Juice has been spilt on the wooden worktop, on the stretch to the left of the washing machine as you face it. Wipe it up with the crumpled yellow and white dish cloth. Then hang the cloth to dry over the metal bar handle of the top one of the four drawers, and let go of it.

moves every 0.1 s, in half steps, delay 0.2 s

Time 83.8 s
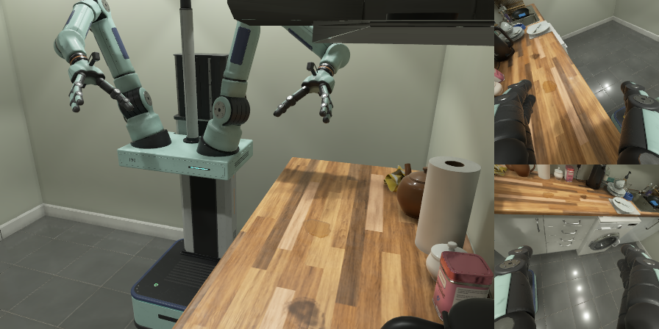C520 R386559550554562443441479422152t500408677i515590678m485590678e344486673 L543568557451560436426510566152t500592677i515409678m485409678e507483633

hold
L504500501500498500500t500496500i500504500m500504500
L512502501502492501500t500493500i500508500m500508500
L526504501502484501500t500490500i500510500m500510500
L539506500504478501500t500489500i500510500m500510500
L552506499506472502500t500490500i500510500m500510500
L558508501505466503500t500492500i500511500m500511500
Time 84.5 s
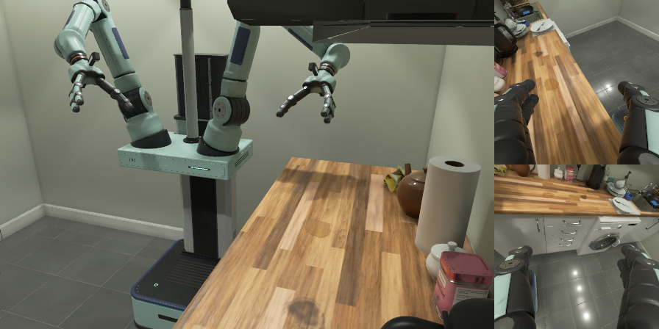C520 R386559550554562443441479422152t500408677i515590678m485590678e344486673 L548568557456560433421509560142t500583677i515419678m485419678e507482633

L561512503503462502500t500494500i500511500m500511500
L562514506503462502500t500495500i500511500m500511500
L560514507503462502500t500494500i500511500m500511500
L561516510503462502500t500493500i500511500m500511500
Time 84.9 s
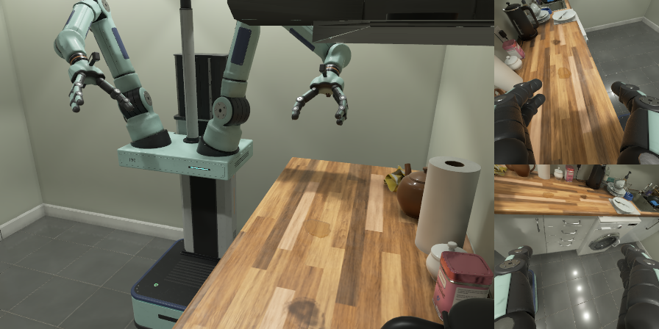C520 R386559550554562443441479422152t500408677i515590678m485590678e344486673 L560571557472562426408505539119t500573677i515432678m485432678e507482631

L560518512503462502500t500492500i500504500m500504500
L559520514502462501500t500492500i500504500m500504500
L557522515502462501500t500491500i500504500m500504500
L558522518502462501500t500501500i500501500m500501500
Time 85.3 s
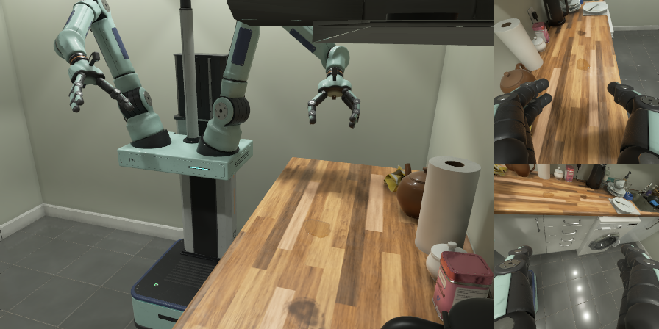C520 R386559550554562443441479422152t500408677i515590678m485590678e344486673 L574574559492563423401502512101t500565677i515442678m485442678e507482630

L559524521500462500500t500494500i500508500m500508500
L557526522500462500500t500501500i500501500m500501500
L556526524500462500500t500496500i500501500m500501500
L555528526498462499500t500496500i500502500m500502500
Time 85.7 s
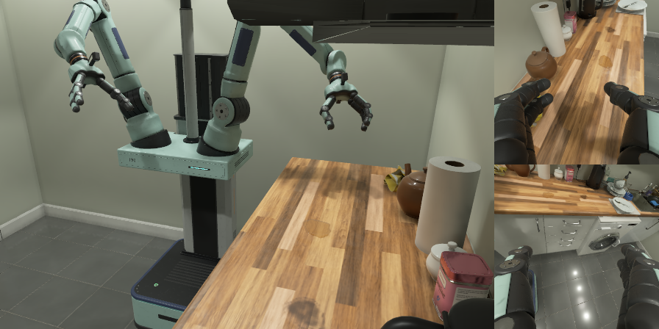C520 R386559550554562443441479422152t500408677i515590678m485590678e344486673 L589580564515563424402500481089t500559677i515447678m485447678e508483628

L556530528498462499500t500485499i500511499m500511499
L556532528498462499500t500500499i500499500m500499500
L555532530498462499500t500499500i500499500m500499500
L555534533498462499500t500506500i500493500m500493500
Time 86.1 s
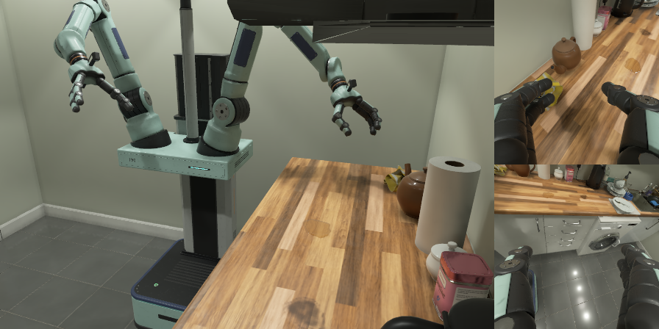C520 R386559550554562443441479422152t500408677i515590678m485590678e344486673 L600586569533563429409500458077t500551677i515452678m485452678e511484625

L554536535497462498500
L556536536498462496500
L551536535498464496500
L545534533499468497500
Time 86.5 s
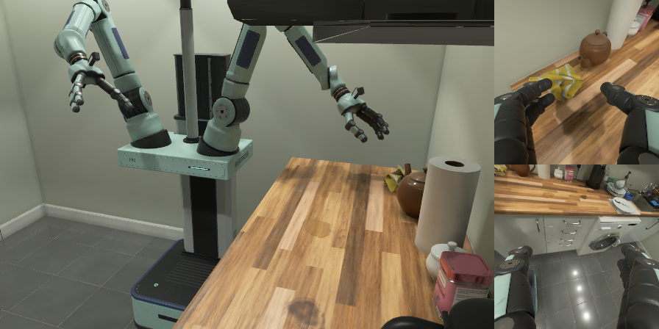C520 R386559550554562443441479422152t500408677i515590678m485590678e344486673 L614594578553561441426499432087t500556677i515446678m485446678e517486622

L537526528499474497500
L525516517499482497500
L513508509499490497500
L505502503
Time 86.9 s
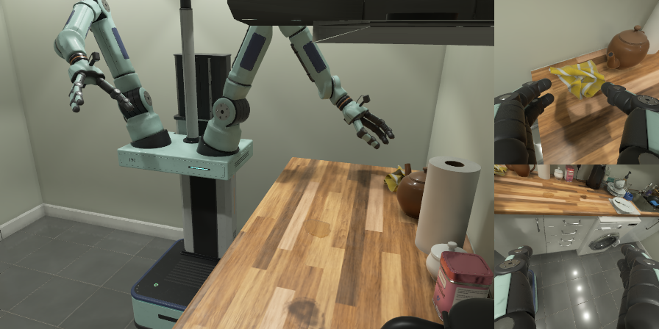C520 R387559550554562443441479422152t500408677i515590678m485590678e344486673 L622600584564560452441499420088t500556677i515446678m485446678e523488618

hold
hold
hold
hold
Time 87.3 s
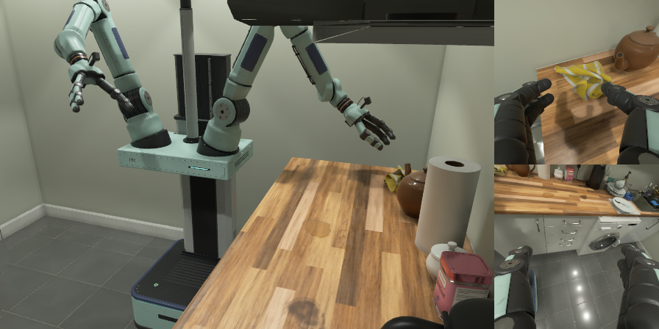C520 R386559550554562443441479422152t500408677i515590678m485590678e344486673 L623600584566559453442500419088t500556677i515446678m485446678e523488618

hold
L501498498
hold
hold
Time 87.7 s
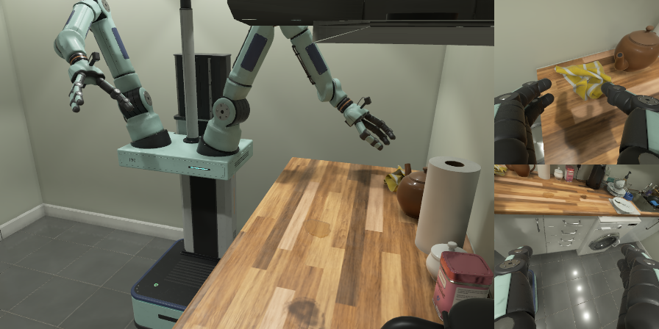C520 R386559550554562443441479422152t500408677i515590678m485590678e344486673 L623600584566559453442500419088t500556677i515446678m485446678e523488618

Li500501500m500501500
L502506497t500496500i500504500m500504500
L506514495t500495500i500505500m500505500
L513526487i500505500m500505500
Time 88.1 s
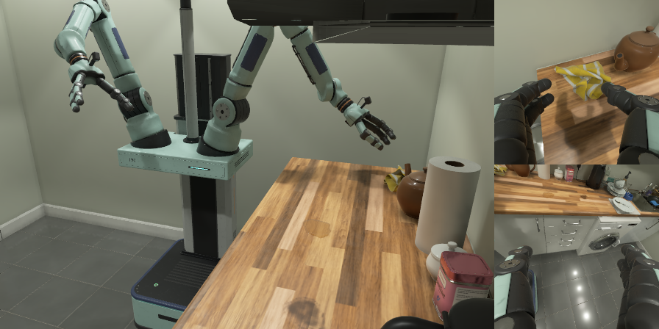C520 R386559550554562443441479422152t500408677i515590678m485590678e344486673 L623600584566559453442500419086t500556677i515446678m485446678e524489617

L519536484t500495500i500505500m500505500
L524544480t500495500i500505500m500505500
L526548476t500495500i500505500m500505500
L526550476t500495500i500505500m500505500
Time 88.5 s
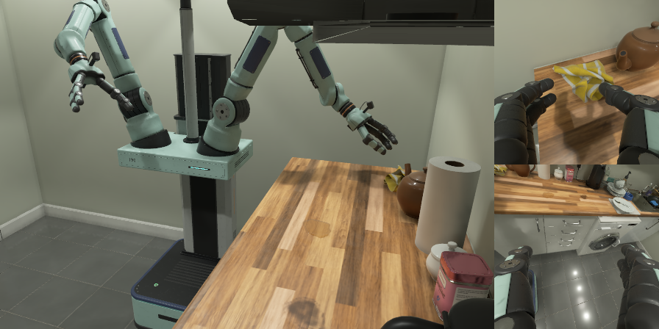C520 R386559550554562443441479422152t500408677i515590678m485590678e344486673 L626606581565559453442500419076t500550677i515452678m485452678e531493612

L526546479t500495500i500505500m500505500e544534475
L525540481t500495500i500505500m500505500
L523534484t500495500i500505500m500505500
L520530485t500495500i500505500m500505500
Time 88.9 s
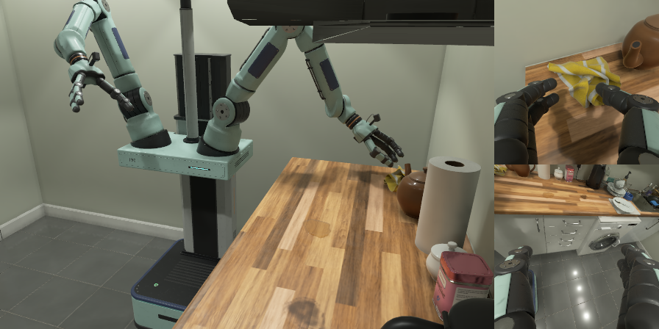C520 R386559550554562443441479422152t500408677i515590678m485590678e344486673 L632616576565559453442500419064t500544677i515457678m485457678e541501606

L518524488t500495500i500505500m500505500
L513518492t500495500i500505500m500505500
L508510496t500495500i500505500m500505500
Lt500495500i500505500m500505500
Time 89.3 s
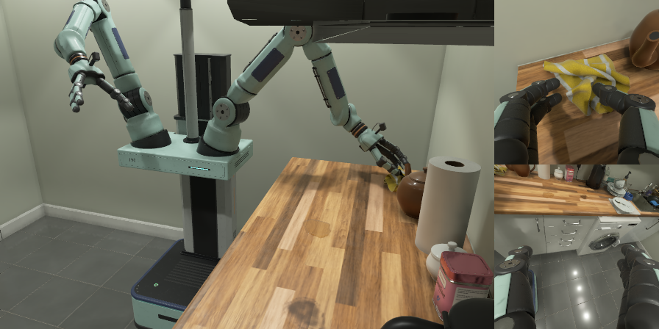C520 R387559550554562443441479422152t500408677i515590678m485590678e344486673 L636623573565559453442500419053t500538677i515463678m485463678e546506602

Lt500495500i500505500m500505500
Lt500495500i500505500m500505500
Lt500495500i500505500m500505500
Lt500495500i500505500m500505500
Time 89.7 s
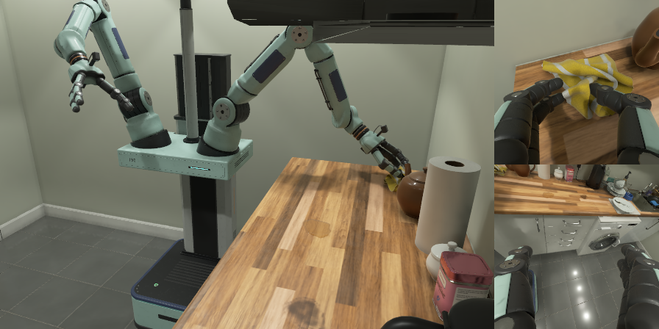C520 R386559550554562443441479422152t500408677i515590678m485590678e344486673 L637623573566559453442500419042t500533677i515468678m485468678e546506602

L500500500t500495500i500505500m500505500
Lt500495500i500505500m500505500
Lt500495500i500505500m500505500
Lt500495500i500505500m500505500
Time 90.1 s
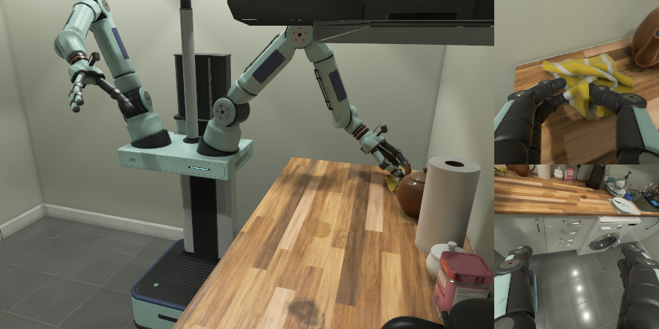C520 R386559550554562443441479422152t500408677i515590678m485590678e344486673 L637623573566559453442500419029t500526677i515475678m485475678e546506602

Lt500495500i500505500m500505500
Lt500495500i500505500m500505500
Lt500495500i500505500m500505500
Lt500495500i500505500m500505500
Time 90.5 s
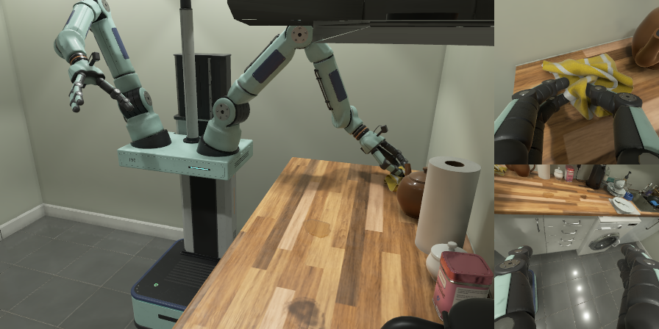C520 R386559550554562443441479422152t500408677i515590678m485590678e344486673 L637623573566559453442500419017t500520677i515480678m485480678e546506602

Lt500495500i500505500m500505500
Lt500495500i500505500m500505500
Lt500495500i500505500m500505500
Lt500495500i500505500m500505500
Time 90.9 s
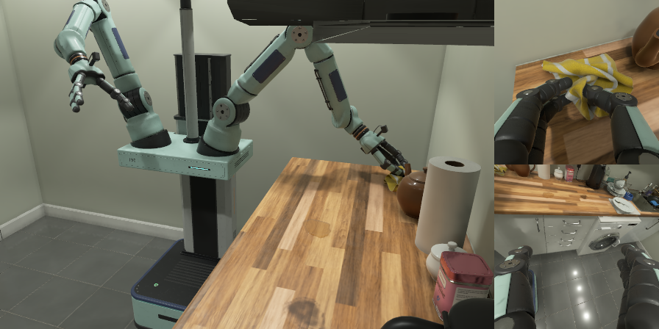C520 R386559550554562443441479422152t500408677i515590678m485590678e344486673 L637623573566559453442500419007t500515677i515485678m485485678e546506602

Lt500495500i500505500m500505500
Lt500495500i500505500m500505500
Lt500494500i500505500m500505500
Li500506500m500506500
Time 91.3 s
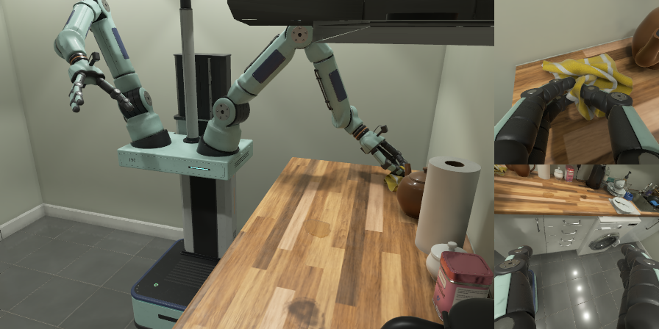C520 R386559550554562443441479422152t500408677i515590678m485590678e344486673 L637623573566559453442500419000t500509677i515491678m485491678e546506602

L499502502t500493497i500505498m500505498
Lt500481490i500516493m500515493
Lt500470482i500524487m500524487
Lt500467480i500527486m500526486
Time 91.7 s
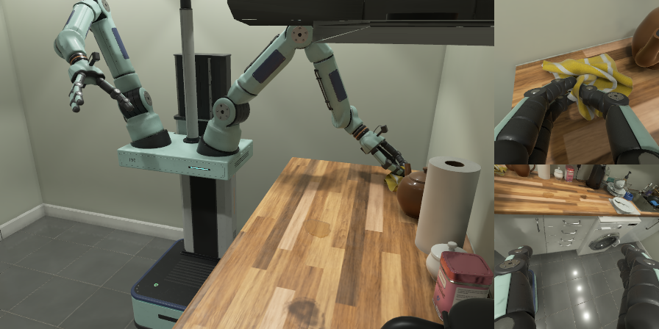C520 R386559550554562443441479422152t500408677i515590678m485590678e344486673 L637624573566559453442500419000t500509678i515492679m485492679e546506602

hold
L497496501
L491490506
L481480514
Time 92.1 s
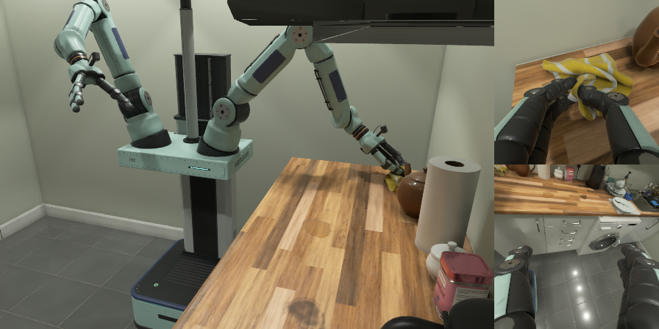C520 R386559550554562443441479422152t500408677i515590678m485590678e344486673 L637624573566559453442500419000t500507677i515492679m485494678e546506602

L468466522
L459454528
L451446532500502500500
L449442533501506498500
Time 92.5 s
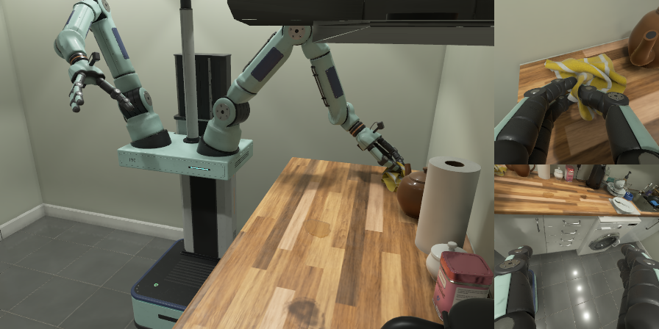C520 R387559550554562443441479422152t500408677i515590678m485590678e344486673 L632618577566559453442500419000t500507677i515492679m485494678e540500607

L449436528502514497500
L454432524501520496500
L458428519501528496500
L459428513502532494500
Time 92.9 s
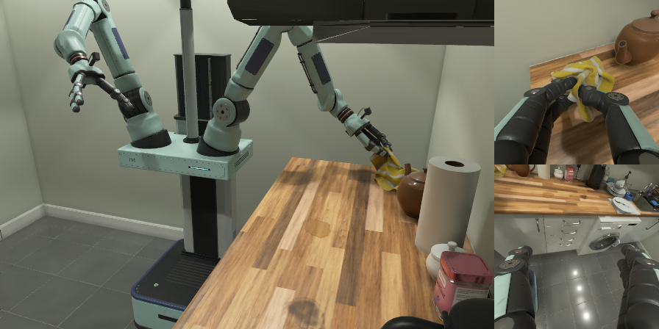C520 R386559550554562443441479422152t500408677i515590678m485590678e344486673 L621605583564558449437502423000t500507677i515492679m485494678e526490616

L460428509500534493500
L457430499500536493500
L455438484500536493500
L451446462500536493500
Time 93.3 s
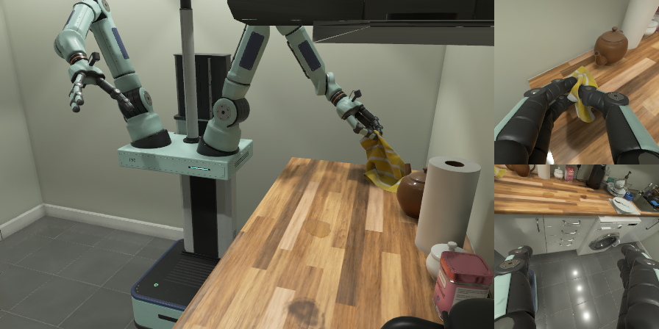C520 R386559550554562443441479422152t500408677i515590678m485590678e344486673 L612590585554555436421506439000t500507677i515492679m485494678e514485624

L449456441500536493500e470492508
L446462427501536496500
L443468420501534496500
L443468417498534496500
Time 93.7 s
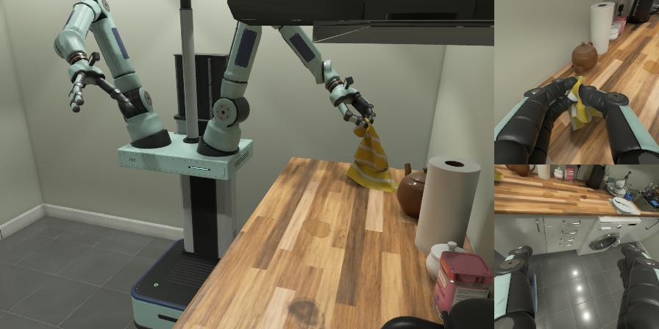C520 R386559550554562443441479422152t500408677i515590678m485590678e344486673 L601579576539553425409511461000t500507677i515493679m485494678e507483627

L443470417498532496500
L441474416499528497500
L440478415498526499500
L438480417498524499500
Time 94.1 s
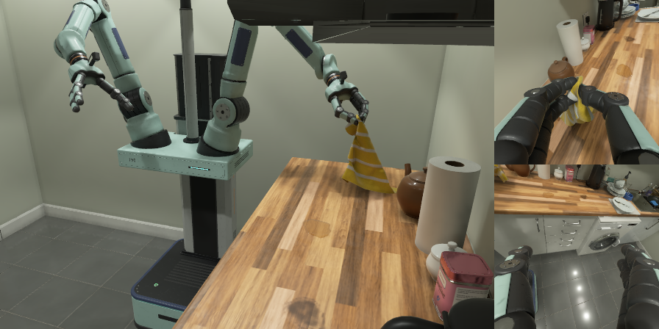C520 R387559550554562443441479422152t500408677i515590678m485590678e344486673 L586572555520552417402514485000t500506677i515493679m485494678e503482629

L441480416500524500500
L441482416500522500500
L440486415502520501500
L438488414501518503500
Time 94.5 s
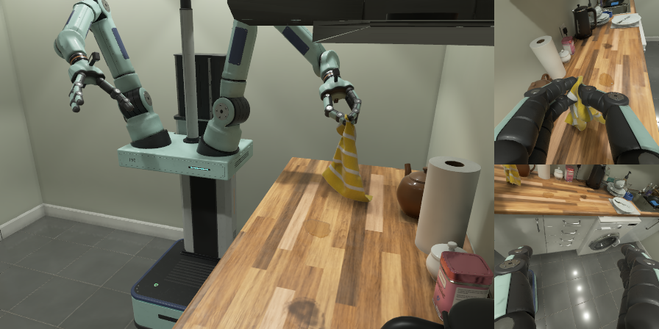C520 R386559550554562443441479422152t500408677i515590678m485590678e344486673 L575568540507552415401514501000t500506677i515493679m485494678e503482630

L439492412502516504500e511502481
L443496417503514502500e511502476
L447494425502512501500
L454494439501510503500
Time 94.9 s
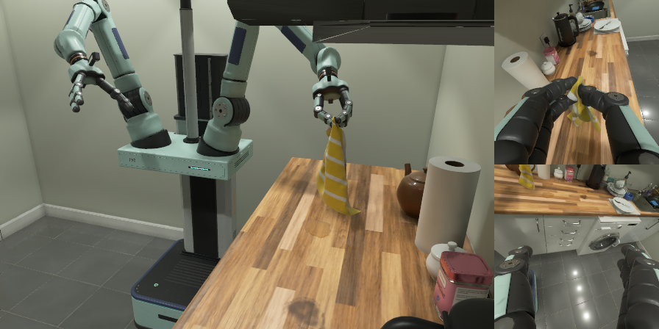C520 R386559550554562443441479422152t500408677i515590678m485590678e344486673 L560567519494554416402512515000t500506677i515493679m485494678e506482626

L468496459501506503500
L483498476
L492498490500502500500
hold
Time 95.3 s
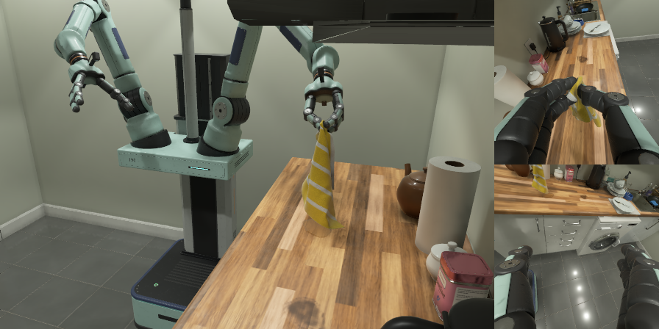C520 R386559550554562443441479422152t500408677i515590678m485590678e344486673 L552566509489555417402511520000t500506677i515493679m485494678e508483624

hold
hold
L500518500500498500500
L500540500502498501500
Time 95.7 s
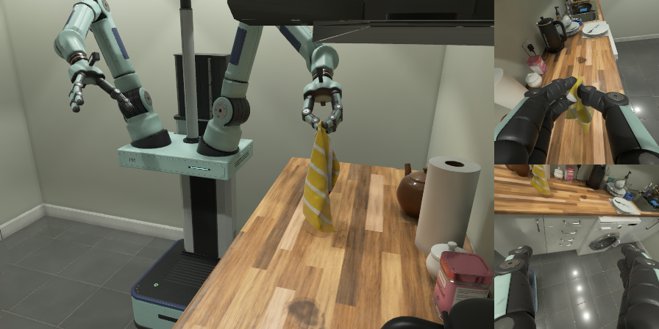C520 R386559550554562443441479422152t500408677i515590678m485590678e344486673 L552566509489555417403511520000t500506677i515493679m485494678e508483624

L502570501504496505500
L501594503505492506500
L501606503505492506500
L501608503508492506500
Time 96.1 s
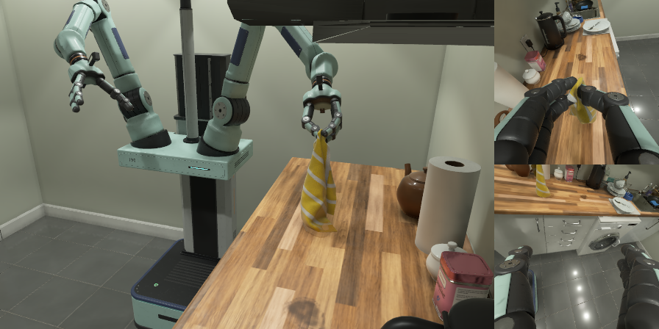C520 R386559550554562443441479422152t500408677i515590678m485590678e344486673 L552577509490556418402508518000t500506677i515493679m485494678e514485619

L501608503508492506500
L498608503507492505500
L499600502507492505500
L502592501505494503500
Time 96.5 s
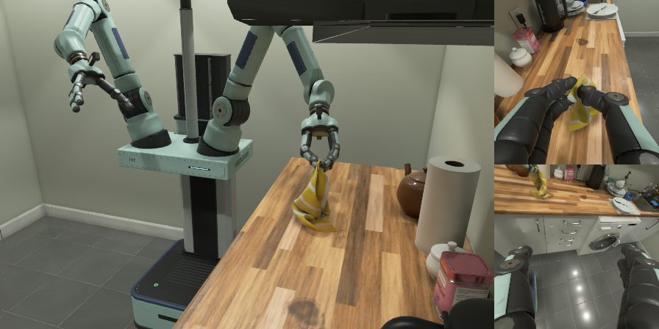C520 R386559550554562443441479422152t500408677i515590678m485590678e344486673 L552600509492560420401503512000t500506677i515493679m485494678e525491608

L504576498503496502500
L503562495
L501550488
L504542481e532532471
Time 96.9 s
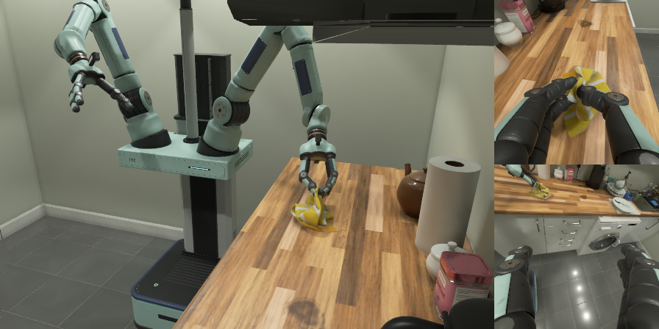C520 R387559550554562443441479422152t500408677i515590678m485590678e344486673 L553619509493562422400500509000t500506677i515493679m485494678e534499598

L506528460
L505514443
L497504430
L489500427
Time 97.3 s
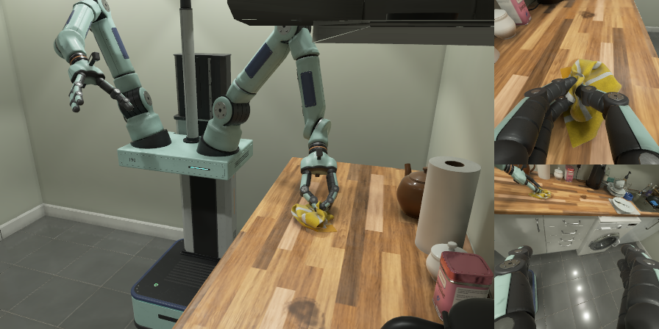C520 R387559550554562443441479422152t500408677i515590678m485590678e344486673 L554626503493562422400500509000t500506677i515493679m485494678e539505592

L479500428
L471498432
L460498446
L452498464
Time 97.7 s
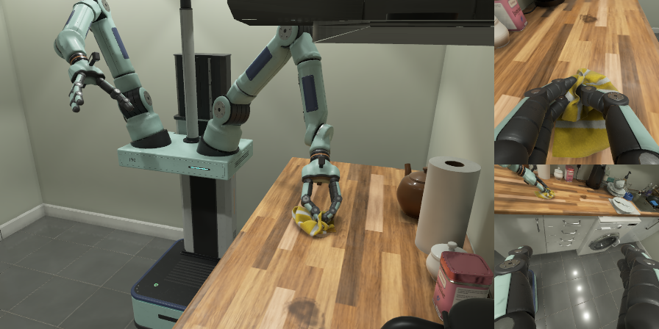C520 R387559550554562443441479422152t500408677i515590678m485590678e344486673 L551627487493562422400500509000t500506677i515493679m485494678e539508585

L455500498
L466500532
L485500557e498482528
L503500570
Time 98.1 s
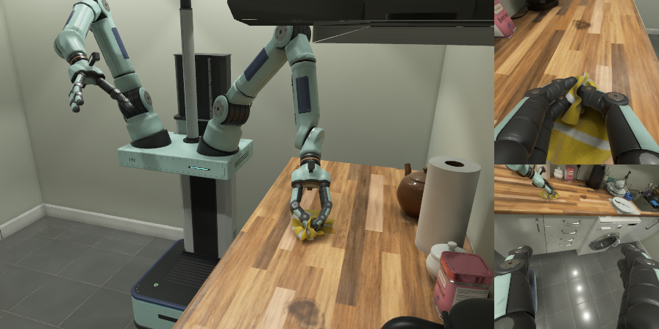C520 R386559550554562443441479422152t500408677i515590678m485590678e344486673 L541627483493562422400500509000t500506677i515493679m485494678e535507583

L517502575
L522500574
L530502569
L536502557
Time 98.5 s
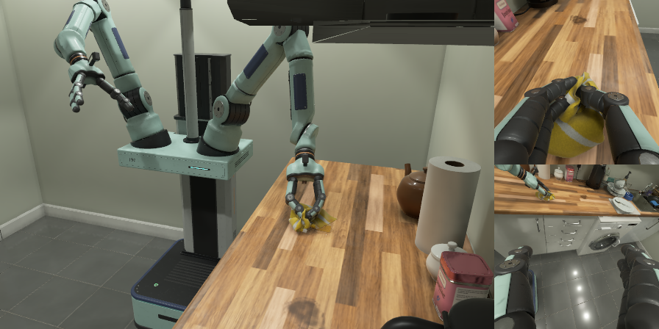C520 R386559550554562443441479422152t500408677i515590678m485590678e344486673 L543626499494562422400500508000t500506677i515493679m485494678e535503590

L535502527
L526502491
L508500457500502500500
L491500436500504500500
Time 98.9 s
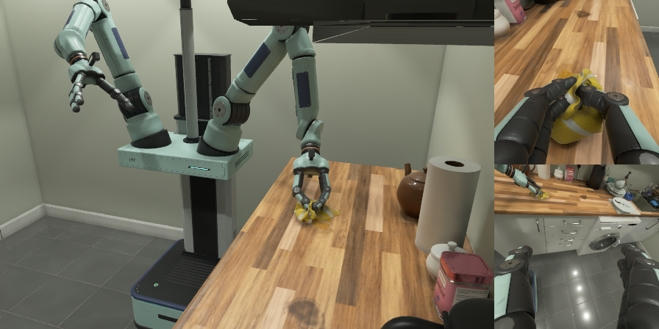C520 R386559550554562443441479422152t500408677i515590678m485590678e344486673 L550627505493562422400500509000t500506677i515493679m485494678e537503593

L479500425500504500500
L476500425500504500500
L475500427500506500500e504520469
L475498427500506500500e504522469
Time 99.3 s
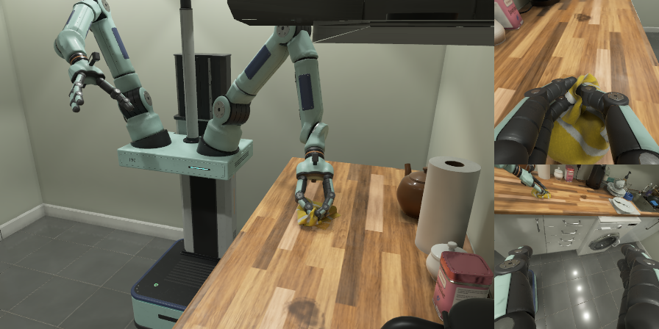C520 R386559550554562443441479422152t500408677i515590678m485590678e344486673 L546627491491562422401500512000t500506677i515493679m485494678e537506586

L475500427500504500500e503522468
L474500431500504500500
L480498448498504499500
L489498466
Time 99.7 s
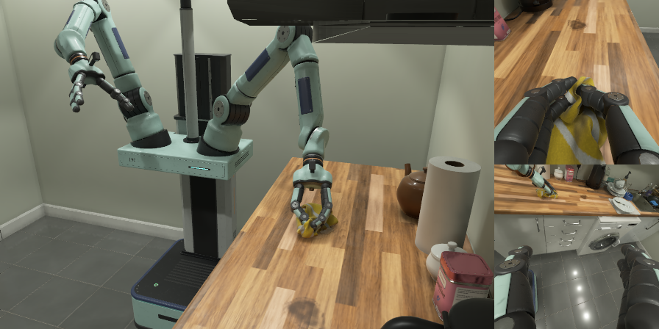C520 R386559550554562443441479422152t500408677i515590678m485590678e344486673 L541627477488562423401500515000t500506677i515493679m485494678e538511579

L495498482
hold
hold
hold
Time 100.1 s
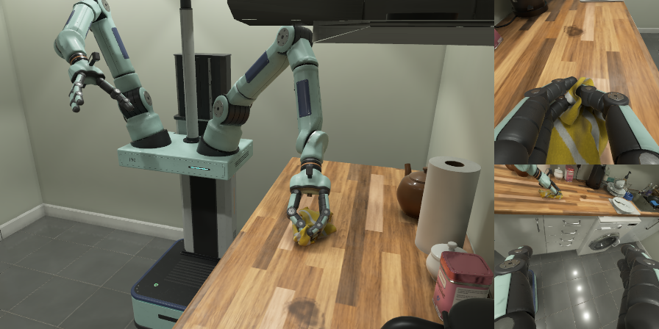C520 R386559550554562443441479422152t500408677i515590678m485590678e344486673 L539627470487562423401500517000t500506677i515493679m485494678e538512577

L498490499501498503500
L493478495504492505500
L488460492506486509500
L484442489508480513500
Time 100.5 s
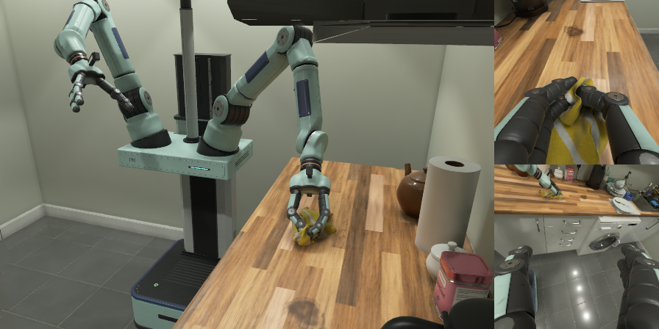C520 R387559550554562443441479422152t500408677i515590678m485590678e344486673 L539625470487562423401499515000t500506677i515493679m485494678e537511578

L480428486509474516500
L477422484508470517500
L477426484508472517500
L480434486509476516500
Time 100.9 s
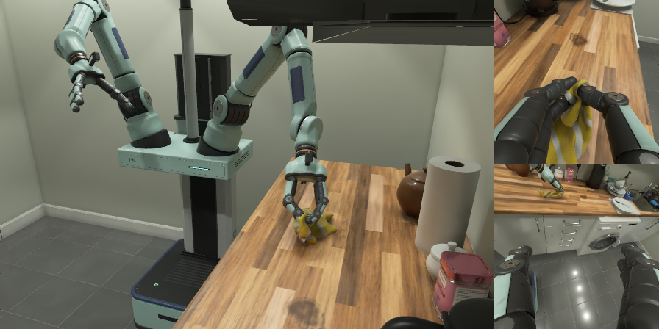C520 R386559550554562443441479422152t500408677i515590678m485590678e344486673 L535611467495566425401487496000t500506677i515492679m485494678e531503583

L479436488506476516500
L471430490505472521500
L462424488505470521500
L464428490504470519500
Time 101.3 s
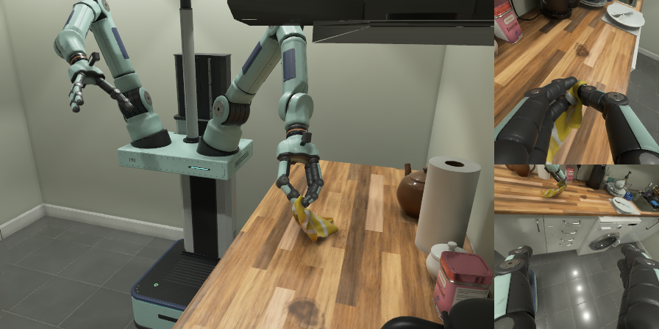C520 R387559550554562443441479422152t500408677i515590678m485590678e344486673 L530596465500569428406475476000t500506677i515492679m485494678e531500590

L464430490502470521500
L464430490502470521500
L461426490502470521500
L458426491501470520500
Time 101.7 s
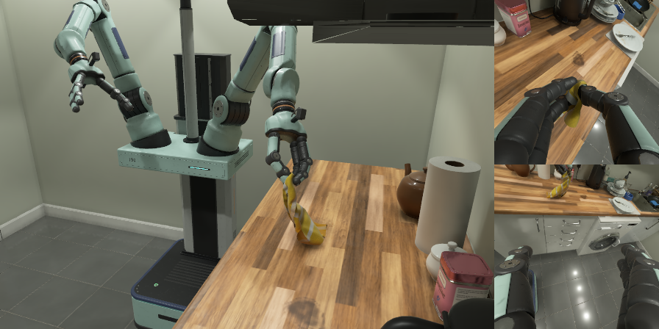C520 R387559550554562443441479422152t500408677i515590678m485590678e344486673 L523583463505571430417463458000t500506677i515492679m485494678e525495593

L454428493501470520500
L445426496500472522500
L436422497497472522500
L428422499494472523500
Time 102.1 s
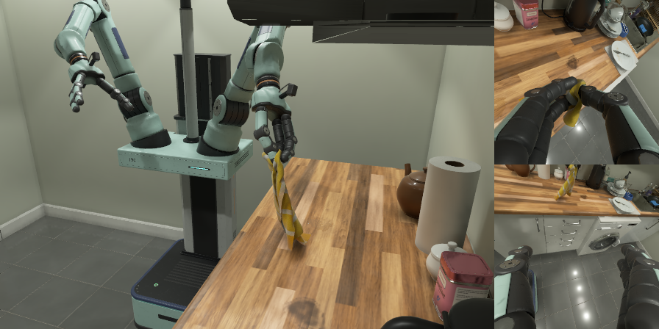C520 R386559550554562443441479422152t500408677i515590678m485590678e344486673 L514567461509573432435453441000t500506677i515492679m485495678e520493594

L424428501494472523500
L422438505493472522500
L420454511491472523500
L417476518490474525500
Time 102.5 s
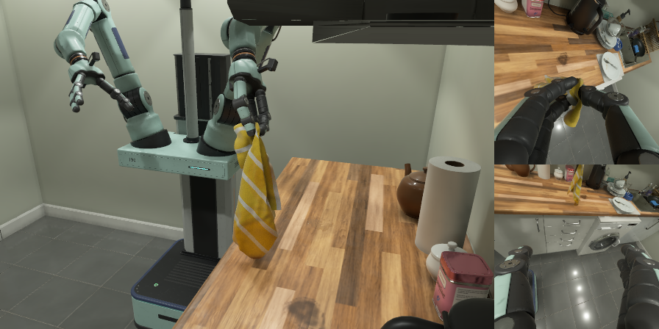C520 R386559550554562443441479422152t500408677i515590678m485590678e344486673 L498551462511572431457441432000t500506677i515492679m485495678e515491594

L415496524487476525500
L417510526486478524500
L427522525487480523500
L443536519488482521500
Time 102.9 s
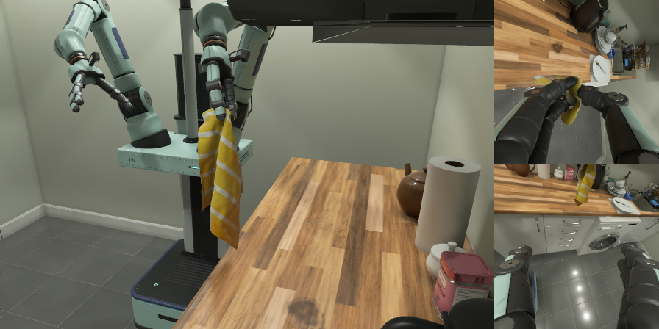C520 R386559550554562443441479422152t500408677i515590678m485590678e344486673 L478547466512567427484429432000t500506677i515492679m485495678e512490595

L462548513490486518500
L480558508491490516500
L489564505493492514500
L495568504493492514500
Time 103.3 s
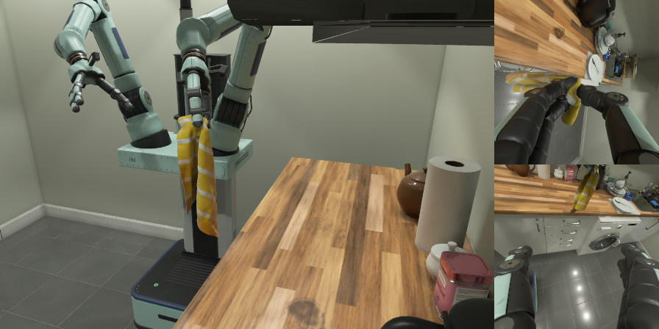C520 R386559550554562443441479422152t500408677i515590678m485590678e344486673 L469557469511563423501422437000t500506677i515492679m485495678e510490593

L496564502491494513500
L499558502492494512500
L498548503494494508500
L496532502497496505500
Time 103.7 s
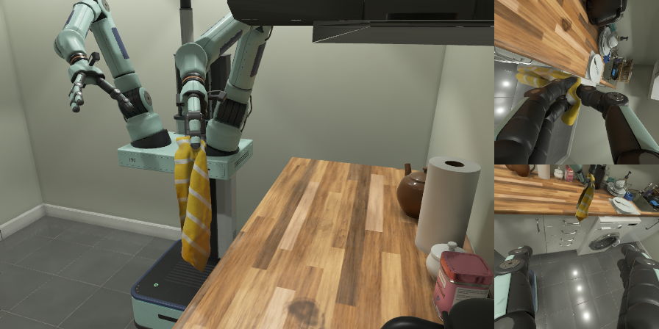C520 R386559550554562443441479422152t500408677i515590678m485590678e344486673 L468570470509559420512419442000t500506677i515492679m485495678e510491589

L497518501498498503500
hold
hold
hold
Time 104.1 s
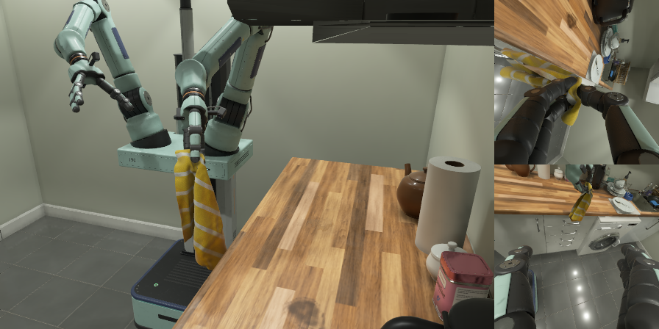C520 R386559550554562443441479422152t500408677i515590678m485590678e344486673 L468575470509558419515419444000t500506677i515492679m485495678e510492587

hold
L500500500
hold
hold
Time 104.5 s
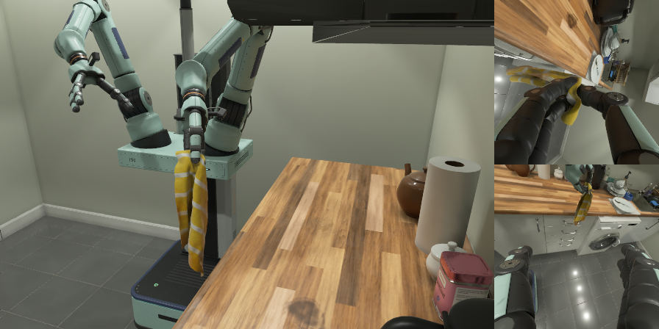C520 R386559550554562443441479422152t500408677i515590678m485590678e344486673 L468575470509558419515419444000t500506677i515492679m485495678e510492587

hold
hold
hold
hold
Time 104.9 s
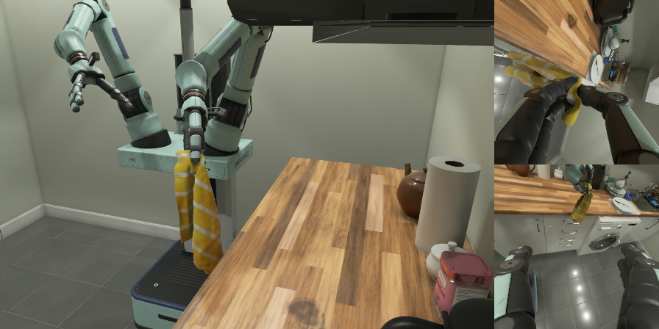C520 R386559550554562443441479422152t500408677i515590678m485590678e344486673 L468575470509558419515419444000t500506677i515492679m485495678e510492587

hold
hold
hold
hold
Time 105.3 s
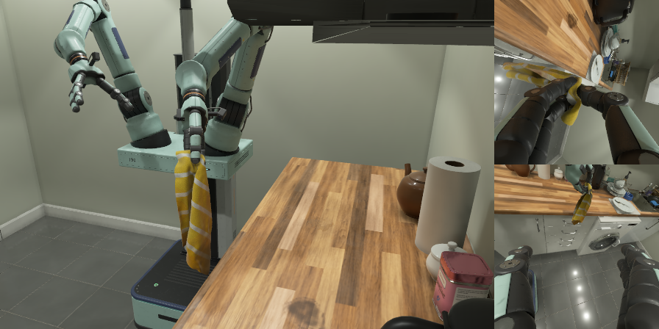C520 R386559550554562443441479422152t500408677i515590678m485590678e344486673 L468575470509558419515419444000t500506677i515492679m485495678e510492587

hold
hold
hold
hold
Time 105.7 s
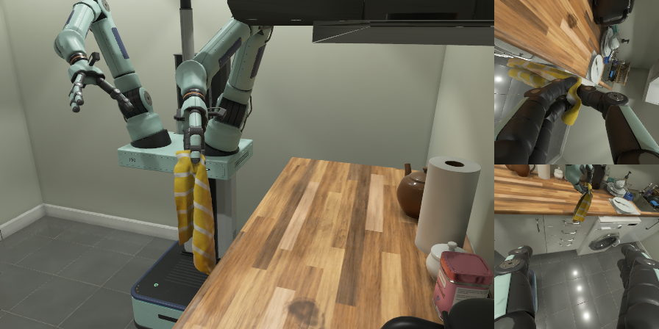C520 R386559550554562443441479422152t500408677i515590678m485590678e344486673 L468575470509558419515419444000t500506677i515492679m485495678e510492587

hold
hold
hold
hold
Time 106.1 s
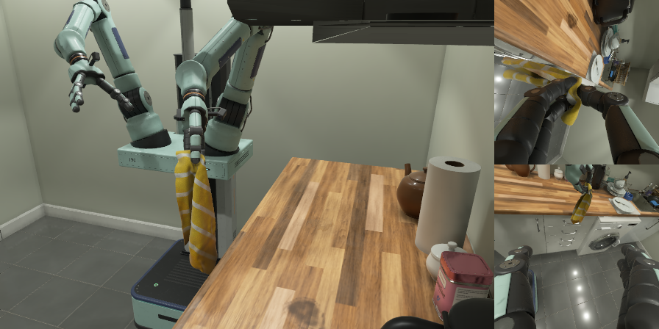C520 R386559550554562443441479422152t500408677i515590678m485590678e344486673 L468575470509558419515419444000t500506677i515492679m485495678e510492587

hold
hold
hold
hold
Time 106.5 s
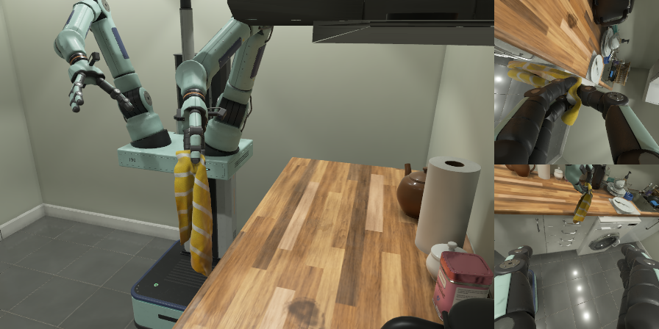C520 R386559550554562443441479422152t500408677i515590678m485590678e344486673 L468575470509558419515419444000t500506677i515492679m485495678e510492587

hold
hold
hold
hold
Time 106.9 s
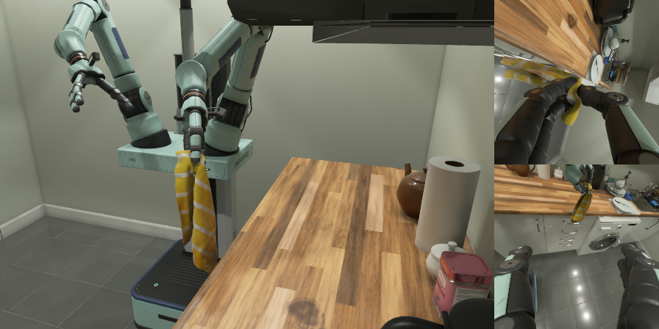C520 R386559550554562443441479422152t500408677i515590678m485590678e344486673 L468575470509558419515419444000t500506677i515492679m485495678e510492587

hold
hold
hold
hold
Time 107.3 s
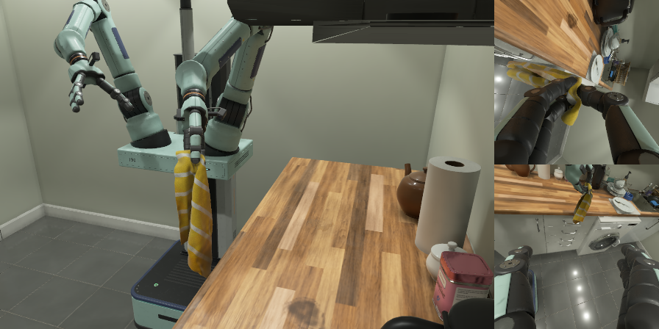C520 R386559550554562443441479422152t500408677i515590678m485590678e344486673 L468575470509558419515419444000t500506677i515492679m485495678e510492587

hold
hold
hold
L502488501502500497500
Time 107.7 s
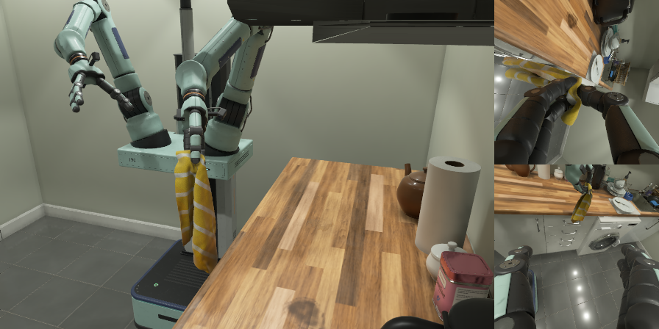C520 R386559550554562443441479422152t500408677i515590678m485590678e344486673 L468575470509558419515419444000t500506677i515492679m485495678e510492587

L504472501505502493500
L506448502507504486500
L507430505510508478500
L512420508514510473500
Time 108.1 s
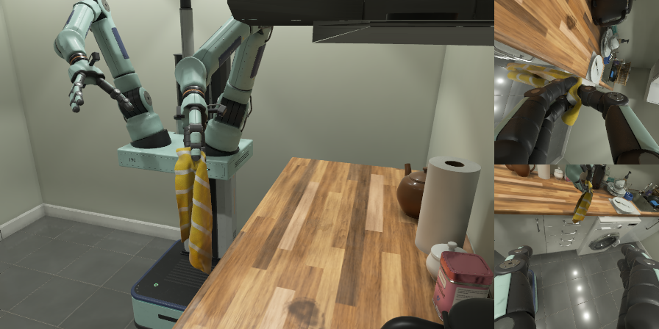C520 R386559550554562443441479422152t500408677i515590678m485590678e344486673 L469571470511559420511419442000t500506677i515492679m485495678e510491590

L523420513515510471500
L540434523513512470500
L559452531512514472500
L579472540512516472500
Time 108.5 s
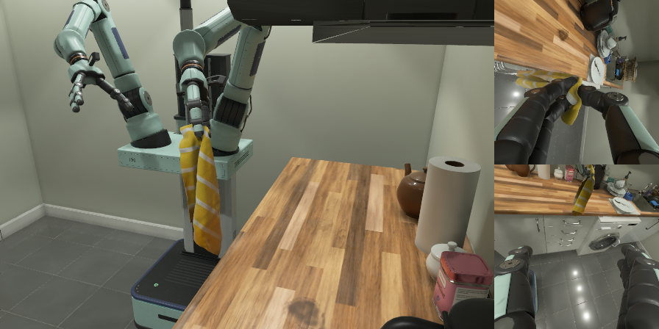C520 R386559550554562443441479422152t500408677i515590678m485590678e344486673 L474554473518564425488426434000t500506677i515492679m485495678e510488597

L591486548511516474500
L596494551511516474500
L599494551511518474500
L597496550512518472500
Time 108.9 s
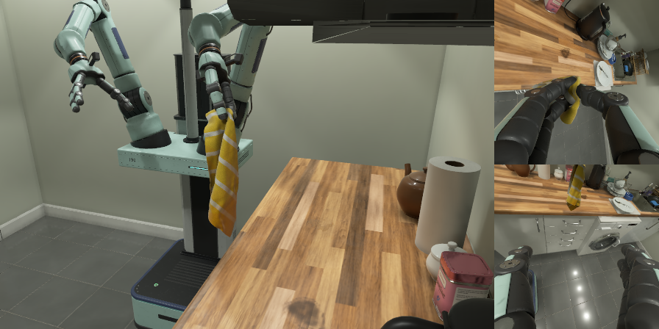C520 R386559550554562443441479422152t500408677i515590678m485590678e344486673 L493550483522566428467436431000t500506677i515492679m485494678e513485612

L594500550510518471500
L591508548509518472500
L586514547509520472500
L585520546508522471500
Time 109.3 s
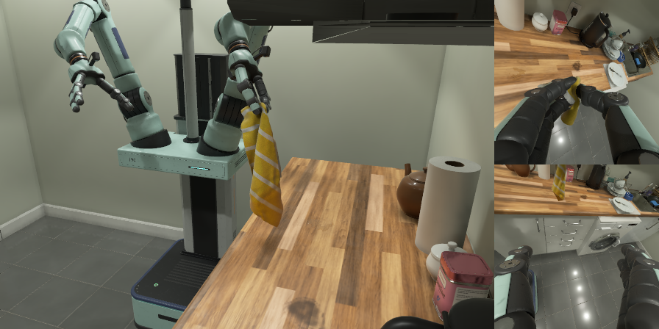C520 R386559550554562443441479422152t500408677i515590678m485590678e344486673 L511549492526566429448448432000t500506677i515493679m485494678e514484627

L583524545507522468500
L582526544507522468500
L580526543508522471500
L580526543508522471500
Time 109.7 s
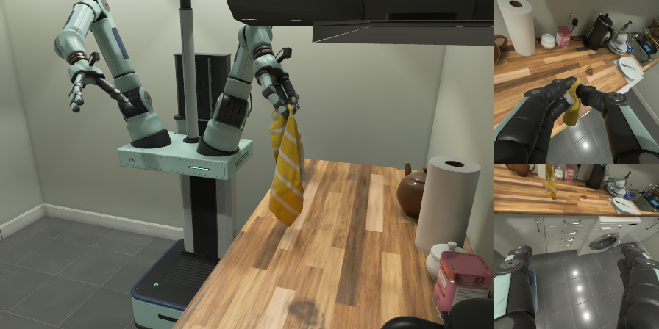C520 R386559550554562443441479422152t500408677i515590678m485590678e344486673 L531555503529564428426468441000t500506677i515493679m485494678e514485638

L580524543508522471500
L575522539506520473500
L566520535506518477500
L548516526504512483500
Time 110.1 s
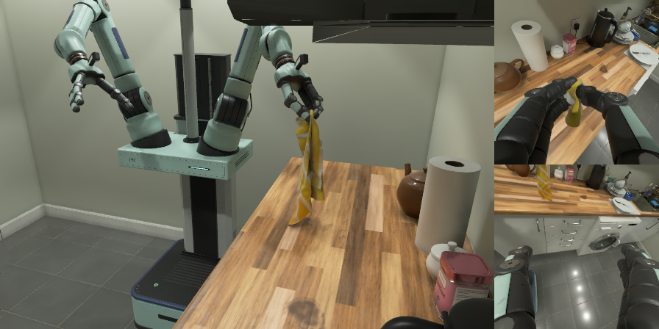C520 R386559550554562443441479422152t500408677i515590678m485590678e344486673 L546559511529562427414485452000t500506677i515493679m485494678e517487646

L529510518503508488500
L513504509
L503500502
hold
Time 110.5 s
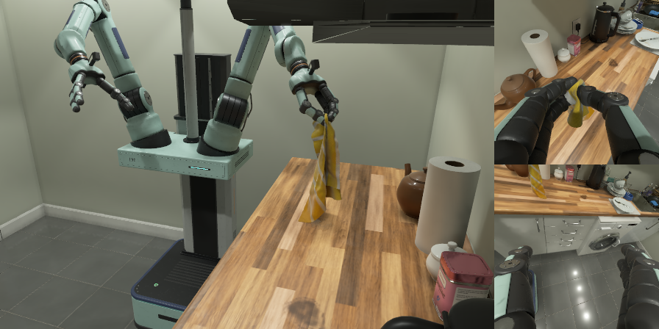C520 R386559550554562443441479422152t500408677i515590678m485590678e344486673 L555562516530560426409496460000t500506677i515493679m485494678e518488649

hold
hold
hold
L500518500498506499500
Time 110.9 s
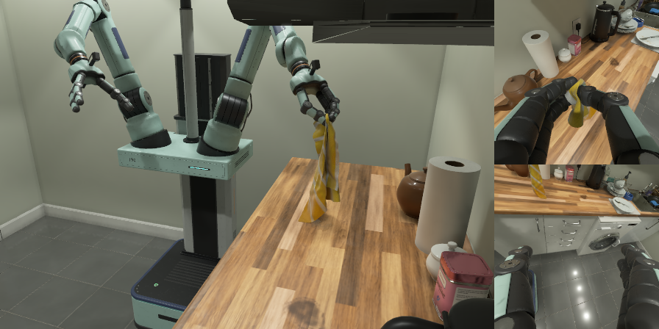C520 R386559550554562443441479422152t500408677i515590678m485590678e344486673 L555562516530560426409496459000t500506677i515493679m485494678e518488649

L502536501498512499500
L503542502500512500500
L502538501501512498500
L502536501501512498500e491492474
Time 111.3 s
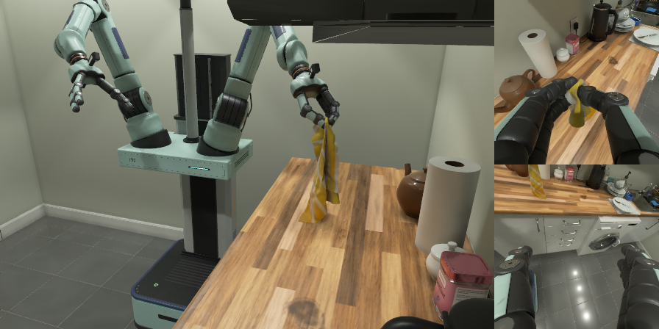C520 R386559550554562443441479422152t500408677i515590678m485590678e344486673 L555567516526560424407496464000t500506677i515493679m485494678e519488646

L502536501500512500500e479488464
L502538501500510500500e479488459
L499546502501514498500e492492458
L503566502499520497500
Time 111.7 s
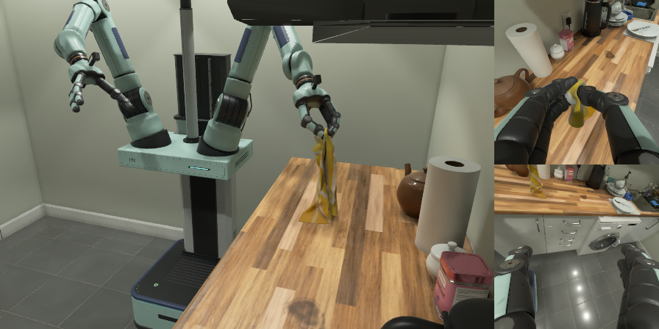C520 R386559550554562443441479422152t500408677i515590678m485590678e344486673 L556575516520560423404497472000t500506677i515493679m485494678e515486639

L505592503499528497500
L506604502501530498500
L503602502501530498500
L503600502498530499500
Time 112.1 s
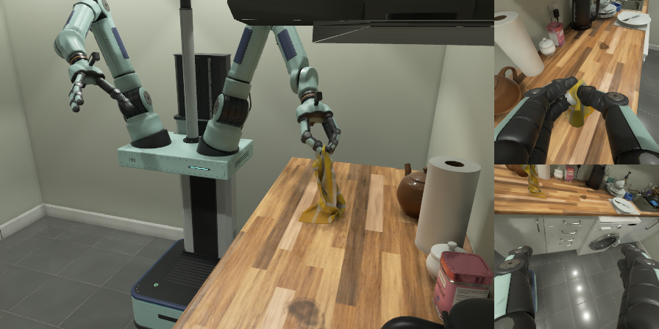C520 R386559550554562443441479422152t500408677i515590678m485590678e344486673 L556594517506560420400499491000t500506677i515493679m485494678e519486622

L504598501498528499500
L506586499501518498500
L503570495501510498500
L503556492e528538444
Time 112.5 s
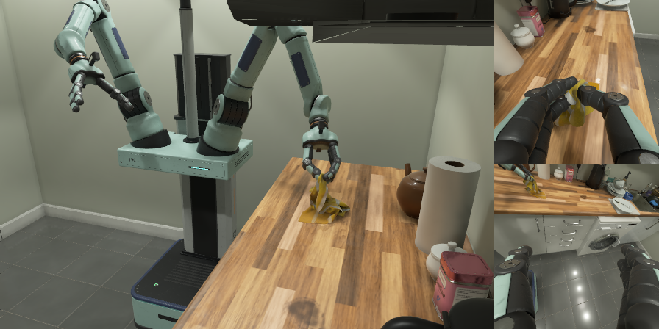C520 R386559550554562443441479422152t500408677i515590678m485590678e344486673 L557613517492560420400500509000t500506677i515493679m485494678e528495598

L502550487
L506538470
L505522450
L501508435
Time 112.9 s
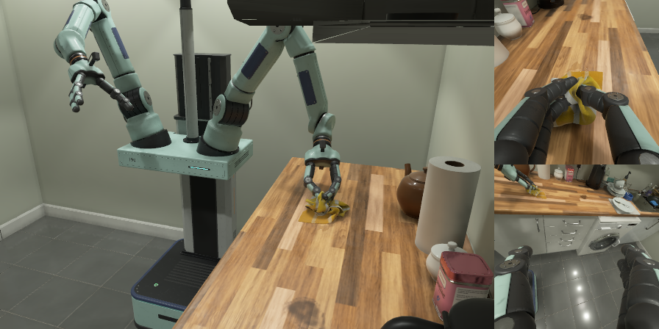C520 R387559550554562443441479422152t500408677i515590678m485590678e344486673 L557625515490560421401500512000t500506677i515493679m485494678e532502587

L494502428
L484502424
L476502425
L462502435
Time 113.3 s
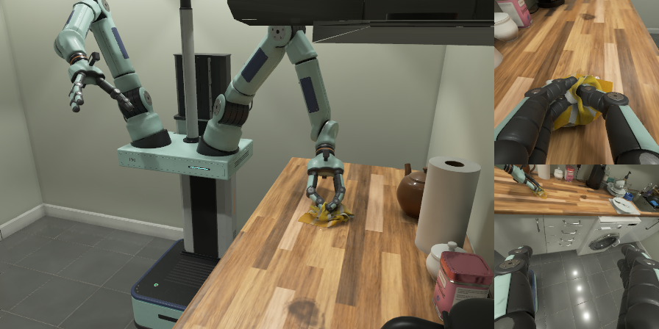C520 R386559550554562443441479422152t500408677i515590678m485590678e344486673 L557626501490560421401500512000t500506677i515493679m485494678e531506580

L452502450
L450500480
L457498517
L474498548
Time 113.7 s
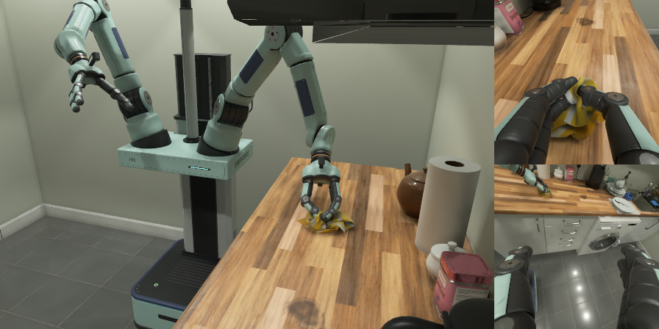C520 R386559550554562443441479422152t500408677i515590678m485590678e344486673 L549627489490560421401500512000t500506677i515493679m485494678e527506576

L495500567
L512502574
L521500575
L529500571
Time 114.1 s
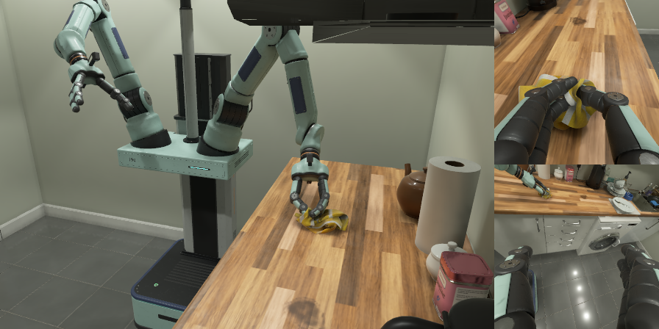C520 R386559550554562443441479422152t500408677i515590678m485590678e344486673 L545627499491560421401501512000t500506677i515493679m485494678e528503581

L535500565
L533502537
L529502503
L514502466500502500500
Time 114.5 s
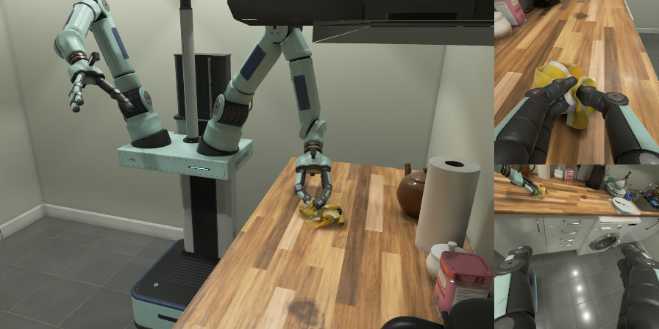C520 R387559550554562443441479422152t500408677i515590678m485590678e344486673 L552626514491560421401500512000t500506677i515493679m485494678e531502586

L496500439500504500500
L482502427500504500500
L476500423500504500500
L473500423500506500500
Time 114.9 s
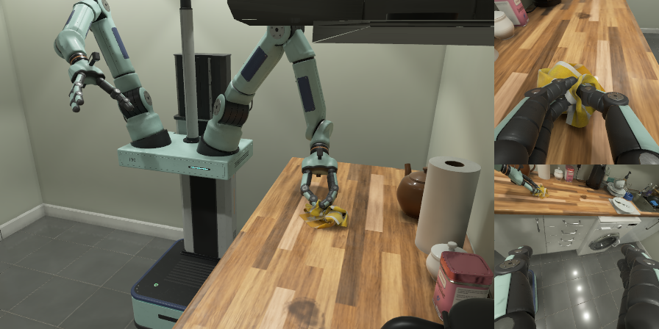C520 R387559550554562443441479422152t500408677i515590678m485590678e344486673 L553626505489560421401500514000t500506677i515493679m485494678e530504581

L473500426500506500500
L473502426500506500500
L475500427
L479502439500504500500
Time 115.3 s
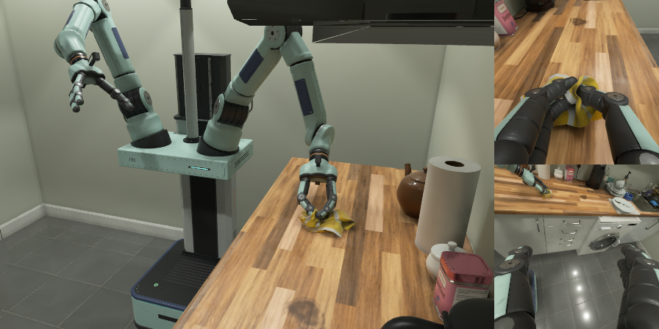C520 R386559550554562443441479422152t500408677i515590678m485590678e344486673 L547626488485560422402500518000t500506677i515493679m485494678e527507575

L485502458
L492500480
L497500493
hold
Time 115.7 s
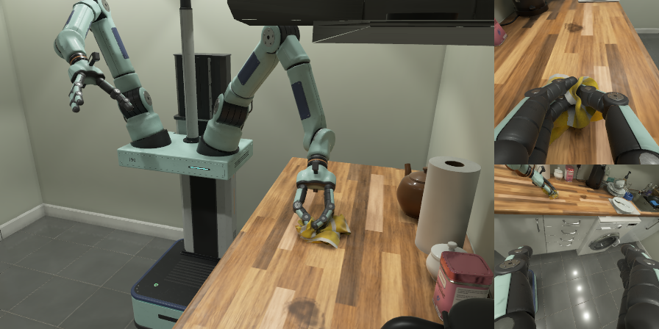C520 R386559550554562443441479422152t500408677i515590678m485590678e344486673 L543626478484561422402500520000t500506677i515493679m485494678e526509570

hold
L498492496501498503500
L493480493501492506500
L486460488503484509500
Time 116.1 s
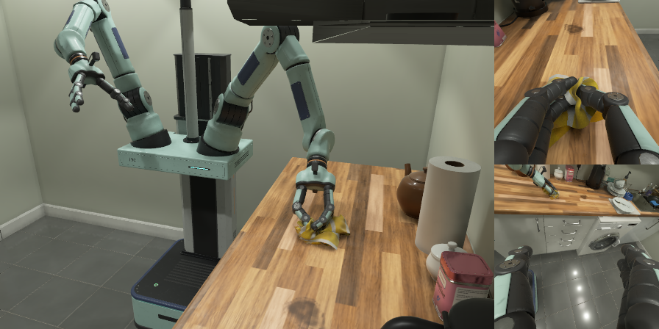C520 R386559550554562443441479422152t500408677i515590678m485590678e344486673 L543626478484560422402499520000t500506677i515493679m485494678e525509570

L481444485504478512500
L479430481507472515500
L476426479508468517500
L474422477506468519500
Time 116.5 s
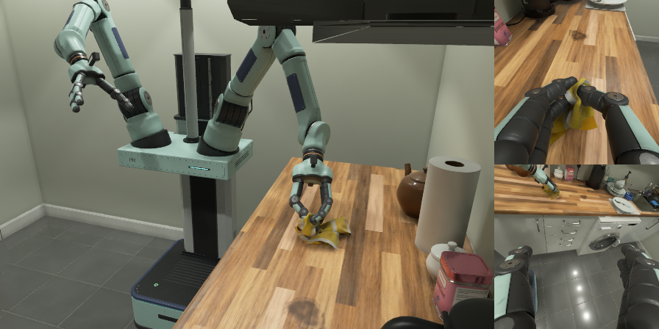C520 R386559550554562443441479422152t500408677i515590678m485590678e344486673 L540617475489561422401491507000t500506677i515493679m485494678e521502577

L470424480506468519500
L469424481505468521500
L466426482502468521500
L464430482501468520500
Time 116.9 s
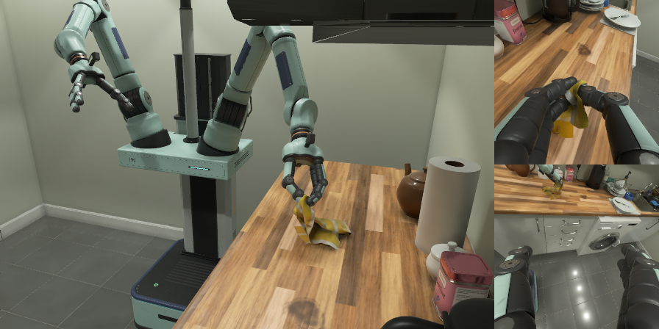C520 R386559550554562443441479422152t500408677i515590678m485590678e344486673 L534599470500565424405476480000t500506677i515492679m485494678e517495587

L461432483502468521500e503488531
L461430483502468521500e504492527
L461424483501466523500
L455426484500468522500
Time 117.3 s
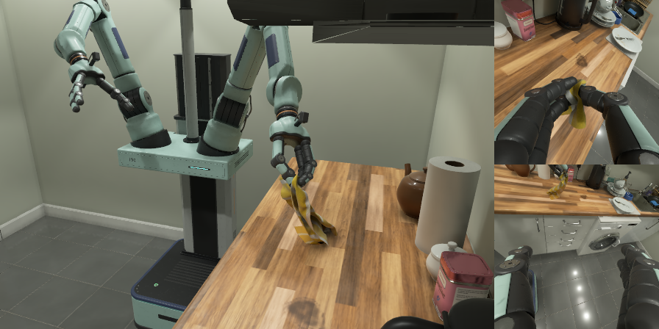C520 R386559550554562443441479422152t500408677i515590678m485590678e344486673 L528587467507566425415465461000t500506677i515492679m485494678e517491594

L455430484500470522500
L449428487499470523500
L440426488497470522500
L429424490495472521500
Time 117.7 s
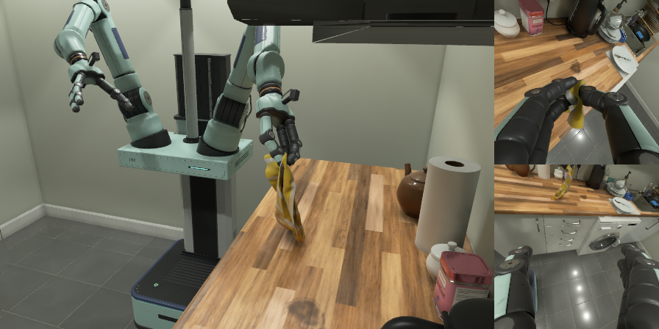C520 R386559550554562443441479422152t500408677i515590678m485590678e344486673 L517569464513568428437450441000t500506677i515492679m485494678e514490597

L422424493494472523500
L419430495493472524500
L418438499493472524500
L413456506493474524500
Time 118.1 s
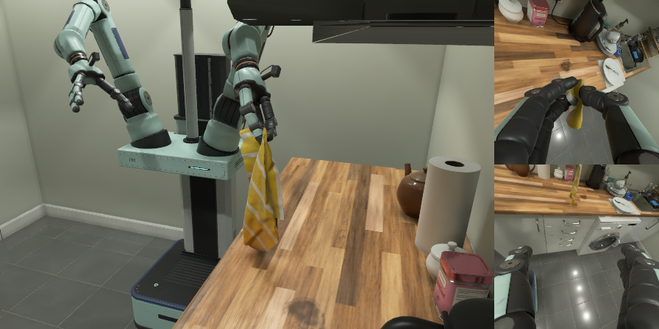C520 R386559550554562443441479422152t500408677i515590678m485590678e344486673 L501553462517568428459439432000t500506677i515492679m485495678e510489597

L409476515492476526500
L411496524489476526500
L416512527489476526500
L428528523489480524500
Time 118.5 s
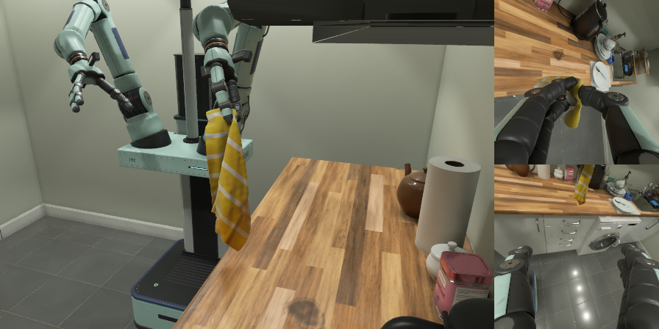C520 R386559550554562443441479422152t500408677i515590678m485590678e344486673 L484547464518567428481430431000t500505676i515492679m485495678e506488596

L444542518491484520500
L468554512493488517500
L485562507494490515500
L495566504494492515500
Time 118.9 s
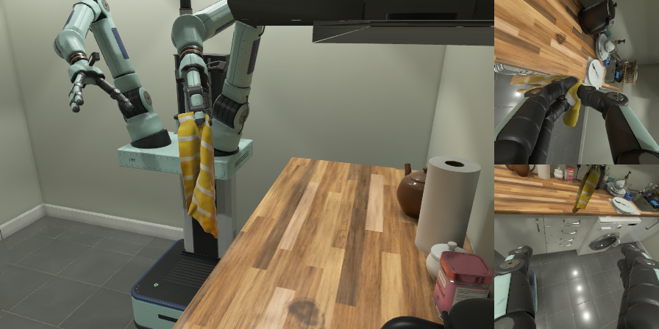C520 R386559550554562443441479422152t500408677i515590678m485590678e344486673 L470553469517564425502424435000t500505676i515492679m485495678e503488594

L496568502494494513500
L496564502495496511500
L496556502495496511500
L499540502497496508500
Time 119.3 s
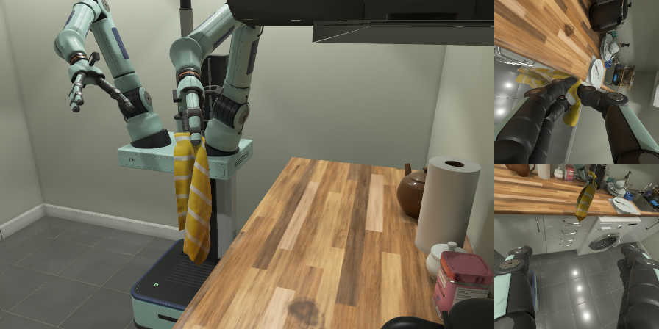C520 R386559550554562443441479422152t500408677i515590678m485590678e344486673 L468567470515562423513422439000t500505676i515492679m485495678e501488591

L499526502498496506500
L499510502
hold
L500500500
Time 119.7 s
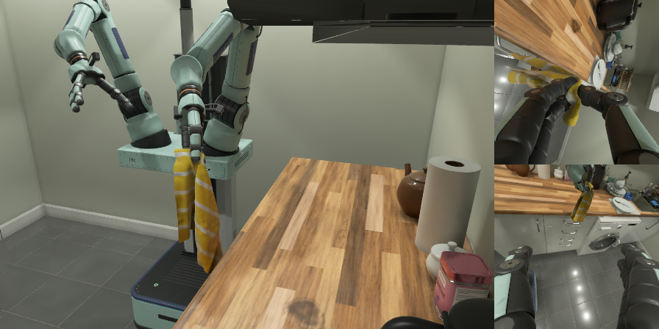C520 R386559550554562443441479422152t500408677i515590678m485590678e344486673 L468575470514561422520421441000t500505676i515492679m485495678e500489589

hold
hold
hold
hold
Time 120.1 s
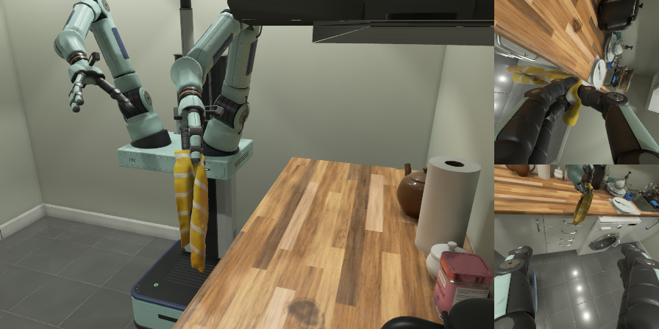C520 R386559550554562443441479422152t500408677i515590678m485590678e344486673 L468575470514561422520421441000t500505676i515492679m485495678e500489589

hold
hold
hold
hold
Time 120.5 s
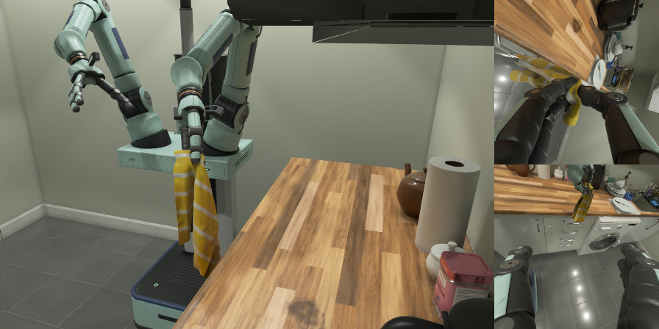C520 R386559550554562443441479422152t500408677i515590678m485590678e344486673 L468575470514561422520421441000t500505676i515492679m485495678e500489589

hold
hold
hold
hold
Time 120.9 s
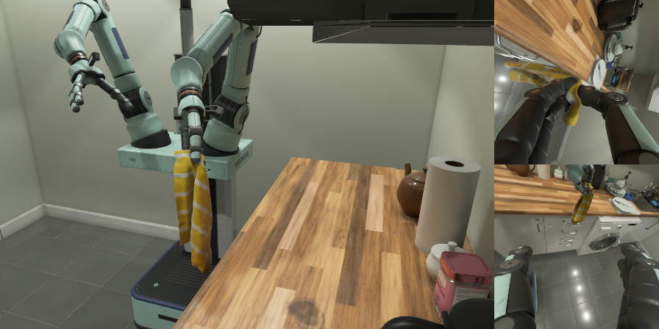C520 R386559550554562443441479422152t500408677i515590678m485590678e344486673 L468575470514561422520421441000t500505676i515492679m485495678e500489589

hold
hold
hold
hold
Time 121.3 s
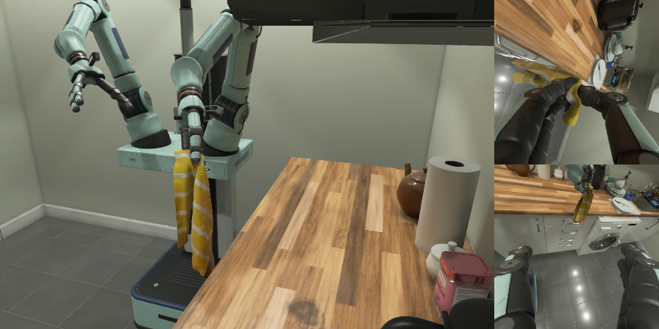C520 R386559550554562443441479422152t500408677i515590678m485590678e344486673 L468575470514561422520421441000t500505676i515492679m485495678e500489589

hold
hold
hold
hold
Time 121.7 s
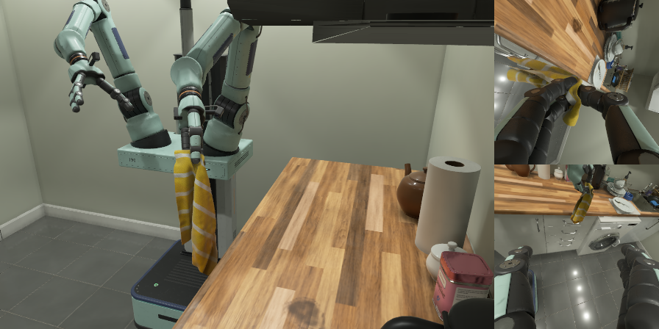C520 R386559550554562443441479422152t500408677i515590678m485590678e344486673 L468575470514561422520421441000t500505676i515492679m485495678e500489589

hold
hold
hold
hold
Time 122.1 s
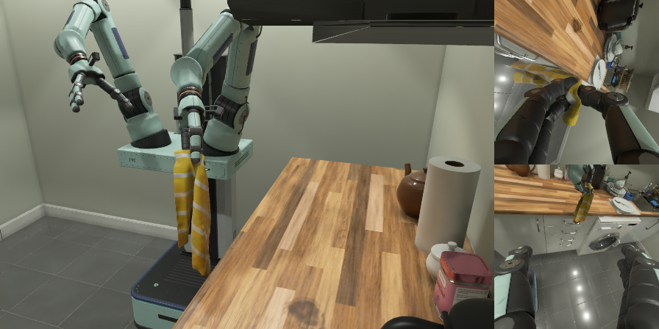C520 R386559550554562443441479422152t500408677i515590678m485590678e344486673 L468575470514561422520421441000t500505676i515492679m485495678e500489589

hold
hold
hold
hold
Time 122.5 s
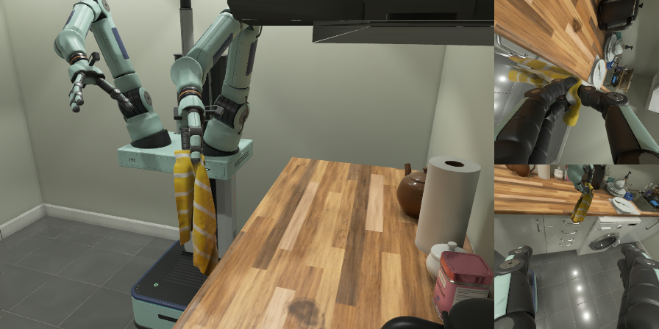C520 R386559550554562443441479422152t500408677i515590678m485590678e344486673 L468575470514561422520421441000t500505676i515492679m485495678e500489589

hold
hold
hold
hold
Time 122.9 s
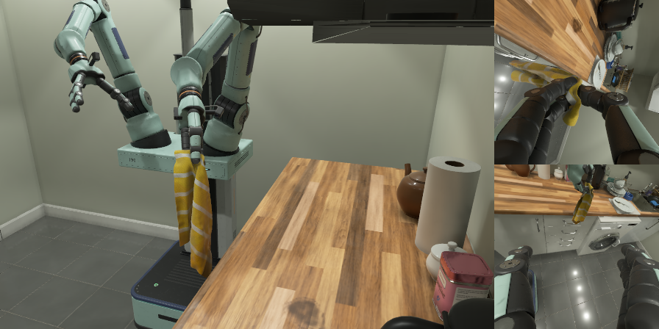C520 R386559550554562443441479422152t500408677i515590678m485590678e344486673 L468575470514561422520421441000t500505676i515492679m485495678e500489589

hold
hold
L506498499
L514500497
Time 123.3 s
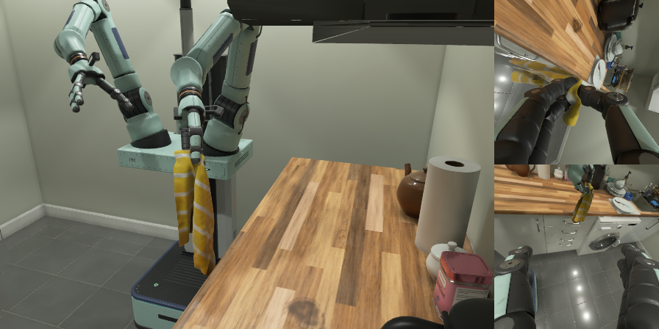C520 R386559550554562443441479422152t500408677i515590678m485590678e344486673 L468575470514561422520421441000t500505676i515492679m485495678e500489589

L526500494
L536502490
L542502488
L545502487
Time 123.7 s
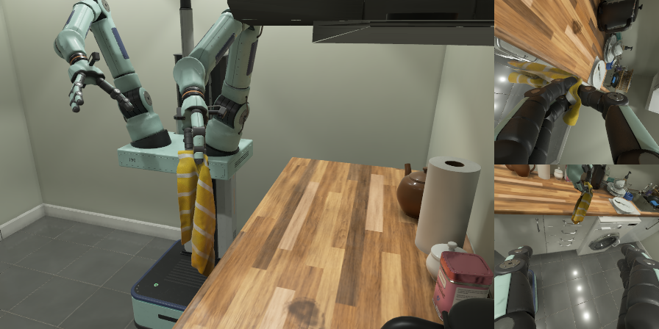C520 R386559550554562443441479422152t500408677i515590678m485590678e344486673 L473575469514561422519421441000t500505676i515492679m485495678e502489590

L542502488
L538502490
L527502492
L519500494
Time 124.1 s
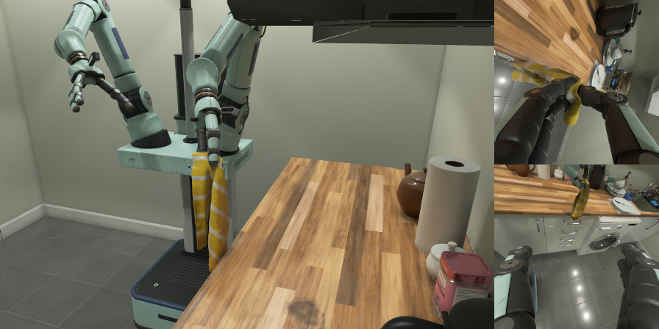C520 R386559550554562443441479422152t500408677i515590678m485590678e344486673 L482576466514561422520421441000t500505676i515492679m485495678e504489590

L509500497
hold
hold
hold
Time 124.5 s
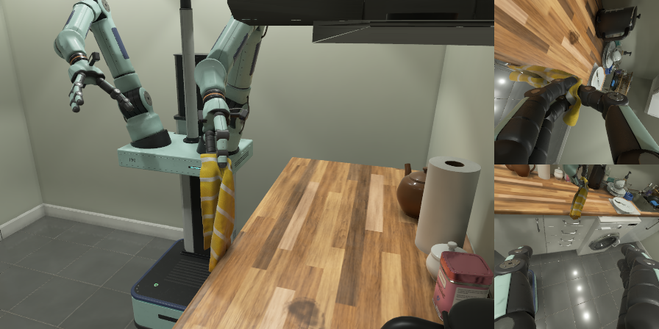C520 R386559550554562443441479422152t500408677i515590678m485590678e344486673 L484576465514561422520421441000t500505676i515492679m485495678e505490590

L499506502
L496514502
L493528503
L488540504
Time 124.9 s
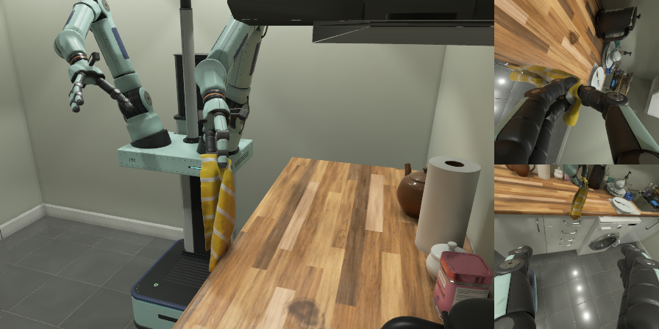C520 R386559550554562443441479422152t500408677i515590678m485590678e344486673 L484577465514561422520421441000t500505676i515492679m485495678e505490590

L487548505
L487550505
L489554505
L491556503
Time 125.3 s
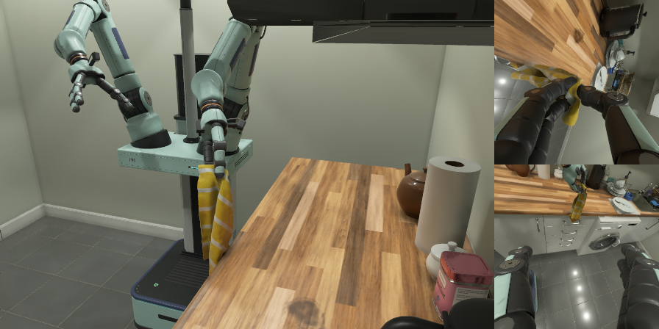C520 R386559550554562443441479422152t500408677i515590678m485590678e344486673 L482586466514561422520421441000t500505676i515492679m485495678e502491585

L494560501
L499562502
L502564501
L501566498
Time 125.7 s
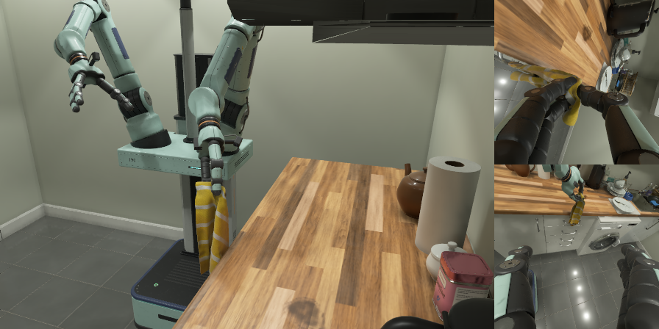C520 R386559550554562443441479422152t500408677i515590678m485590678e344486673 L480598467514561422520421441000t500505676i515492679m485495678e500495577

L501568498
L502566501
L502560501
L502554501
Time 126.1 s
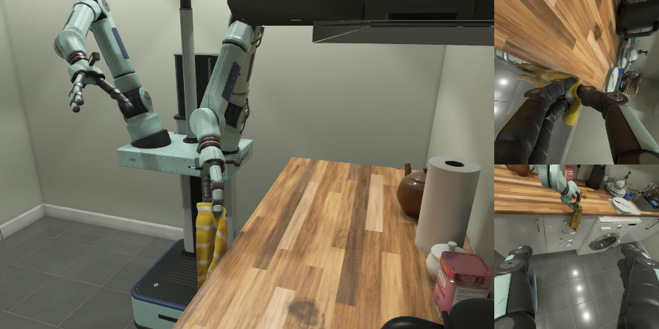C520 R386559550554562443441479422152t500408677i515590678m485590678e344486673 L480613466514561422520421441000t500505676i515492679m485495678e498501568

L500542500
L500528500
hold
L502502501
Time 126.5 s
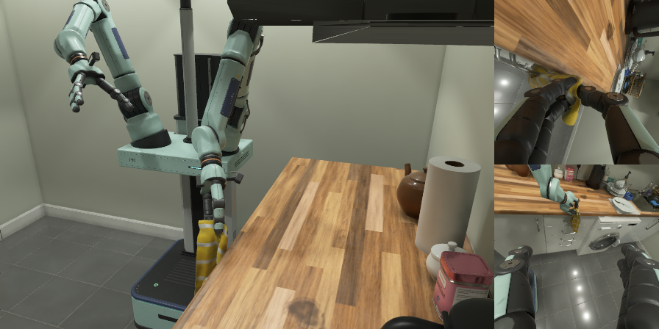C520 R386559550554562443441479422152t500408677i515590678m485590678e344486673 L481623466514561422519421441000t500505676i515492679m485495678e498507561

hold
hold
hold
hold
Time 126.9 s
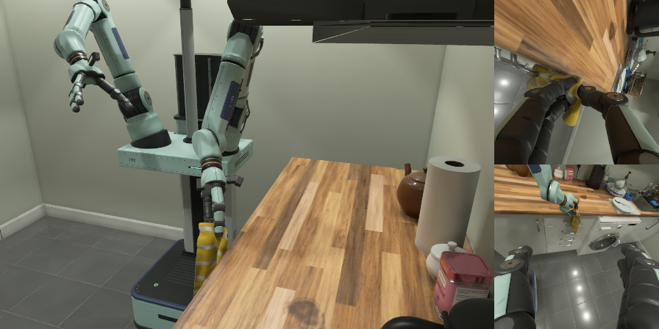C520 R386559550554562443441479422152t500408677i515590678m485590678e344486673 L481624467514561422520421441000t500505676i515492679m485495678e498507561

hold
hold
hold
hold
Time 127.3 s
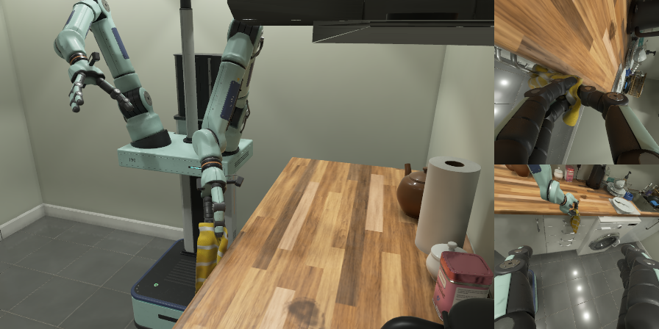C520 R386559550554562443441479422152t500408677i515590678m485590678e344486673 L481624467514561422520421441000t500505676i515492679m485495678e498507561

hold
hold
hold
hold
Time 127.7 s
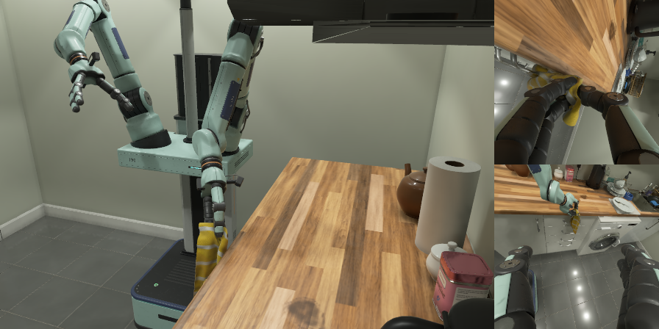C520 R386559550554562443441479422152t500408677i515590678m485590678e344486673 L481624467514561422520421441000t500505676i515492679m485495678e498507561

hold
hold
hold
L491506503499502497500
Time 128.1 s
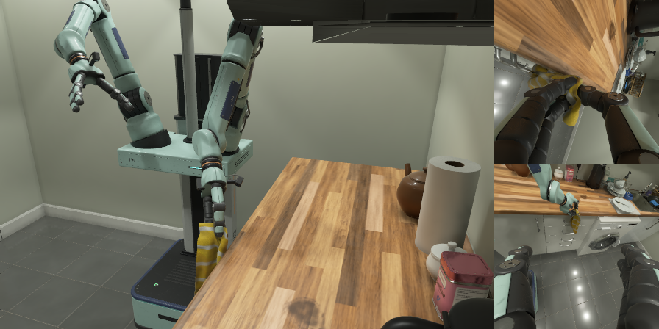C520 R386559550554562443441479422152t500408677i515590678m485590678e344486673 L481624467514561422520421441000t500505676i515492679m485495678e498507561

L478514507501502496500
L460526512502506494500
L447538517502510489500
L439546521504514481500
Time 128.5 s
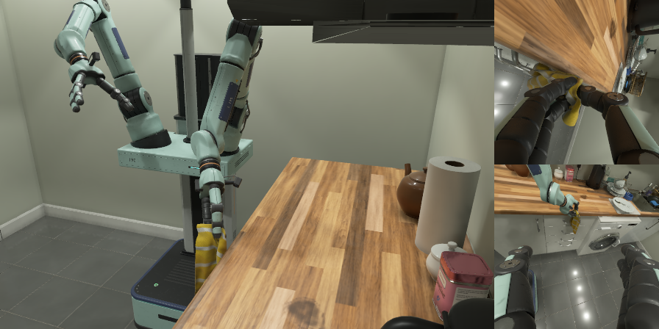C520 R386559550554562443441479422152t500408677i515590678m485590678e344486673 L478626467514561422517421441000t500505676i515492679m485495678e495508559

L434552522505518475500
L435558521505522472500
L440564520506522470500
L450570517506522470500
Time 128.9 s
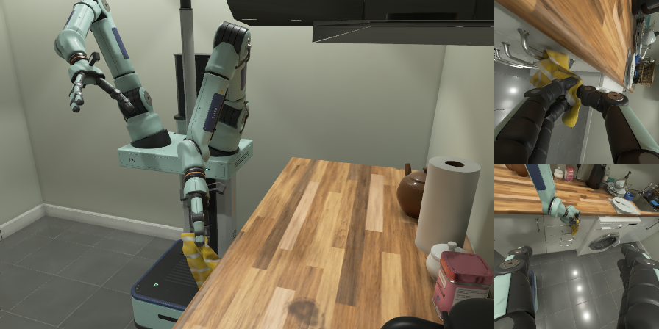C520 R386559550554562443441479422152t500408677i515590678m485590678e344486673 L463638472514562422494422437000t500505676i515492679m485495678e483515551

L459574513508524471500
L472580510508524471500
L484586506506524470500
L496588502506524470500
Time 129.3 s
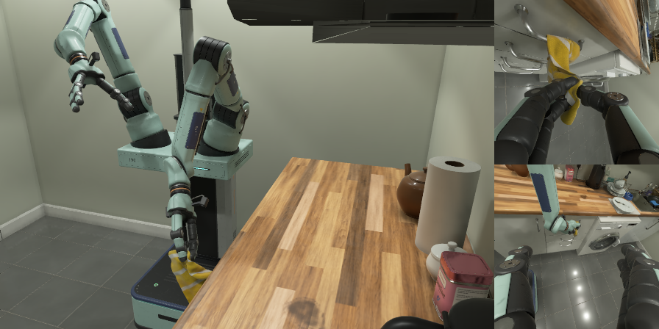C520 R386559550554562443441479422152t500408677i515590678m485590678e344486673 L454652475514562423470429437000t500505676i515492679m485495678e469527544

L506586499508524471500
L519580494508524471500
L527576492506524473500
L526560494505518479500
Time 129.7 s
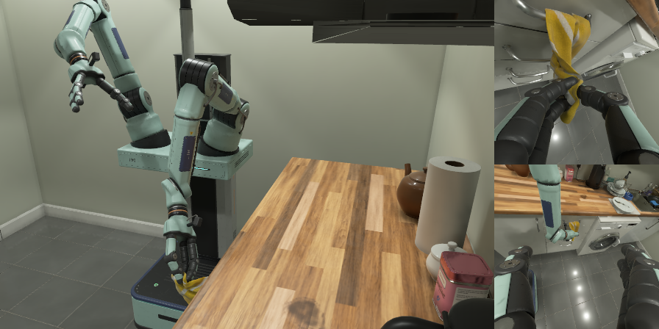C520 R386559550554562443441479422152t500408677i515590678m485590678e344486673 L454670475515563424445441441000t500505676i515493679m485494678e462542537

L518540495503512485500
L508518498
L503506499501502498500
hold
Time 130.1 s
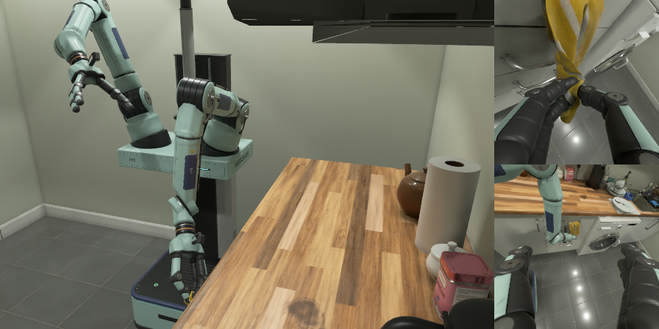C520 R386559550554562443441479422152t500408677i515590678m485590678e344486673 L459682474515563424430452447000t500505676i515493679m485494678e461550535

hold
L500498500
hold
hold
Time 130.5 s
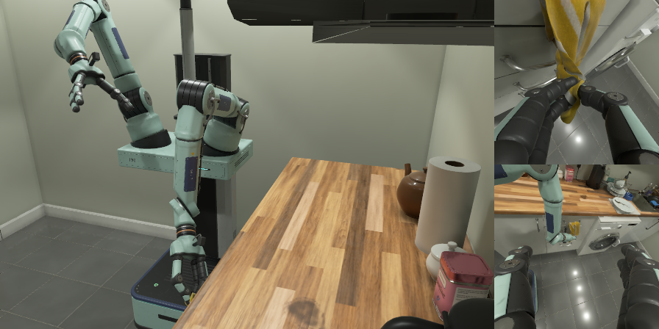C520 R386559550554562443441479422152t500408677i515590678m485590678e344486673 L459682474514563424430452447000t500505676i515493679m485494678e461550535

L500504500
L503508499t500480487i500517490m500515491
L503514499t500509498i500490498m500489499
L503518499t500534501i500473500m500472501
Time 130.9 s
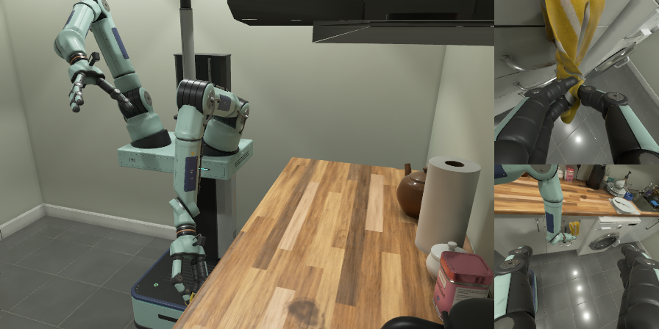C520 R386559550554562443441479422152t500408677i515590678m485590678e344486673 L459683474514563424430452447000t500505676i515493679m485494678e461551534

L503518499t500543501i500464500m500463501
L503514502t500537501i500469501m500468501
L501506506i500479499m500478499
L498502506m500489500
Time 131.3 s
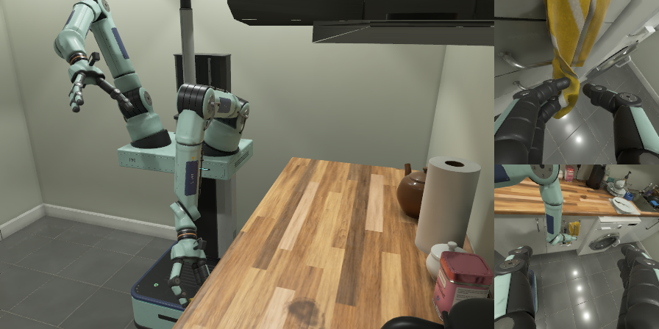C520 R386559550554562443441479422152t500408677i515590678m485590678e344486673 L460686474514563424430452447058t500543677i515462679m485463678e461554533

L497498505t500502500m500495500
L498496506i500498500
L496492509
L494488513
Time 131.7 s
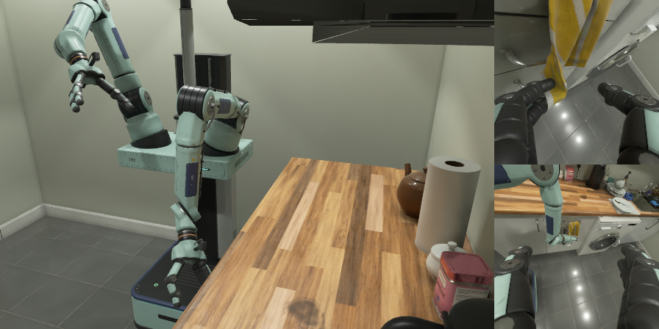C520 R386559550554562443441479422152t500408677i515590678m485590678e344486673 L459686475514563424430452447075t500550676i515452678m485452678e461554533

L489480519t500499500e486480510
L487474523e481472514
L485470526e483468515
L482466526e487468515
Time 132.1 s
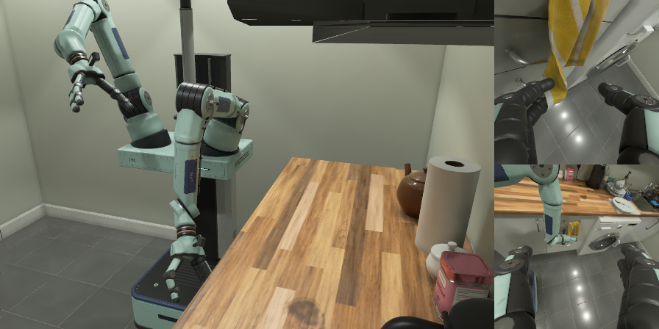C520 R386559550554562443441479422152t500408677i515590678m485590678e344486673 L457682479514563424430452447075t500550676i515452678m485452678e459550535

L481466528
L479464527
L470462526
L462458527
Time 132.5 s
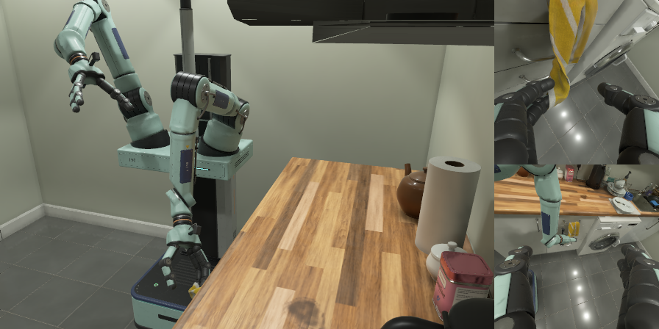C520 R386559550554562443441479422152t500408677i515590678m485590678e344486673 L454676484514563424430452447075t500549676i515452678m485452678e456543539

L449454528
L441452525
L440452524
L445456523
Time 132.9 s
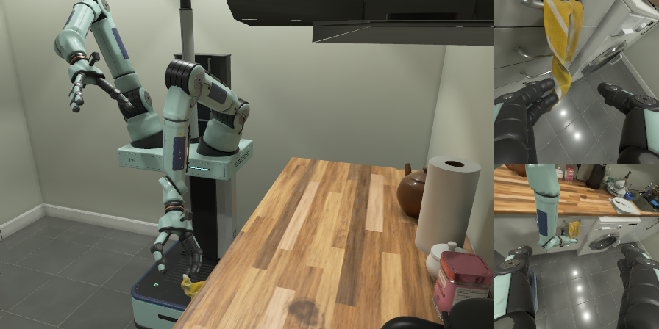C520 R386559550554562443441479422152t500408677i515590678m485590678e344486673 L445667490514563424430452447075t500549676i515452678m485452678e450534545

L459466518
L473478511
L488490504
hold
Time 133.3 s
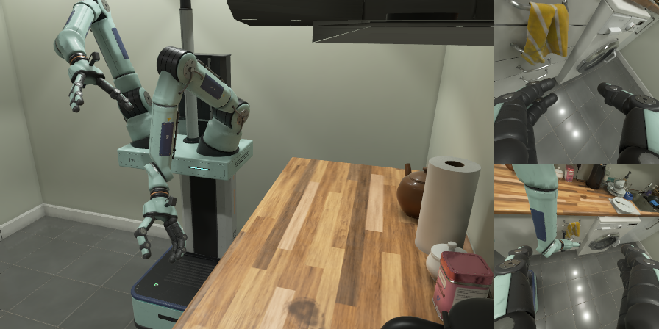C520 R386559550554562443441479422152t500408677i515590678m485590678e344486673 L434658494514563424430452447075t500549676i515452678m485452678e445528551

hold
hold
hold
hold
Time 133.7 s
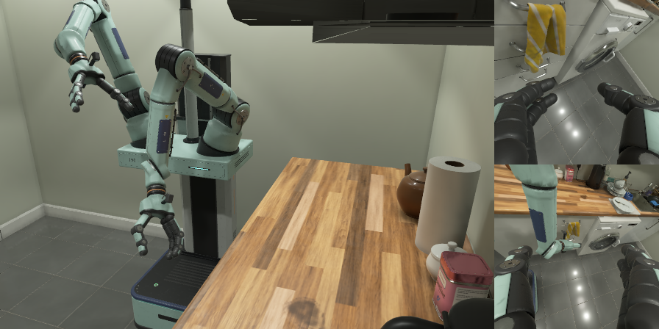C520 R386559550554562443441479422152t500408677i515590678m485590678e344486673 L433658494514563424430452447075t500549676i515452678m485452678e445527552

hold
hold
hold
hold
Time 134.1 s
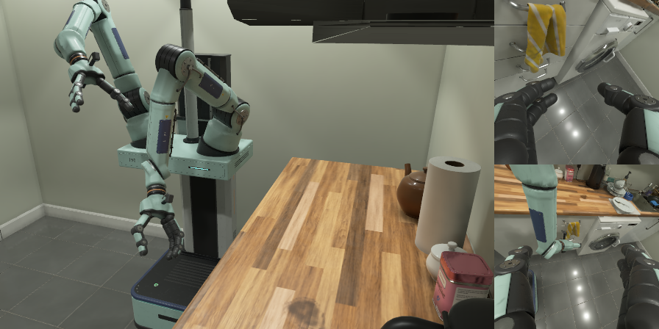C520 R386559550554562443441479422152t500408677i515590678m485590678e344486673 L433658494514563424430452447075t500549676i515452678m485452678e445527552

hold
hold
hold
hold
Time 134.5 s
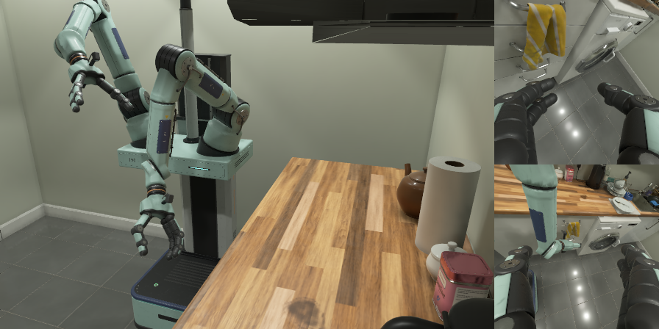C520 R386559550554562443441479422152t500408677i515590678m485590678e344486673 L433658494514563424430452447075t500549676i515452678m485452678e445527552

hold
hold
hold
hold
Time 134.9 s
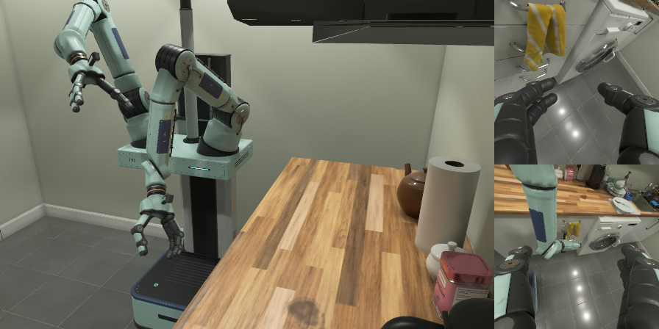C520 R386559550554562443441479422152t500408677i515590678m485590678e344486673 L433658494514563424430452447075t500549676i515452678m485452678e445527552

hold
hold
hold
hold
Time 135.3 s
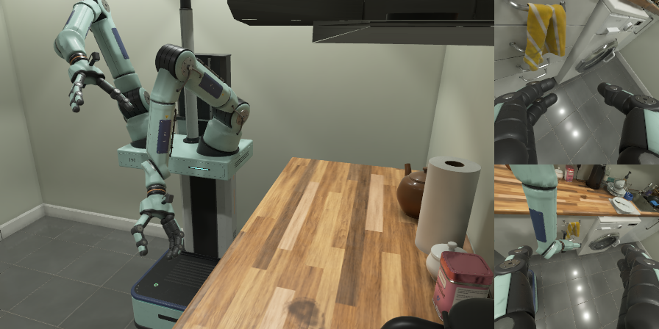C520 R386559550554562443441479422152t500408677i515590678m485590678e344486673 L433658494514563424430452447075t500549676i515452678m485452678e445527552

hold
hold
hold
hold
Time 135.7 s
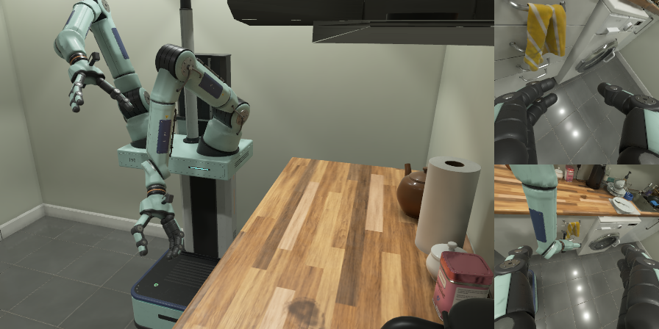C520 R386559550554562443441479422152t500408677i515590678m485590678e344486673 L433658494514563424430452447075t500549676i515452678m485452678e445527552

hold
hold
hold
hold
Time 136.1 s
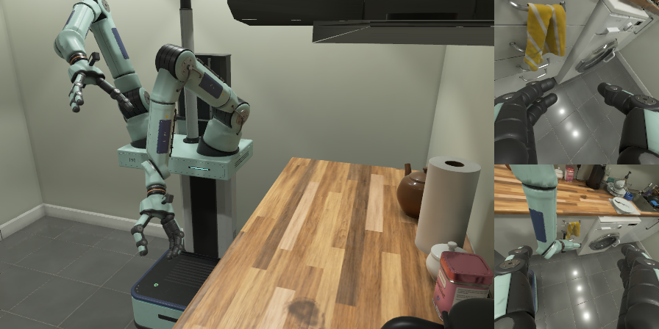C520 R386559550554562443441479422152t500408677i515590678m485590678e344486673 L433658494514563424430452447075t500549676i515452678m485452678e445527552

hold
hold
hold
hold
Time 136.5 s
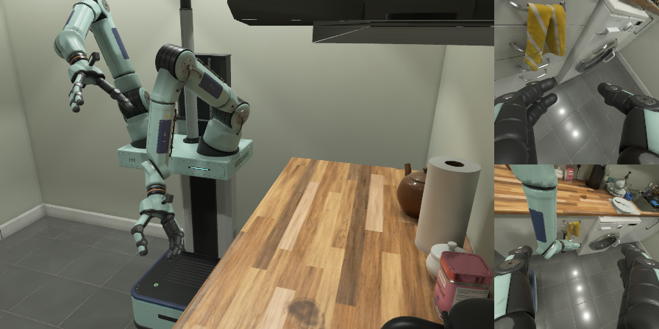C520 R386559550554562443441479422152t500408677i515590678m485590678e344486673 L433658494514563424430452447075t500549676i515452678m485452678e445527552

hold
hold
hold
hold
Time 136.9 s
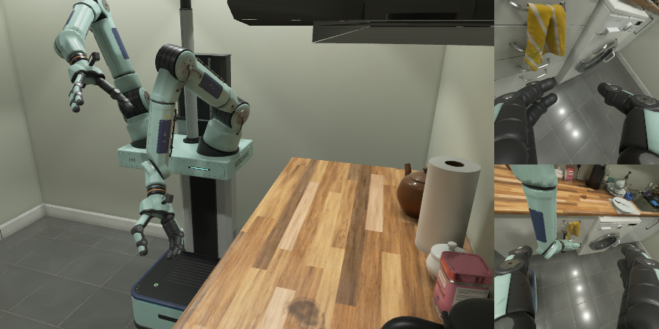C520 R386559550554562443441479422152t500408677i515590678m485590678e344486673 L433658494514563424430452447075t500549676i515452678m485452678e445527552

done
